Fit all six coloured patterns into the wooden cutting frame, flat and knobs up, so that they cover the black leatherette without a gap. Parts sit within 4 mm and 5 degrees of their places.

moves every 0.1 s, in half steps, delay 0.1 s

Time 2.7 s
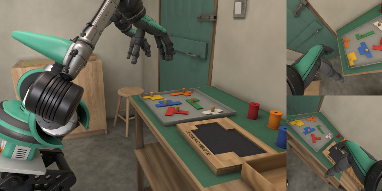C519 R502529432501600500585499552096t515488623i521606624m504606625r487607622l472604602e449538367 L491542534501600499414500448096t515512623i521394624m504394625r487393622l472396602e410536564

hold
B503505500
B509516500
L499500504 B517530499
B523540499
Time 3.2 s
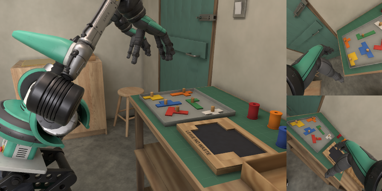C519 R502529434501600501585499552096t515488623i521606624m504606625r487607622l472604602e449538369 L491542536501600500414501448096t515512623i521394624m504394625r487393622l472396602e410536566

B524543499
R499498503 B520536500
R498498494 B512522500
L498494488
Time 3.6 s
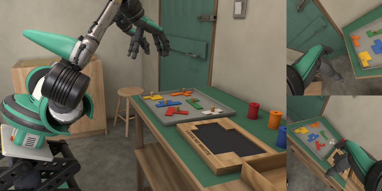C519 R502529455501600499586500552096t515488623i521606624m504606625r487607622l472604602e448538388 L491543557500600499414500448096t515512623i521394624m504394625r487393622l472396602e409536585

hold
hold
hold
hold
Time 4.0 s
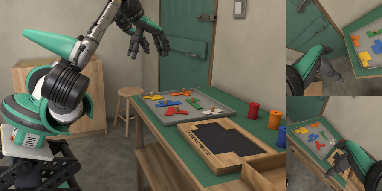C519 R502529453501600500586499552096t515488623i521606624m504606625r487607622l472604602e448538389 L491542555501600500414500449096t515512623i521394624m504394625r487393622l472396602e409536586

hold
hold
hold
hold
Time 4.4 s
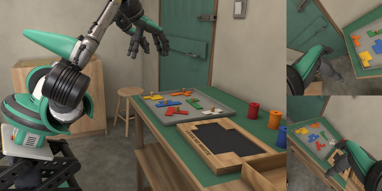C519 R502529454501600500586499552096t515488623i521606624m504606625r487607622l472604602e448538390 L491542556500600499414500448096t515512623i521394624m504394625r487393622l472396602e409536587

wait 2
Ri499500500m500493500r500499500
Ri497500500m500467494r500480501l501492504
Ri495500500m501445473r501448487l503463506
Ri495500500m502450457r502438457l507439486
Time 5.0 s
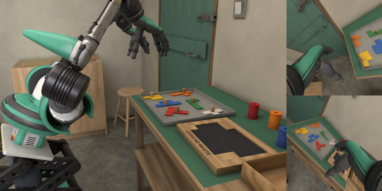C519 R502529454501600500586499552091t515488623i519606624m504583622r487593623l472599605e448538390 L491542556500600499414500448096t515512623i521394624m504394625r487393622l472396602e409536587

Rm502473461r502459447l506447460
Rl504474456
Rm500497492r501499488
Rm500500495r501500498l500501489
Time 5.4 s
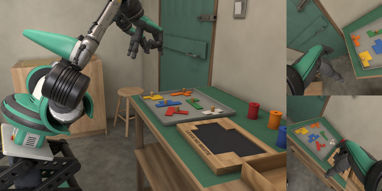C519 R502529454501600500586499552072t515488623i515605624m506544579r490540570l479538567e448538390 L491542556500600499414500448096t515512623i521394624m504394625r487393622l472396602e409536587

Rr500500498l500501496
Rr500501496l500501497
Ri500498501m500500499
R499502503t500506502i500488502 L498498501
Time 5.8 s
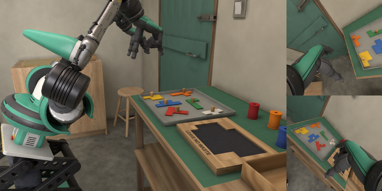C519 R502529454501600500586499552072t515488623i515605624m506544575r490540567l478539560e448538390 L491542556500600499414500448096t515512623i521394624m504394625r487393622l472396602e409536587

R500504506t500511501i500483501 L494498502
R502516525500502500500t500511501 L482500508
R504532547t500511500i500490500 L466500518
R505552576500504500500t500511500i500489500 L445500532
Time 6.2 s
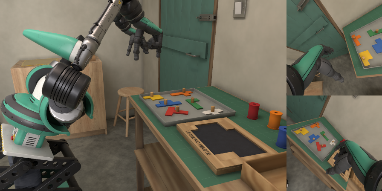C519 R502531457501600500586499551052t515499625i515588625m506544574r490541566l478539560e448538390 L489542557501600500414500448096t515512623i521394624m504394625r487393622l472396602e408536588

R508564603500506500500t500512500i500487500 L426498543
R508570622500508500500t500511500i500488500 L413498549
R510574632500510500500t500510500i500495500 L406498552e425520552
R511574634502510499500t500510500i500496500 L404498552e418518545
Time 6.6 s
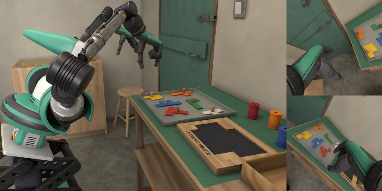C519 R504544478500600499588500548031t515513625i515574625m506544574r490541566l478539560e449532395 L474542566501600500414501448096t515512623i521394624m504394625r487393622l472396602e398539597

R511576636502508499500t500498500i500498500e547454581 L402498553
R511574636502508499500t500507499i501487498m500500499r500500499l501500499e575476588 L404498552499500503500
R514576637503508501500t500502500i500499500m500500501r500499500l501500500e589490598 L406498552
R515574635502508499500t500505500m500500501e588502607 L406498552
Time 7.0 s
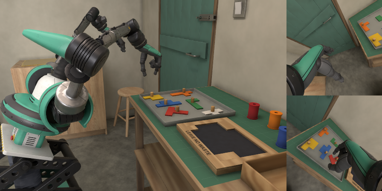C519 R506559505500600499591500542021t515519624i516566625m506544574r490541565l479539559e458523411 L454542576501600500415501448096t515512623i521394624m504394625r487393622l472396602e382544605

R511572630502508499500r500500501e585516610 L404496552
R507574612e579530600 L406498552
R506574591504506499500e571542581 L413498549
R506566561e557544554 L427496540
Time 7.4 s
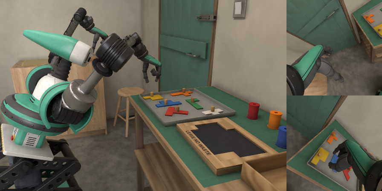C519 R509574530500600499592501538021t515522625i515571625m506544575r490540566l479539560e474525433 L436542587501600500415501448096t515512623i521394624m504394625r487393622l472396602e366551610

R505556532e545542531 L444498528
R503538514e529532511 L465498516
R501522504e518524504 L484498508500502500500
R500510500e511514500
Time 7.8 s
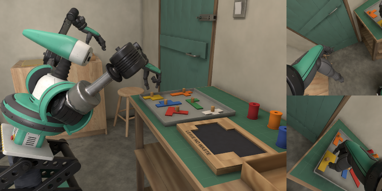C519 R509584536500600500593500537021t515522625i515571625m506544575r490540566l479539560e484532441 L426542592501600500415500448096t515512623i521394624m504394625r487393622l472396602e356555610

hold
R499498498500500500500
hold
L500500500
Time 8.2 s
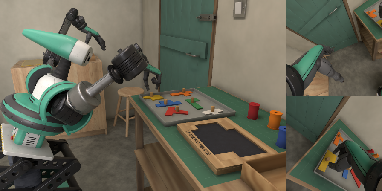C519 R509585536500600500593500537021t515522625i515571625m506544575r490540566l479539560e485534440 L425542593501600500414500449096t515512623i521394624m504394625r487393622l472396602e356556610

R498500501t500504500i500497500
R497508503t500506500i500495500e505508502
R495518504t500506500e512516504
R497528503501500502500t500505500i500495500e517524505
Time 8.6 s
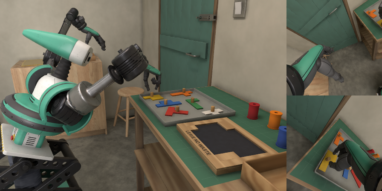C519 R509586536500600500593500537015t515526625i516568625m506544575r490540566l479539560e485534441 L425542593501600500414500449096t515512623i521394624m504394625r487393622l472396602e356556610

R499528503t500505500i500495500e514520504
R500526500t500505500i500495500
R500520500t499505500i500495500
R499514498t499505500i500495500
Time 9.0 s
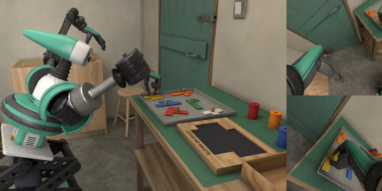C519 R509591537500600500593500537006t516532625i516562626m506544575r490540566l479539560e488538441 L426542593501600500414500449096t515512623i521394624m504394625r487393622l472396602e356556610

Rt500501500i500499500
R500502500t501504498i501495498m500500499r500500499l500500499
Rt501509497i501491497m500500497r500500497l500500497
Ri501491497
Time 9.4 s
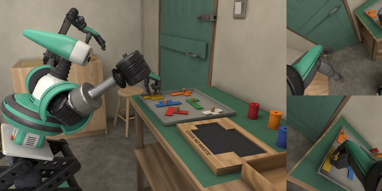C519 R509593537500600500593500537004t515533624i516560625m506544574r490540566l479539559e488539441 L426542593501600500414500449096t515512623i521394624m504394625r487393622l472396602e356556610

Rm500500497r500500497l501500497
Rm500500497r500500497l501501498
Rm500500497r500500497l501501498
Rm500500497r500500497l500500498
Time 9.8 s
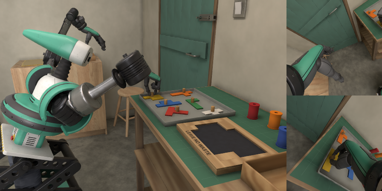C519 R509593537500600500593500537003t515534624i516560625m506544570r490540562l479540556e488539441 L426542593501600500414500449096t515512623i521394624m504394625r487393622l472396602e356556610

R500496500
R500488500m500500497r500500497l500500498
R499470498
R501450496m500500497l500501498
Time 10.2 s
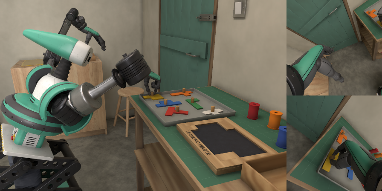C519 R509592537499600500593500537003t515534624i516560625m506544567r491540559l479540553e488539441 L426542593501600500414500449096t515512623i521394624m504394625r487393622l472396602e356556610

R503444484500494500500m500500497r499501498
R509450465500488500500
R519466438500478500500
R529482412500468500500m500501498r500502499l500501499e499544394
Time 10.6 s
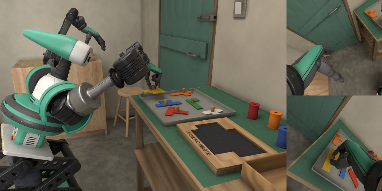C519 R510582532500600500591500542003t515534624i516560625m506544564r490541557l479541552e486537437 L425542593501600500414500449096t515512623i521394624m504394625r487393622l472396602e356556610

R534496391500458500500e496568379
R538500379501454502500e486580374
R540498372499452503500e474584384
R540496372498452501500
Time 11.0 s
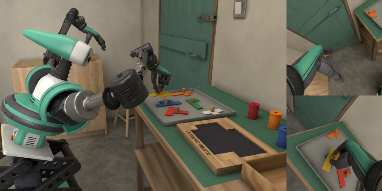C519 R517581510499600500576500565004t515534624i516560625m506545562r490542556l478542551e485549414 L426542593501600500414500449096t515512623i521394624m504394625r487393622l472396602e356556610

R540500372500452500500
R541498374500452500500
R540498372500452500500
R540498372498450501500
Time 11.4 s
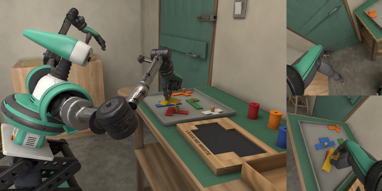C519 R525580484499600500551500586004t515534624i516560625m506545562r490542556l478542551e478564397 L426542593501600500414500449096t515512623i521394624m504394625r487393622l472396602e356556610

R542498371498450501500
R542498371497450499500
R542498371497452499500
R542498371497452499500
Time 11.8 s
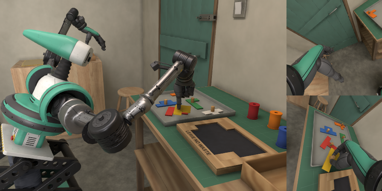C519 R533580458500600500519500598004t515534624i516560625m506545562r490542556l478542551e473571391 L426542593501600500414500449096t515512623i521394624m504394625r487393622l472396602e356556610

R541498374498452501500
R540498378498454501500
R535498395498460501500
R528500416496468499500
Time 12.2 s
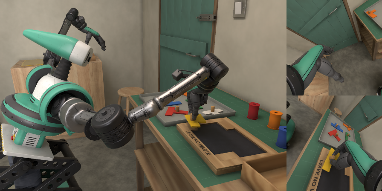C519 R541581433500600500488500599004t515534624i516560625m506545562r490542556l478542551e475568393 L426542593501600500414500449096t515512623i521394624m504394625r487393622l472396602e356556610

R517506445496478499500
R509516471496488499500
R505518490497494499500
R503512497
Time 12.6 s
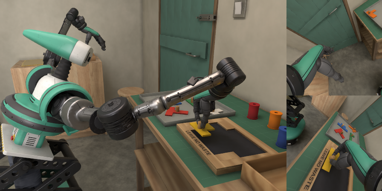C519 R544583423500600499474501597004t515534624i516560625m506545562r490542556l478542551e478564397 L426542593501600500414500449096t515512623i521394624m504394625r487393622l472396602e356556610

R500506500
R500502500498500501500
hold
hold
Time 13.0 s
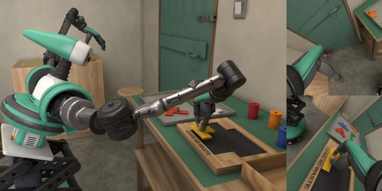C519 R545584423500600499474501597004t515534624i516560625m506545562r490542556l478542551e478565397 L426542593501600500414500449096t515512623i521394624m504394625r487393622l472396602e356556610

hold
R502502499
R504504501502502499500t502509498
R506506500
R504506501502502499500
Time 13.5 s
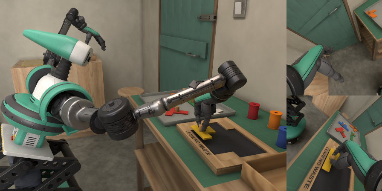C519 R545585423500600499475501597004t515534624i516560625m506545562r490542556l478542551e478565397 L426542593501600500414500449096t515512623i521394624m504394625r487393622l472396602e356556610

R503510501
R500514500
R499514498
R500512500
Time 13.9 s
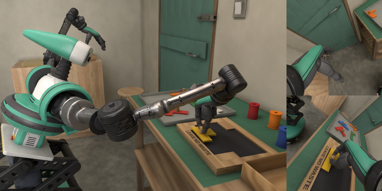C519 R546587423500600499475501597004t516534625i516560625m506545562r490542556l478542551e478566397 L426542593501600500414500449096t515512623i521394624m504394625r487393622l472396602e356556610

R498508501
R496506499
R496504499
hold
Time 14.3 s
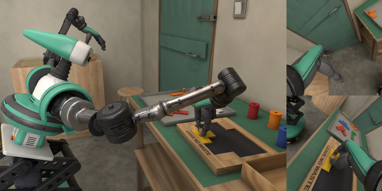C519 R545589423500600499475501597004t516534625i516560625m506545562r490542556l478542551e478567396 L426542593501600500414500449096t515512623i521394624m504394625r487393622l472396602e356556610

hold
hold
R498500501t501504499i501496499
Rt501500500i500499500
R499496498t500499500i500501500
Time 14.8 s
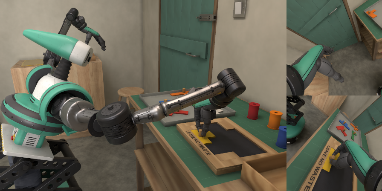C519 R545590423500600499475501597004t515534625i516560625m506545562r490542556l478542551e477567396 L426542593501600500414500449096t515512623i521394624m504394625r487393622l472396602e356556610

R499490498t500498500i500502500
R498476501t500498500i500502500
R498464507t500497500i499503500e505494509
R495466521500504500500t500492500i499508500m500499504r500500503l500499503
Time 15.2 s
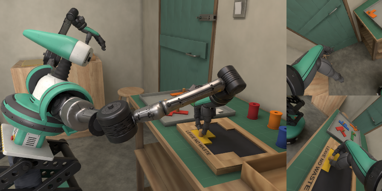C519 R545587423500600500475500597008t515531625i516563626m506545562r490542556l478542551e477566396 L426542593501600500414500449096t515512623i521394624m504394625r487393622l472396602e356556610

R488476540500508500500t500491500i500508500r500499504
R481488568500514500500m500499508r500498507l501498506
R475494593500518500500i500502500m500500506
R471500612500522500500m500500506r500500504l500500503
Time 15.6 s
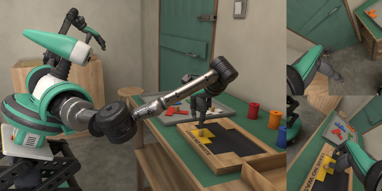C519 R543583433500600499482501598020t515522625i515571626m506544569r490541562l479540556e477567396 L426542593501600500414500449096t515512623i521394624m504394625r487393622l472396602e356556610

R468500621502524499500m500500502r500500502l500500502
R467500624502526499500m500500502r500500502l500500502
R466498626502524499500m500500502
R466500628503524501500r500500501
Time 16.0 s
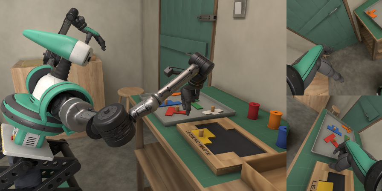C519 R537582457501600499498501600021t515522625i515571626m506544573r490540565l478539559e476568394 L426542593501600500414500449096t515512623i521394624m504394625r487393622l472396602e356556610

R466500628503526501500
R467500626502526499500e522478528
R467500626502524499500e525472536
R468502621502524499500e527470541
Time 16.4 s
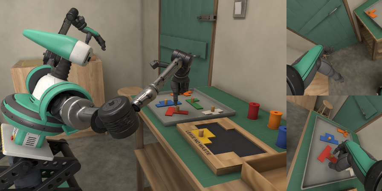C519 R530582482500600499515501599021t515522625i515571626m506544574r490541566l478540559e479564398 L426542593501600500414500449096t515512623i521394624m504394625r487393622l472396602e356556610

R470500614502524499500
R476502595500520500500
R481506574500514500500
R489516546502510499500
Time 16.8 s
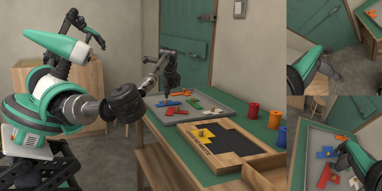C519 R525583503500600499529501596021t515522625i515571626m506544574r490541566l478540559e484557407 L426542593501600500414500449096t515512623i521394624m504394625r487393622l472396602e356556610

R493522523
R498518507
R500512500
hold
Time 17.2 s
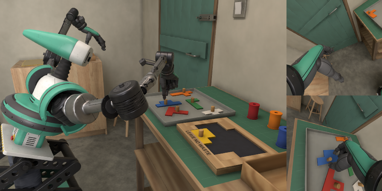C519 R524586508500600500532500595021t515522625i515571626m506544574r490541566l478540559e485556409 L426542593501600500414500449096t515512623i521394624m504394625r487393622l472396602e356556610

hold
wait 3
R500506500t500507500i500494500
R500514500
R502520499t500506500i500494500
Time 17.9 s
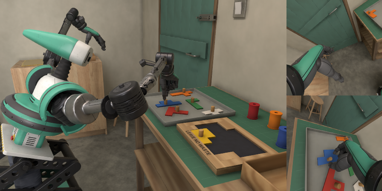C519 R524587508500600500532500595019t515523625i515570626m506544574r490541566l478540559e485556409 L426542593501600500414500449096t515512623i521394624m504394625r487393622l472396602e356556610

R502520499t500506500i500494500
R500518500t500505500i500494500
R498516501t500506500i501494500
R498510501t500506500i501494500
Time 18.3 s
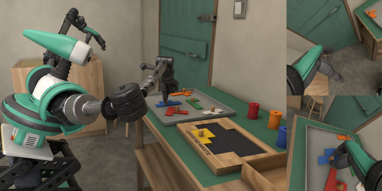C519 R524591508500600500532500595006t515531625i515562626m506544574r490541566l478540559e485557408 L426542593501600500414500449096t515512623i521394624m504394625r487393622l472396602e356556610

R500506500t500504499i501496499
R500504500t501508497i501492497m500500498r500500498l500500499
Rt501509496i501491496m500500497r500500497l501500497
Rm500500497
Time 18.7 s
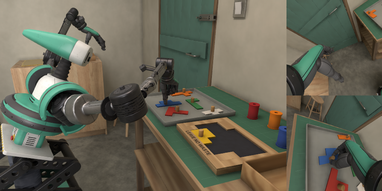C519 R524592508500600500532500595004t515533625i516560626m506544574r490541565l478540559e485558408 L425542593501600500414500449096t515512623i521394624m504394625r487393622l472396602e356556610

Rm500500497r500500497l501501498
Ri501492498m500500497r500500497l500500498
hold
Rm500500497r500500497l500500498
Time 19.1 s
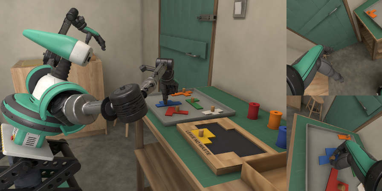C519 R524593508500600500532500595004t515533624i516559625m507544569r490540561l479540555e485558408 L426542593501600500414500449096t515512623i521394624m504394625r487393622l472396602e356556610

R500496500
R500490500m500500497r500501497l500501498
R500472500
R501452497m500500497l500501498
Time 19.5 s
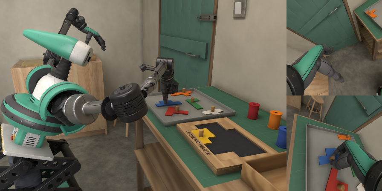C519 R524592508500600500532500595004t515533624i516559626m507544566r490541558l479541553e485557409 L426542593501600500414500449096t515512623i521394624m504394625r487393622l472396602e356556610

R504440486500500500500m500500497r499501499
R510442469
R519458445
R527478419500502500500t502508498m500501499r500501499
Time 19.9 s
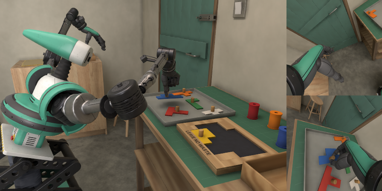C519 R526581504500600500532500595004t515533624i516560626m507544563r490542557l478541551e484555409 L425542593501600500414500449096t515512623i521394624m504394625r487393622l472396602e356556610

R535492395
R539498381498502501500
R541498376498502501500
R543498375
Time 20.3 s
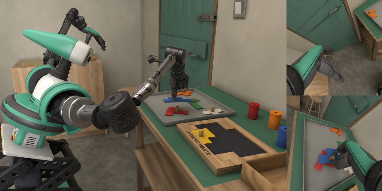C519 R533579483500600500533500594004t516533624i516560626m507545562r490543556l478541551e479561400 L426542593501600500414500449096t515512623i521394624m504394625r487393622l472396602e356556610

R543498373500502500500
R543500373
R543498373498502501500
R545498372498502501500
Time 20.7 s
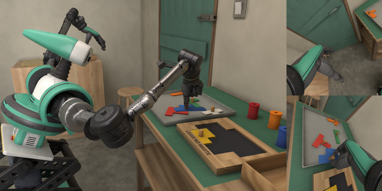C519 R541579458500600501534499594004t516533624i516560626m507545562r490543556l478541551e474568393 L426542593501600500414500449096t515512623i521394624m504394625r487393622l472396602e356556610

R545498372
R545498372497502499500
R543498375497502499500
R543496379t499508498
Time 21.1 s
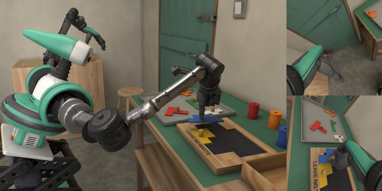C519 R549579432499600500536500593004t516533624i516560626m507545562r490543556l478541551e473570391 L426542593501600500414500449096t515512623i521394624m504394625r487393622l472396602e356556610

R537500394498502501500e517482519
R529508414
R520520442497502499500
R512526468
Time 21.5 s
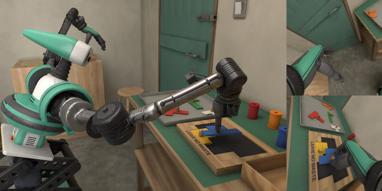C519 R556581412499600500537500593004t515533624i516560626m507545562r490543556l478541551e476567394 L426542593501600500414500449096t515512623i521394624m504394625r487393622l472396602e356556610

R506528485
R502522495
R500510500
hold
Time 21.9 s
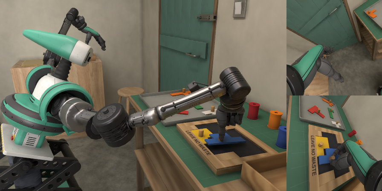C519 R557586409500600500537501593004t515533624i516560626m507545562r490543556l478541551e475568394 L426542593501600500414500449096t515512623i521394624m504394625r487393622l472396602e356556610

hold
R500500500
hold
hold
R500498500
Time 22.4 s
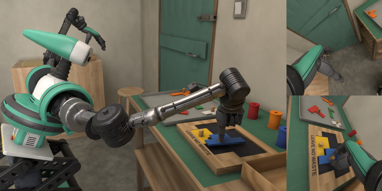C519 R557586409500600499537501593004t515533624i516560626m507545562r490543556l478541551e475568394 L426542593501600500414500449096t515512623i521394624m504394625r487393622l472396602e356556610

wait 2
R498500501504496499500
R497500499509492495500
R497500497509492495500
R499502498507494495500t501508498i502491497
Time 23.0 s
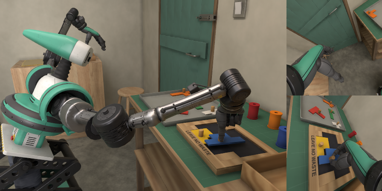C519 R557586409501600502535498594004t515533624i516560626m507545562r490543556l478541551e475568393 L426542593501600500414500449096t515512623i521394624m504394625r487393622l472396602e356556610

R500504500505496496500
R500508500
R499508498
R498508501
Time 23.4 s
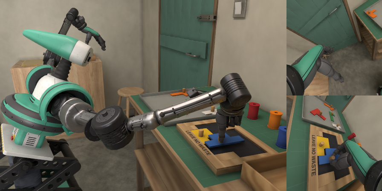C519 R557587409504600506532493595004t516533624i516559626m507545562r490543556l478541551e475570393 L426542593501600500414500449096t515512623i521394624m504394625r487393622l472396602e356556610

R496506501
R494506502
hold
R498502501
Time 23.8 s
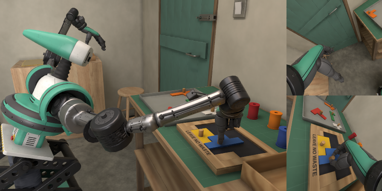C519 R557589409504600506532494595004t516533624i516559626m507545562r490543556l478541551e474571392 L426542593501600500414500449096t515512623i521394624m504394625r487393622l472396602e356556610

hold
hold
hold
R499500498t500504499i500495499
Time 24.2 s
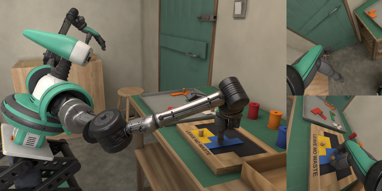C519 R556589409504600506532493595004t516533624i516559626m507545562r490543556l478541551e474571392 L426542593501600500414500449096t515512623i521394624m504394625r487393622l472396602e356556610

Rt500499500i500499500
R500498500i500501500
R500492500t500498500i500501500
R499476503t500498500i500502500
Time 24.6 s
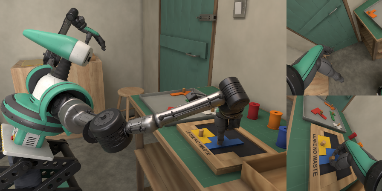C519 R556589409504600506532493595007t515531624i516561626m507545562r490543556l478541551e474571392 L426542593501600500414500449096t515512623i521394624m504394625r487393622l472396602e356556610

R496464508t500497500i500503500
R491466522498500501500t500492500i500509500m500499504r500500503l500499502
R487478543i499509500r500499504l501498505
R478490571499500503500m500498508r500497504
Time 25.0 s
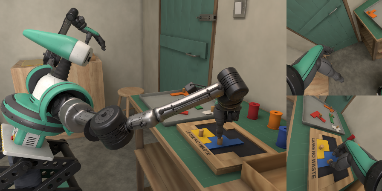C519 R555583412503600505532494595015t515526624i516567626m507544564r490542558l478541552e474569392 L426542593501600500414500449096t515512623i521394624m504394625r487393622l472396602e356556610

R472496596499500503500m499499507r500498505l500499502
R464498616m499500506r500499505l500500502
R462498628498500501500m500500502
R461500630499500503500i500500499m500500502r500500502
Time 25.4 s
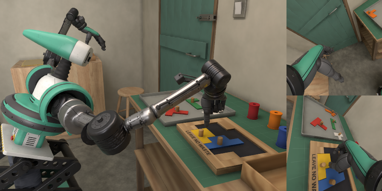C519 R550582432502600504532496595020t515523624i515572626m506543572r490540564l478539557e472572390 L426542593501600500414500449096t515512623i521394624m504394625r487393622l472396602e356556610

R461498632499500503500r500500502l500500502
R459500633499500503500
R459500633
R462500628499500503500l501500501e526474527
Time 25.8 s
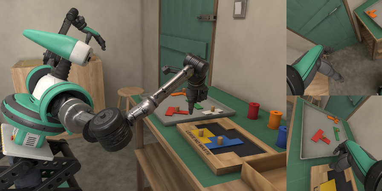C519 R542582458501600501532498595020t515523624i515571625m506543574r490540566l478539559e473570392 L426542593501600500414500449096t515512623i521394624m504394625r487393622l472396602e356556610

R465498620
R472502601
R478504576500500500500
R486514545
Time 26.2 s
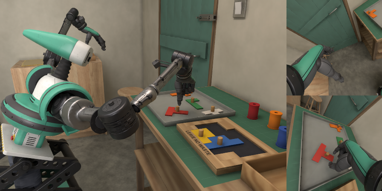C519 R536582481500600501532499595020t515523624i515571625m506543574r490540566l479539559e478564398 L426542593501600500414500449096t515512623i521394624m504394625r487393622l472396602e356556610

R493518523
R498518507
R499512503
hold
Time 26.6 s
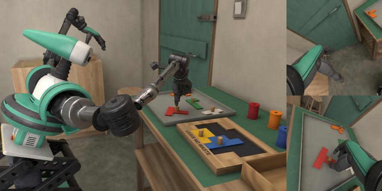C519 R535586485500600500532500595020t515523624i515571625m506543574r490540566l479539559e480563399 L426542593501600500414500449096t515512623i521394624m504394625r487393622l472396602e356556610

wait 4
R499498498
hold
R499498498
hold
hold
R502506499t500505500i500496500
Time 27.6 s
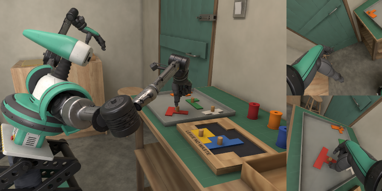C519 R535586485500600501532499595020t515523624i515571625m506543574r490540566l479539559e480564399 L426542593501600500414500449096t515512623i521394624m504394625r487393622l472396602e356556610

R502516499498500501500
R501524497t500505500
R499524498t500504500i500496500
R500520500t500504500
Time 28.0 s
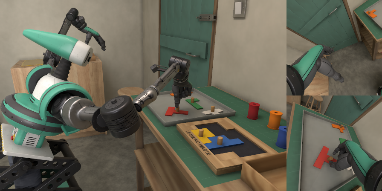C519 R535589485500600500532500595013t515527624i515568625m506543574r490540566l479539559e480564399 L426542593501600500414500449096t515512623i521394624m504394625r487393622l472396602e356556610

R500516500t500504500i500496500
R500512500t500504500i500496500
Rt500504500i500496500
Rt500504500i500496500
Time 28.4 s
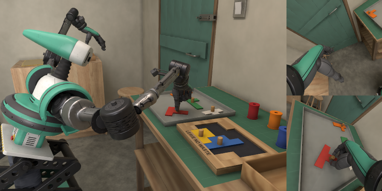C519 R535592485500600500532500595007t516532624i516564625m506543574r490540566l479539559e479565398 L426542593501600500414500449096t515512623i521394624m504394625r487393622l472396602e356556610

Rt499504500i500496500
Rt500503499i500497499r500500499
Rt501507497i501493497m500500498r500500497l500500498
Rt501508497i501492497m500500497
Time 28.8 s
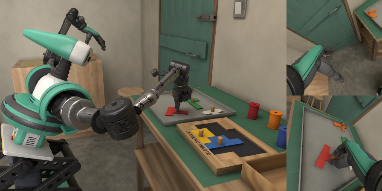C519 R535593485500600500532500595003t515534625i515562626m506543574r490540566l479539559e479565398 L426542593501600500414500449096t515512623i521394624m504394625r487393622l472396602e356556610

Rt501509498i501492498m500500497r500500497l501500497
Rm500500497r500500497
R498496501m500500497r500500497l501501498
R498488501m500500497r500500497l500500498
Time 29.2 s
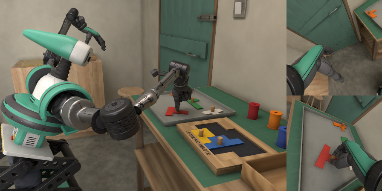C519 R535593485500600500532500595003t515535625i515561625m506543570r490540562l479539556e479565398 L426542593501600500414500449096t515512623i521394624m504394625r487393622l472396602e356556610

R499472498500502500500
R501452496m500500497r500500497l500500498
R506442485500508500500
R515442469500518500500m500500497r500501498l500501498
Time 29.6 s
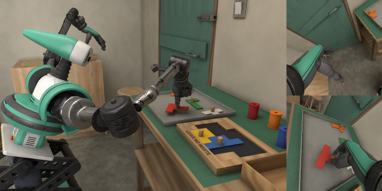C519 R535586484500600500533500594002t515535625i515561625m506544567r490540559l479540554e479564399 L426542593501600500414500449096t515512623i521394624m504394625r487393622l472396602e356556610

R526458442500536500500
R540478414500552500500m500501498r500501499l500501498
R550494389500566500500
R560498373498574501500m500501498r499501499l500501499
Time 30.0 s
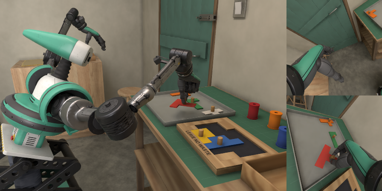C519 R541579471500600500557500582003t515535625i515561625m506544564r490541557l478541552e477564396 L426542593501600500414500449096t515512623i521394624m504394625r487393622l472396602e356556610

R561500371498578501500
R560500373498578501500
R554504386498570501500t500508497r500502499
R542508407497556499500
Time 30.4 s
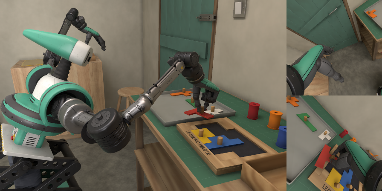C519 R553579446499600501591501542003t515535625i515561625m506545562r490541557l478542551e472570391 L426542593501600500414500449096t515512623i521394624m504394625r487393622l472396602e356556610

R529518437497538499500
R517528464497522499500
R507530485
R502524495500504500500
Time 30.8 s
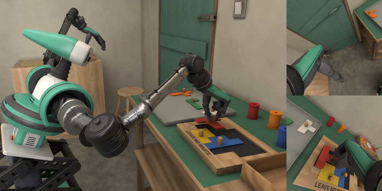C519 R558583434499600501598501519003t515535624i515561625m506545562r490543556l478542551e471573389 L426542593501600500414500449096t515512623i521394624m504394625r487393622l472396602e356556610

R500512500
R498504501500500500500
hold
hold
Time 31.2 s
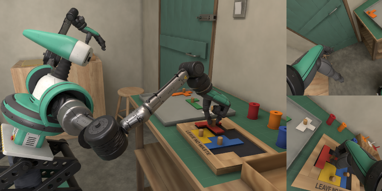C519 R558586434499600501598501518003t515535624i515561625m506545562r490543556l478542551e470575389 L426542593501600500414500449096t515512623i521394624m504394625r487393622l472396602e356556610

R500498500
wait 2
R500500500505502496500
R499502498511506494500
R499504498511504494500
R499506498506502498500
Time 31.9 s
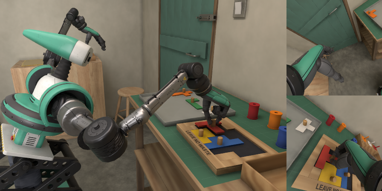C519 R558586434501600504599498517003t515535624i515561625m506545562r490543556l478542551e469576388 L426542593501600500414500449096t515512623i521394624m504394625r487393622l472396602e356556610

R498508501
R498508501
R498508501t502508498
R498506501
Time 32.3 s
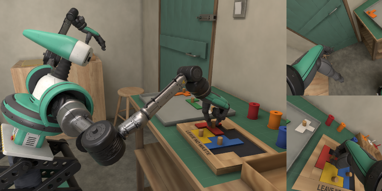C519 R558588434502600506599497516003t515535624i515561625m506545562r490543556l478542551e468578387 L426542593501600500414500449096t515512623i521394624m504394625r487393622l472396602e356556610

R498506501
hold
hold
hold
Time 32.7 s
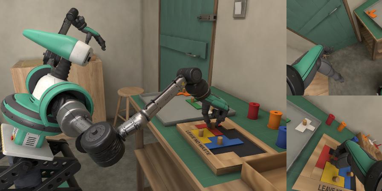C519 R558589434502600506599497516003t515535624i515561625m506545562r490543556l478542551e468579387 L426542593501600500414500449096t515512623i521394624m504394625r487393622l472396602e356556610

R500500500t501506498i501494498
Rt500502499i500498499
R500498500t500499500i500501500
R500490500t500499500i500501500
R500476500t500498500i500502500
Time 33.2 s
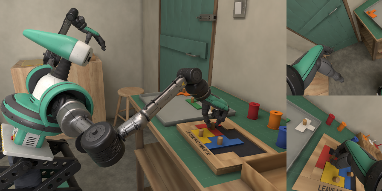C519 R558589434502600506599497516005t515534624i515562625m506545562r490543556l478542551e468579387 L426542593501600500414500449096t515512623i521394624m504394625r487393622l472396602e356556610

R502464506500502500500t500498500i500502500
R506466523498508501500t500493500i499505500m500500502r500499501l500499501
R511476543498512501500t500490500i499508500r500500503
R521488571496520501500i500506500m500500505r500499504l501498505e536452532
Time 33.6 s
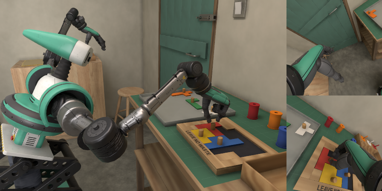C519 R559584436502600506599497514009t515531624i515565625m506545563r490543556l478541551e470575389 L426542592501600500414500449096t515512623i521394624m504394625r487393622l472396602e356556610

R531496595496528501500m500498508r500497504l501499504
R537500618496532501500m500498508r500498505l501498504
R539498624496536501500m500500506r500500504l500500504
R537498625496536501500m500500502r500500504l500500504
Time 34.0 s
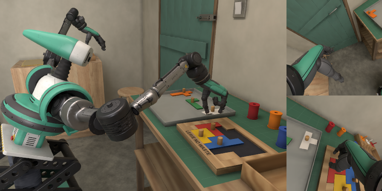C519 R564582454501600503600499497019t515523624i515571625m506543571r490540562l479539556e479563399 L426542593501600500414500449096t515512623i521394624m504394625r487393622l472396602e356556610

R535500619496534501500m500501502r500500502l500500502
R530502600496528501500r500500502
R524506574497520499500r500500501
R513512544499512498500
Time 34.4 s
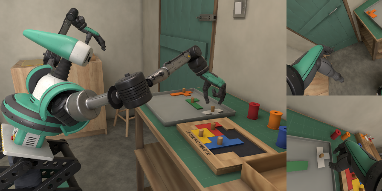C519 R572583477500600500597500474020t515523624i515572625m507544574r490540565l478539559e489550422 L426542593501600500414500449096t515512623i521394624m504394625r487393622l472396602e356556610

R507518521500506500500
R502516506
R501512502
hold
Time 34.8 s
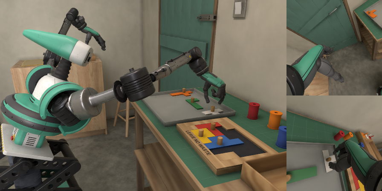C519 R574586483500600500595500468020t515523624i515572625m507544574r490540566l478539559e492550429 L426542593501600500414500449096t515512623i521394624m504394625r487393622l472396602e356556610

hold
hold
R498506501t500502500i500497500
R498516501t500505500i500495500
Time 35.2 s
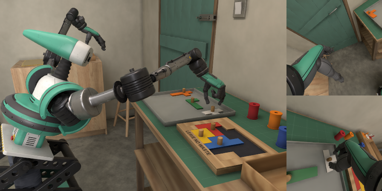C519 R574587483500600500595500469020t515523624i515572625m507544574r490540566l478539559e492550429 L426542593501600500414500449096t515512623i521394624m504394625r487393622l472396602e356556610

R498524501i500495500e504514494
R500524500501502497500t500504500i500495500
R500522500t500504500i500495500
R499518498500500500500i500495500
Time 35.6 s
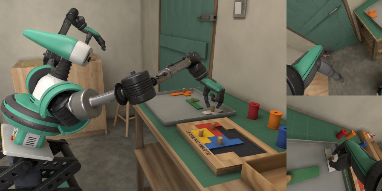C519 R574591484501600500595499468012t515528624i515566626m507544574r490540566l478539559e492552428 L426542593501600500414500449096t515512623i521394624m504394625r487393622l472396602e356556610

R497510499t500504500i500495500
R498504501t500504500i500495500
Rt500504500i501494500
R500500500t500501500i500498500
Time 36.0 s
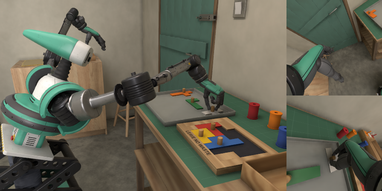C519 R573593484500600500595500468005t515532624i515560626m507544574r490540566l478539559e492553427 L426542593501600500414500449096t515512623i521394624m504394625r487393622l472396602e356556610

Rt501505499i501494498m500500499r500500499
Rt501508497i502491496m500500497r500500497l501500497
hold
Rt500510497i501491497m500500497r500500497
Rt501510498m500500497r500500497l501501497
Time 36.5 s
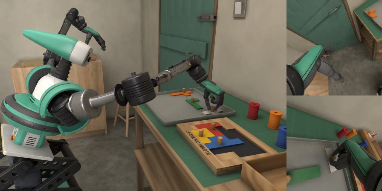C519 R574593484500600500595500468004t515532624i516558625m507544572r490540563l479539557e492553427 L426542593501600500414500449096t515512623i521394624m504394625r487393622l472396602e356556610

R500494500m500500497
R500488500m500500497r500500497l500501498
R500472500m500500497r500500497l500500498
R499450498
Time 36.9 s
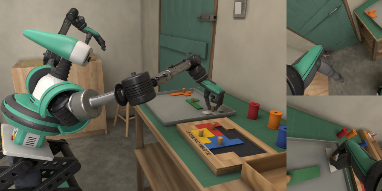C519 R574593484500600500595500468004t515533624i516559625m507544569r490540560l479540554e492552428 L426542593501600500414500449096t515512623i521394624m504394625r487393622l472396602e356556610

R498438488500492500500m500500497r500501498l500501498
R495440474500480500500
R493456449500464500500m500500497r499501498
R493476426502444499500
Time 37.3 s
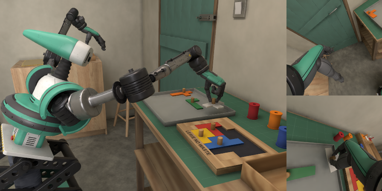C519 R573582481500600500597500474004t515533624i516559625m507544565r490541558l479541552e491550426 L426542593501600500414500449096t515512623i521394624m504394625r487393622l472396602e356556610

R492490405502428499500m500501498r500501499l500501499
R490498391503418501500
R488498386500414500500
R489498383500412500500r499501499
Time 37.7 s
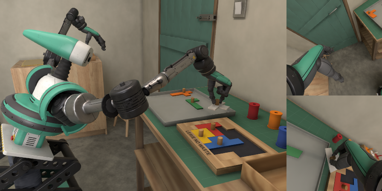C519 R572579464500600501598500519004t515533624i516559625m507545563r490542556l478542551e484557408 L426542593501600500414500449096t515512623i521394624m504394625r487393622l472396602e356556610

R490498387500414500500
R489500389500416500500
R490504404500424500500
R492508422499438498500
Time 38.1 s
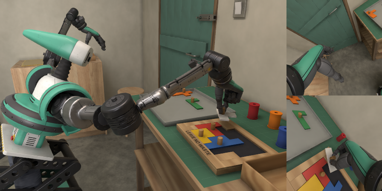C519 R569579441499600500572500570004t515533624i516559625m507545563r490543556l478542551e480563400 L426542593501600500414500449096t515512623i521394624m504394625r487393622l472396602e356556610

R495520449499458498500
R498532469498476501500
R500532487498488501500
R499524496498496501500
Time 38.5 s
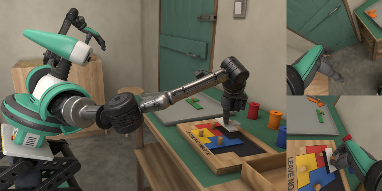C519 R568583429500600501546499589004t515533624i516559625m507545563r489543556l478542551e482563402 L426542593501600500414500449096t515512623i521394624m504394625r487393622l472396602e356556610

R498512501
hold
R500500500
hold
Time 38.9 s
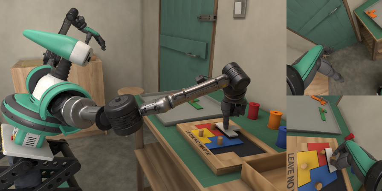C519 R568587429500600500544500590004t515533624i516559625m507545563r489543556l478542551e482564401 L426542593501600500414500449096t515512623i521394624m504394625r487393622l472396602e356556610

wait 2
R500500500499500498500
R500504500497500499500
R500508500
R500510500
R500510500
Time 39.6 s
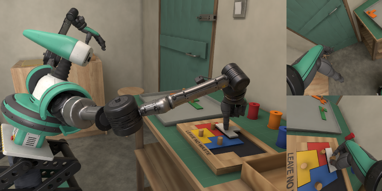C519 R568587429500600499544501590004t515533624i516559625m507545563r489543556l478542551e482564401 L426542593501600500414500449096t515512623i521394624m504394625r487393622l472396602e356556610

R500508500
R498506501
R498506501
hold
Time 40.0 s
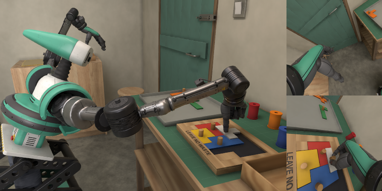C519 R568589429500600499544501590004t515533624i516559625m507545563r489543556l478542551e481565401 L426542593501600500414500449096t515512623i521394624m504394625r487393622l472396602e356556610

R500502500
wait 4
R498502501
hold
hold
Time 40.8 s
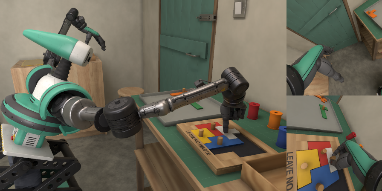C519 R568590429500600499544501590004t515533624i516559625m507545563r489543556l478542551e481565400 L426542593501600500414500449096t515512623i521394624m504394625r487393622l472396602e356556610

hold
Rt501505499i501496499
Rt499500500i500500501
R499500498t500499500i500501500
R499494498t500498500i500501500
R500478500t501498500i500502499
R498462507499502498500t500497500i499503500
R493462522499506498500t500493500i499509500m500499504r500500503l500499503
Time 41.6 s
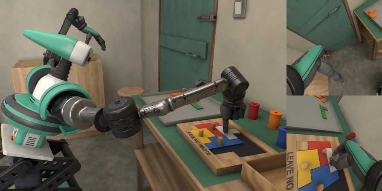C519 R568589429500600499544501590008t515530625i516561626m507545563r489543556l478542551e481565400 L426542593501600500414500449096t515512623i521394624m504394625r487393622l472396602e356556610

R488472538500510500500t500493500i499509500r500499503e498506494
R480486564501514502500m500499508r500498507l501498506e492512488
R473496588501518502500m499500505r500499504l500499503
R467500607500524500500m499501504l501498503
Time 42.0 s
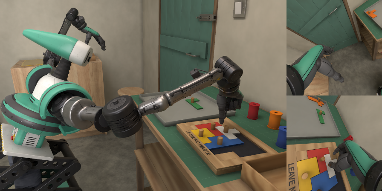C519 R566583436500600499550501587019t515523625i515570626m507544567r490541560l478540554e481565400 L426542593501600500414500449096t515512623i521394624m504394625r487393622l472396602e356556610

R465498618500526500500m500500502r500500502l501499503
R462500621502528499500m500500502
R462500621502528499500m500500502r500500502
R462500621502528499500m500500502r500500502l500500501
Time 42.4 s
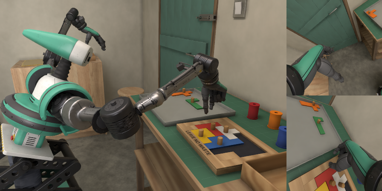C519 R559583459500600498564501577020t515523625i515571626m506544572r490541564l479539558e480565399 L426542593501600500414500449096t515512623i521394624m504394625r487393622l472396602e356556610

R464498623503528501500
R464498621501528502500e527470546
R464500621500528500500m500500501
R462500621502528499500
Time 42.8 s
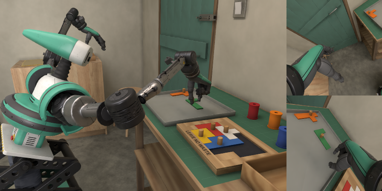C519 R552583484500600499577501563020t515523625i515571626m506544573r490541565l478539559e483559405 L426542593501600500414500449096t515512623i521394624m504394625r487393622l472396602e356556610

R464500621502526499500
R464498616502526499500
R468500609500526500500
R472500590502522499500e514472578
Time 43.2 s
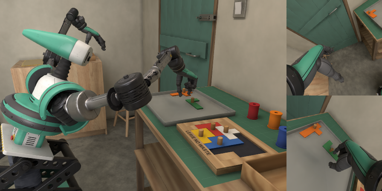C519 R545583508500600499588500548020t515523625i515571626m506544574r490541565l478539559e489550420 L426542593501600500414500449096t515512623i521394624m504394625r487393622l472396602e356556610

R479502569502516499500e511484562
R487506541502510499500
R495502521
R498504505500502500500
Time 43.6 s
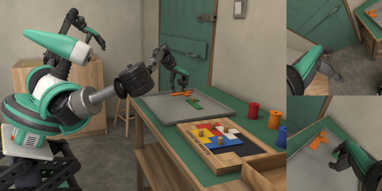C519 R541584523500600500593500537020t515523625i515571626m506544574r490541565l478539559e491546432 L426542593501600500414500449096t515512623i521394624m504394625r487393622l472396602e356556610

hold
hold
hold
hold
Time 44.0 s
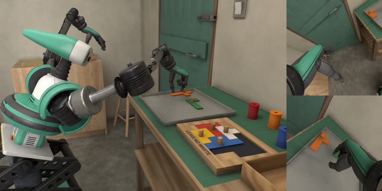C519 R541584524500600500593500536020t515523625i515571626m506544574r490541565l478539559e491546433 L426542593501600500414500449096t515512623i521394624m504394625r487393622l472396602e356556610

hold
hold
R500498500
hold
R498496501
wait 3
B502501500
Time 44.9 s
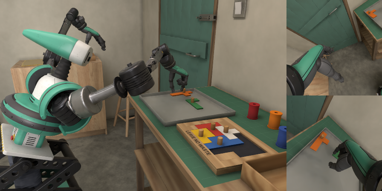C519 R540584524500600500593500536020t515523625i515571626m506544574r490541565l478539559e491546433 L426542593501600500414500449096t515512623i521394624m504394625r487393622l472396602e356556610

B507504500
R500500500 B514509500
B522514500
B528518500
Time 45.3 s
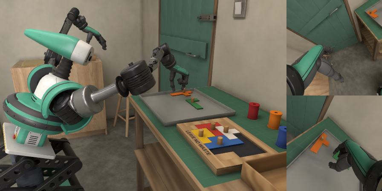C519 R542584527500600500593500536020t515523625i515571626m506544574r490541565l478539559e492546436 L427542596501600500414501449096t515512623i521394624m504394625r487393622l472396602e357556613

B532520500
B533521500
B532520499
B529518499
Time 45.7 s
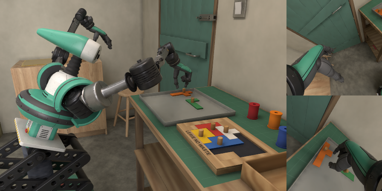C519 R549584541500600500593500536020t515523625i515571626m506544574r490541565l478539559e499546449 L434542610501600500414500449096t515512623i521394624m504394625r487393622l472396602e363556626

B524515500
B517511500
B510507500
hold
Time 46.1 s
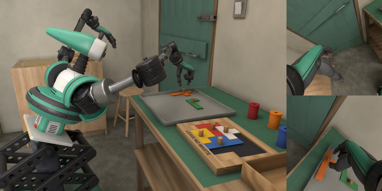C519 R554584551500600500593500536020t515523625i515571626m506544574r490541565l478539559e504546459 L439543620501600499414500449096t515512623i521394624m504394625r487393622l472396602e369556636

hold
hold
hold
hold
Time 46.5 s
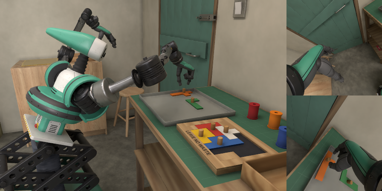C519 R554584550500600500593500536020t515523625i515571626m506544574r490541565l478539559e504546460 L439542619501600500414500449096t515512623i521394624m504394625r487393622l472396602e369556638

hold
hold
hold
R500510500t500506500i500494500
R499522503
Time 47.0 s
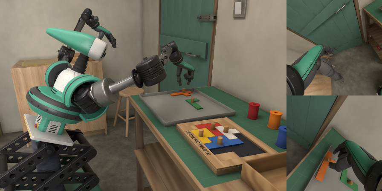C519 R554584551500600500593500536020t515523625i515571626m506544574r490541565l478539559e504546460 L439542620501600500414500449096t515512623i521394624m504394625r487393622l472396602e369556638

R498532501t500506500i500494500
R500532500t500505500i501494500
R500530500t500505500i501494500
R500524500t500505500i501494500
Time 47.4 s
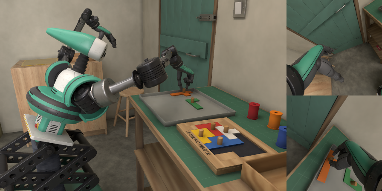C519 R554590551500600500593500536008t515530625i515563626m506544574r490541565l478539559e505547460 L439542620501600500414500449096t515512623i521394624m504394625r487393622l472396602e369556638

R499514498t500505500i501494500
R499506498t500502499i500497499
Rt500506498i500494498m500500499r500500499l501501499
R500504500t500509497i501491496m500500497r500500497l501500497
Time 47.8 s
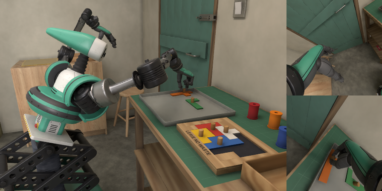C519 R554592551500600500593500536004t515533625i516560626m506544574r490541565l478539559e505548460 L439542620501600500414500449096t515512623i521394624m504394625r487393622l472396602e369556638

R500502500l501501497
Rt501509497i502491497m500500497r500500497
Rm500500497r500500497l501501498
Rm500500497l500500498
Rm500500497r500500497l500500498
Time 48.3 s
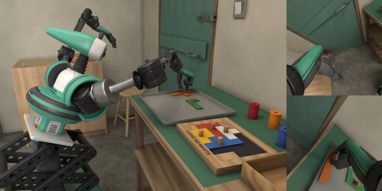C519 R554593551500600500593500536003t515534624i516559625m507544570r490541561l479540556e505548460 L439542620501600500414500449096t515512623i521394624m504394625r487393622l472396602e369556638

R500496500
R500488500m500500497r500501497l500501498
R500472500
R499450498m500500497r500501498l500501498
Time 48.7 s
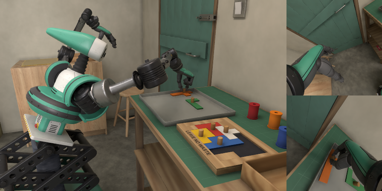C519 R554592551500600500593500536003t515534624i516559625m507544567r490541559l479540553e505548460 L439542620501600500414500449096t515512623i521394624m504394625r487393622l472396602e369556638

R499440485
R501444468m500501498r500501499l500501499
R507458440
R510478412500502500500e488522430
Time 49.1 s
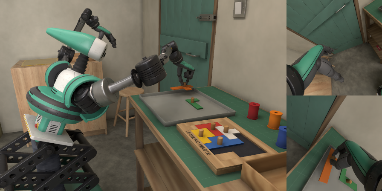C519 R554582548500600500593500536003t515534624i517559625m507544564r490542557l478541551e503545458 L439542620501600500414500449096t515512623i521394624m504394625r487393622l472396602e369556638

R509492387500504500500
R511498373
R513498366500504500500
R512500364
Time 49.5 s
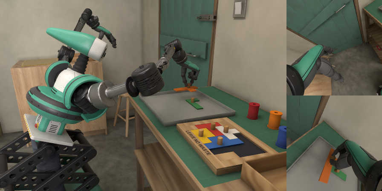C519 R556579527500600500594499535004t515534624i517559625m507545563r490542556l478542551e500551442 L439542620501600500414500449096t515512623i521394624m504394625r487393622l472396602e369556638

R512500364498504501500
R512500364
R512498364499504503500
R512500364
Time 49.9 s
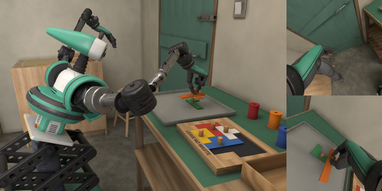C519 R558579500501600500595499532004t515534624i517559625m507545563r490542556l478542551e491562425 L439542620501600500414500449096t515512623i521394624m504394625r487393622l472396602e369556638

R513498366500504500500
R515498366
R514498364498504501500
R514498364498504501500
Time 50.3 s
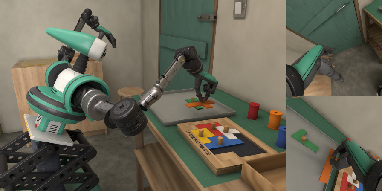C519 R561579473500600501595500530004t515534624i517559625m507545563r490542556l478542551e483574415 L439542620501600500414500449096t515512623i521394624m504394625r487393622l472396602e369556638

R512498364498504501500
R514498364498504501500
R514498364498504501500e484518491
R514498364499504498500e487508492
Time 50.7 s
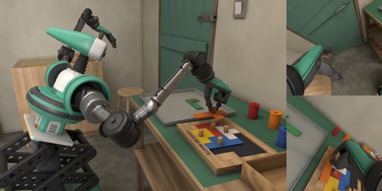C519 R563579445499600501596500528004t515534624i517559625m507545563r490542556l478542551e479582412 L439542620501600500414500449096t515512623i521394624m504394625r487393622l472396602e369556638

R514498368499504498500
R512498371498504501500
R512500388498504501500
R511506409
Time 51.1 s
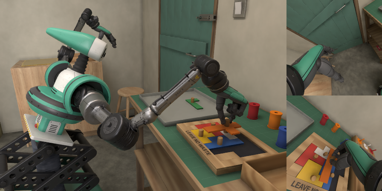C519 R566580419499600501597500525004t515534624i517559625m507545563r490542556l478542551e477582411 L439542620501600500414500449096t515512623i521394624m504394625r487393622l472396602e369556638

R508516438
R505526465t502509498m500500499r500501499
R501530485
R501522497
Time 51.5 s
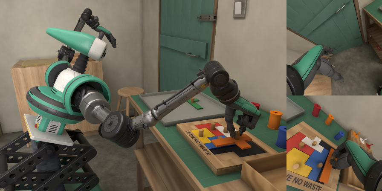C519 R567583405499600501597501524004t515534624i517559625m507545563r490543556l478542551e478582412 L439542620501600500414500449096t515512623i521394624m504394625r487393622l472396602e369556638

R500510500
R500502500499502498500
hold
hold
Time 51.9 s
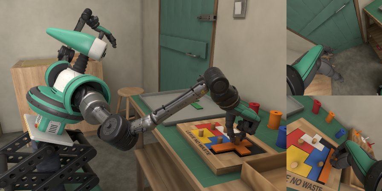C519 R567586404499600500597500524004t516534624i517559625m507545562r490543556l478542551e477584411 L439542620501600500414500449096t515512623i521394624m504394625r487393622l472396602e369556638

hold
hold
R496500501496500499500
R492502501494502500500
R492506501494502500500
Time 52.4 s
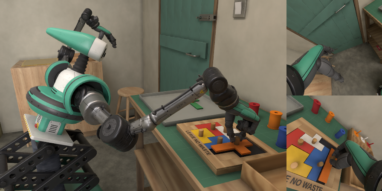C519 R567586404500600498597500523004t516534624i517559625m507545562r490543556l478542551e476584411 L439542620501600500414500449096t515512623i521394624m504394625r487393622l472396602e369556638

R496508499
R500508500
R500508500
R498506501
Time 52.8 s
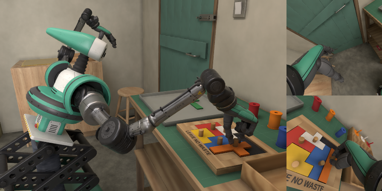C519 R566588404500600496597501522004t516534624i517559625m507545562r490543556l478542551e475586411 L439542620501600500414500449096t515512623i521394624m504394625r487393622l472396602e369556638

R496506499
R497504499
hold
R500500500
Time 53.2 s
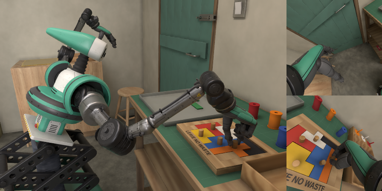C519 R566589404500600496597501522004t516534624i517559625m507545562r490543556l478542551e475587411 L439542620501600500414500449096t515512623i521394624m504394625r487393622l472396602e369556638

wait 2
Rt501504499i500495499
R500502500t501500500i500499500
R500498500t500499500i500501500
R497492499t500498500i500502500
R498476501t500498500i500502500
R498464507500498500500t500497500i500503500
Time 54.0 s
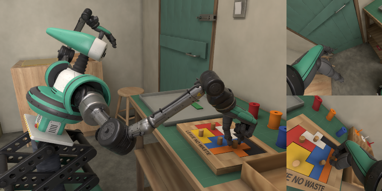C519 R566589404500600496597501522007t516531625i516561626m507545562r490543556l478542551e475587411 L439542620501600500414500449096t515512623i521394624m504394625r487393622l472396602e369556638

R498466524500488500500t500492500i500508500m500499504r500498504l501498502
R495476546500476500500t499492500i499509500l500499503
R493490577502462499500m500500506r500498507l501498506
R491494603502448499500m500500506
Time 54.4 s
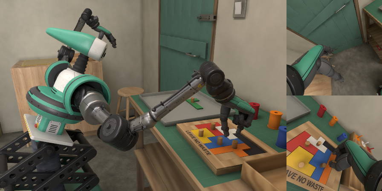C519 R565583410501600496594501533018t515524625i516570626m507544566r490541559l478540554e477584411 L439542620501600500414500449096t515512623i521394624m504394625r487393622l472396602e369556638

R488498623503438501500m499500506r500500504l500500502
R487498634503432501500m499499505r500500502l500500502
R487500638503430501500m500500502r500500502
R487500640503428501500m500500502
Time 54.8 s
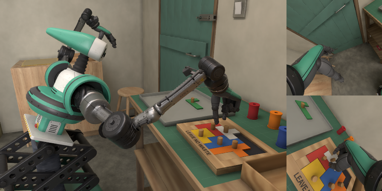C519 R563582435501600498572501569020t515522625i515572626m506543573r490541564l478539558e479582412 L439542620501600500414500449096t515512623i521394624m504394625r487393622l472396602e369556638

R487500640503428501500r500500501l500500501
R487500640503428501500
R487500638503430501500e543440538
R487500640503430503500e550444552
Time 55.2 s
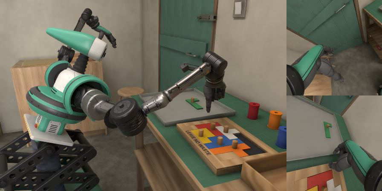C519 R561583463502600498531501595020t515522625i515572626m506544574r490541566l478539559e484572416 L439542620501600500414500449096t515512623i521394624m504394625r487393622l472396602e369556638

R487500640503430503500
R487500640503430503500
R490498635503432501500
R490500629503436501500
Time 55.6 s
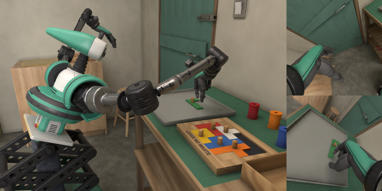C519 R559582490500600499483501599020t515522625i515572626m506544574r490541566l478539559e495561429 L439542620501600500414500449096t515512623i521394624m504394625r487393622l472396602e369556638

R491502607502446499500
R492506581502460499500
R495512546500476500500
R497518522500488500500
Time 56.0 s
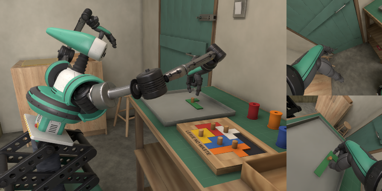C519 R557583511500600500450500587020t515522625i515572626m506544574r490541566l478539559e504555448 L439542620501600500414500449096t515512623i521394624m504394625r487393622l472396602e369556638

R500518506
R501510502
R500504500
hold
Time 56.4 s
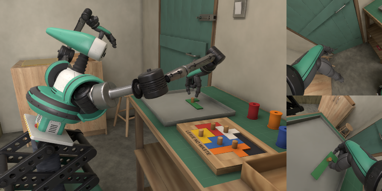C519 R557586512500600500448500585020t515522625i515572626m506544574r490541566l478539559e505555450 L439542620501600500414500449096t515512623i521394624m504394625r487393622l472396602e369556638

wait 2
R500508500t500506500i500494500
R500516500
R502524499t500506500i500493500
R502524499t500505500i500493500
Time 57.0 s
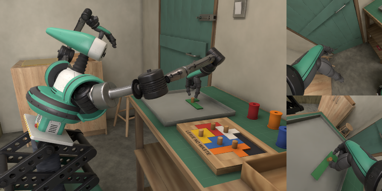C519 R557588513500600500448500585014t515526625i515568626m506544574r490541566l478539559e505556450 L439542620501600500414500449096t515512623i521394624m504394625r487393622l472396602e369556638

R499522498t500505500i500493500
R499518498t500504500i500493500
R500512500t500505500i501493500
Rt500503499i501495498
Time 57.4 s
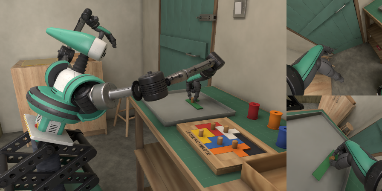C519 R557593512500600500448500585005t515532625i515560626m506544574r490541566l478539559e505557449 L439542620501600500414500449096t515512623i521394624m504394625r487393622l472396602e369556638

Rt500507498i501492497m500500498r500500499l501500499
Rt501510497i502490496m500500497r500500497l501500497
Rt501509497m500500497
Rm500500497r500500497l501500497
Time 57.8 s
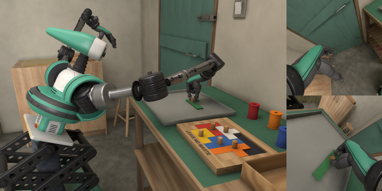C519 R557593513500600500448500585004t515532625i516559626m506544573r490541564l479539558e505558449 L439542620501600500414500449096t515512623i521394624m504394625r487393622l472396602e369556638

Ri501491497m500500497r500500497
Rm500500497l500500498
Rm500500497r500500497l500500498
R499496498t500506499i500494498m500500497l500500498
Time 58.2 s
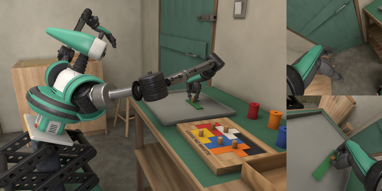C519 R557593513500600500448500585004t515532624i516558626m506544569r490540560l479539554e505558449 L439542620501600500414500449096t515512623i521394624m504394625r487393622l472396602e369556638

R499488498t500504499i500496498m500500497r499501498l500501499
R500470500i501496499m500500499r499501500
R498448501m500500501l500501501
R500432494502504499500r500500501
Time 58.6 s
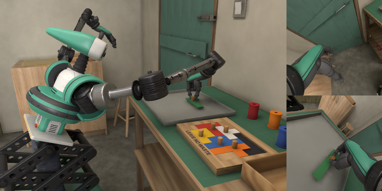C519 R558590512500600500448500585005t515532624i516559626m506544566r490541559l479540553e505557449 L439542620501600500414500449096t515512623i521394624m504394625r487393622l472396602e369556638

R502426482500514500500
R509436465500530500500
R513454447500546500500
R518474424500564500500
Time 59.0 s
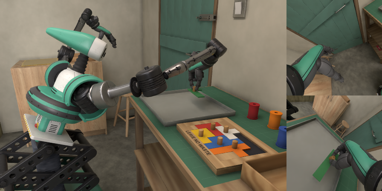C519 R559577508500600500460500592005t515532624i516559626m506544567r490541560l478541554e504552449 L439542620501600500414500449096t515512623i521394624m504394625r487393622l472396602e369556638

R520488411501576502500
R522496404500584500500
R523500401498586501500t501505499i501494498
R523500401498586501500t501506499i501493498
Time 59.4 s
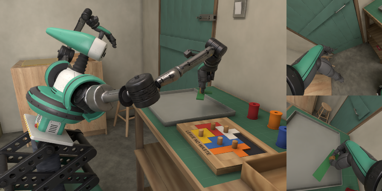C519 R563574490500600500512500599005t515532624i516559626m506544567r490541560l478541554e496556432 L439542620501600500414500449096t515512623i521394624m504394625r487393622l472396602e369556638

R523500401500586500500t501507498i501492497m500500499r500501499
R523500401500586500500t501509498m500500498r500501498l500500499
R523500401498586501500t501509497i501491497m500500497l500501498
R523500403498586501500r500501498
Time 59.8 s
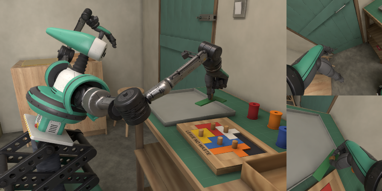C519 R567575470500600501566499575004t515532624i516559625m506544566r490542558l478541553e487565420 L439542620501600500414500449096t515512623i521394624m504394625r487393622l472396602e369556638

R523500401498586501500m500501498r500501498l500501498
R525498400498586501500
R524498398496588501500
R525498400496588501500
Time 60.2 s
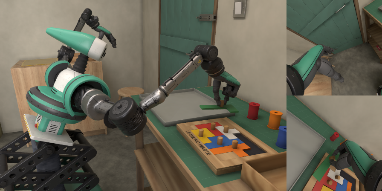C519 R572575450500600502597500525005t515532624i516559625m506545564r490543556l478542551e484572416 L439542620501600500414500449096t515512623i521394624m504394625r487393622l472396602e369556638

R523500401498586501500
R523500401499586503500
R522500399497588503500
R523498401497586503500
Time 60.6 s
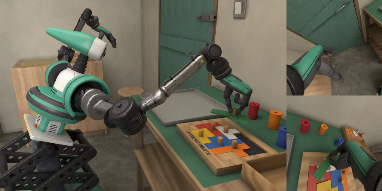C519 R577575430500600502594501466005t515532624i516559625m506545564r490543556l478542551e484571416 L439542620501600500414500449096t515512623i521394624m504394625r487393622l472396602e369556638

R524500405496582501500e526464527
R519512415496574501500e527470529
R515530433498560501500
R510542454498542501500
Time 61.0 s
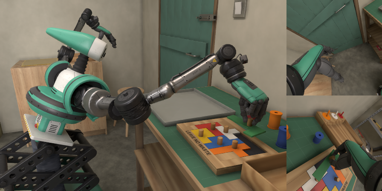C519 R581577412500600502563502422005t515532624i516559625m506545564r490543556l478542551e488565420 L439542620501600500414500449096t515512623i521394624m504394625r487393622l472396602e369556638

R506550475498522501500
R502546489498510501500t501506499i501494499
R501530497t501504499i500496499m500499501r500500501l501499502
R500514500m500499503r500499503
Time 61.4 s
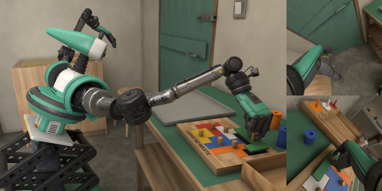C519 R582586407500600501551501414005t515532624i516559626m506545564r490543556l478542551e489566421 L439542620501600500414500449096t515512623i521394624m504394625r487393622l472396602e369556638

R498504501l501499503
Rm500500503r500499502
hold
hold
hold
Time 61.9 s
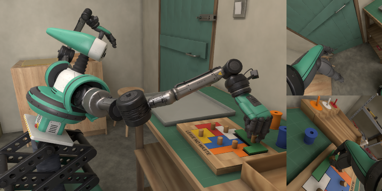C519 R582587407500600501551501414005t516532624i516559626m506544568r490541560l479541554e488567421 L439542620501600500414500449096t515512623i521394624m504394625r487393622l472396602e369556638

R498498501498498501500
R496498501494496502500
R496500501494494502500
R496500501494496502500
R498500501
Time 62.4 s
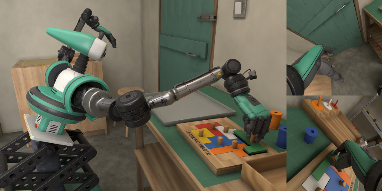C519 R581587407499600498553499415005t516532624i516559626m506544568r490541560l479541554e488567420 L439542620501600500414500449096t515512623i521394624m504394625r487393622l472396602e369556638

R500502500
R500504500500498500500
R500508500
R498508501
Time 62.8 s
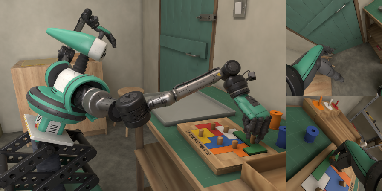C519 R581588407498600497554498416005t516532624i516559626m506544568r490541560l479541554e488568420 L439542620501600500414500449096t515512623i521394624m504394625r487393622l472396602e369556638

R497506499
R499504498
hold
hold
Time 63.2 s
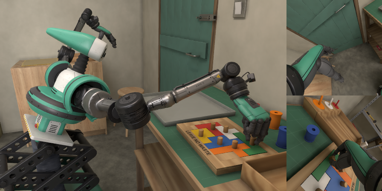C519 R581589407498600497554498416005t516532624i516559626m506544568r490541560l479541554e487569419 L439542620501600500414500449096t515512623i521394624m504394625r487393622l472396602e369556638

R498500501
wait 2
Rt499504499i501495498r500500501
Rt500502499i501497499
R500500500t501500500i500500501r500500499
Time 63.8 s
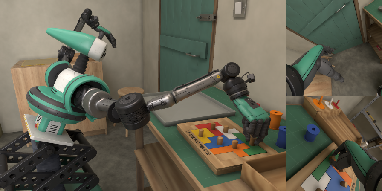C519 R581590407498600497554498416005t516532624i516559626m506544568r490541560l479541554e487569419 L439542620501600500414500449096t515512623i521394624m504394625r487393622l472396602e369556638

Rt500499500i499501500r500500499
R500496500t500499500i499502500
R500486500t500498500i500502499
R500468500t500497500i500503500
R495448498t500492500i500510500m500500502r500500502l500500502
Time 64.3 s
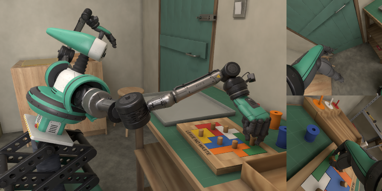C519 R581589407498600497554498416008t516530624i515561626m506545568r490541560l479541554e488568420 L439542620501600500414500449096t515512623i521394624m504394625r487393622l472396602e369556638

R486428496t499487500i499514500r500499504l500498503
R464416489502500499500t499483500i499517499m500500502r500499505
R434410481i500513500m500500502r500499503l500499503
R412416471504500499500t500493500i500508500m500499504r500500502
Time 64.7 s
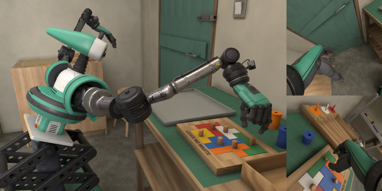C519 R578576406498600497554499416028t515517624i515575626m506544570r490540563l479539557e488564421 L439542620501600500414500449096t515512623i521394624m504394625r487393622l472396602e369556638

R402428468504500499500
R417448474r500500501
R447470482m500500501
R474486492501500502500e494504494
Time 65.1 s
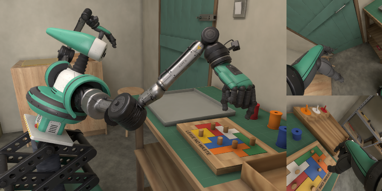C519 R561561401500600500554500416038t515510624i515583626m506543574r490540565l478539559e483569416 L439542620501600500414500449096t515512623i521394624m504394625r487393622l472396602e369556638

R490496497e497500497
R495498498e497498499
Re500500500
hold
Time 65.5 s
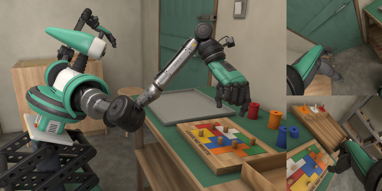C519 R557560400500600500554500416038t515510624i515583626m506544574r491540566l478539559e482569415 L439542620501600500414500449096t515512623i521394624m504394625r487393622l472396602e369555637

hold
hold
hold
hold
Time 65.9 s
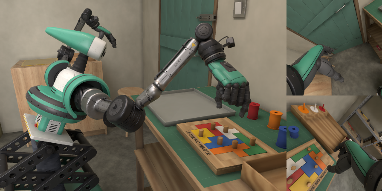C519 R557560400499600500554500416038t515510624i515583626m506544574r491540566l478539559e482569415 L439542620501600500414500449096t515512623i521394624m504394625r487393622l472396602e369555637

hold
hold
hold
hold
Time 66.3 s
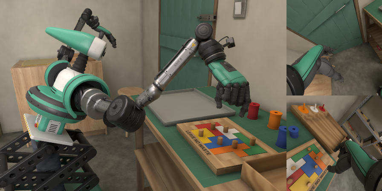C519 R557560400499600500554500416038t515510624i515583626m506544574r491540566l478539559e482569415 L439542620501600500414500449096t515512623i521394624m504394625r487393622l472396602e369555637

hold
hold
hold
hold
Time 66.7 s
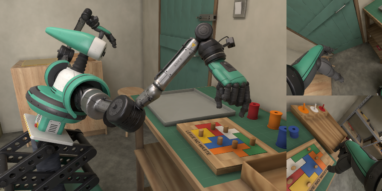C519 R557560400499600500554500416038t515510624i515583626m506544574r491540566l478539559e482569415 L439542620501600500414500449096t515512623i521394624m504394625r487393622l472396602e369555637

done
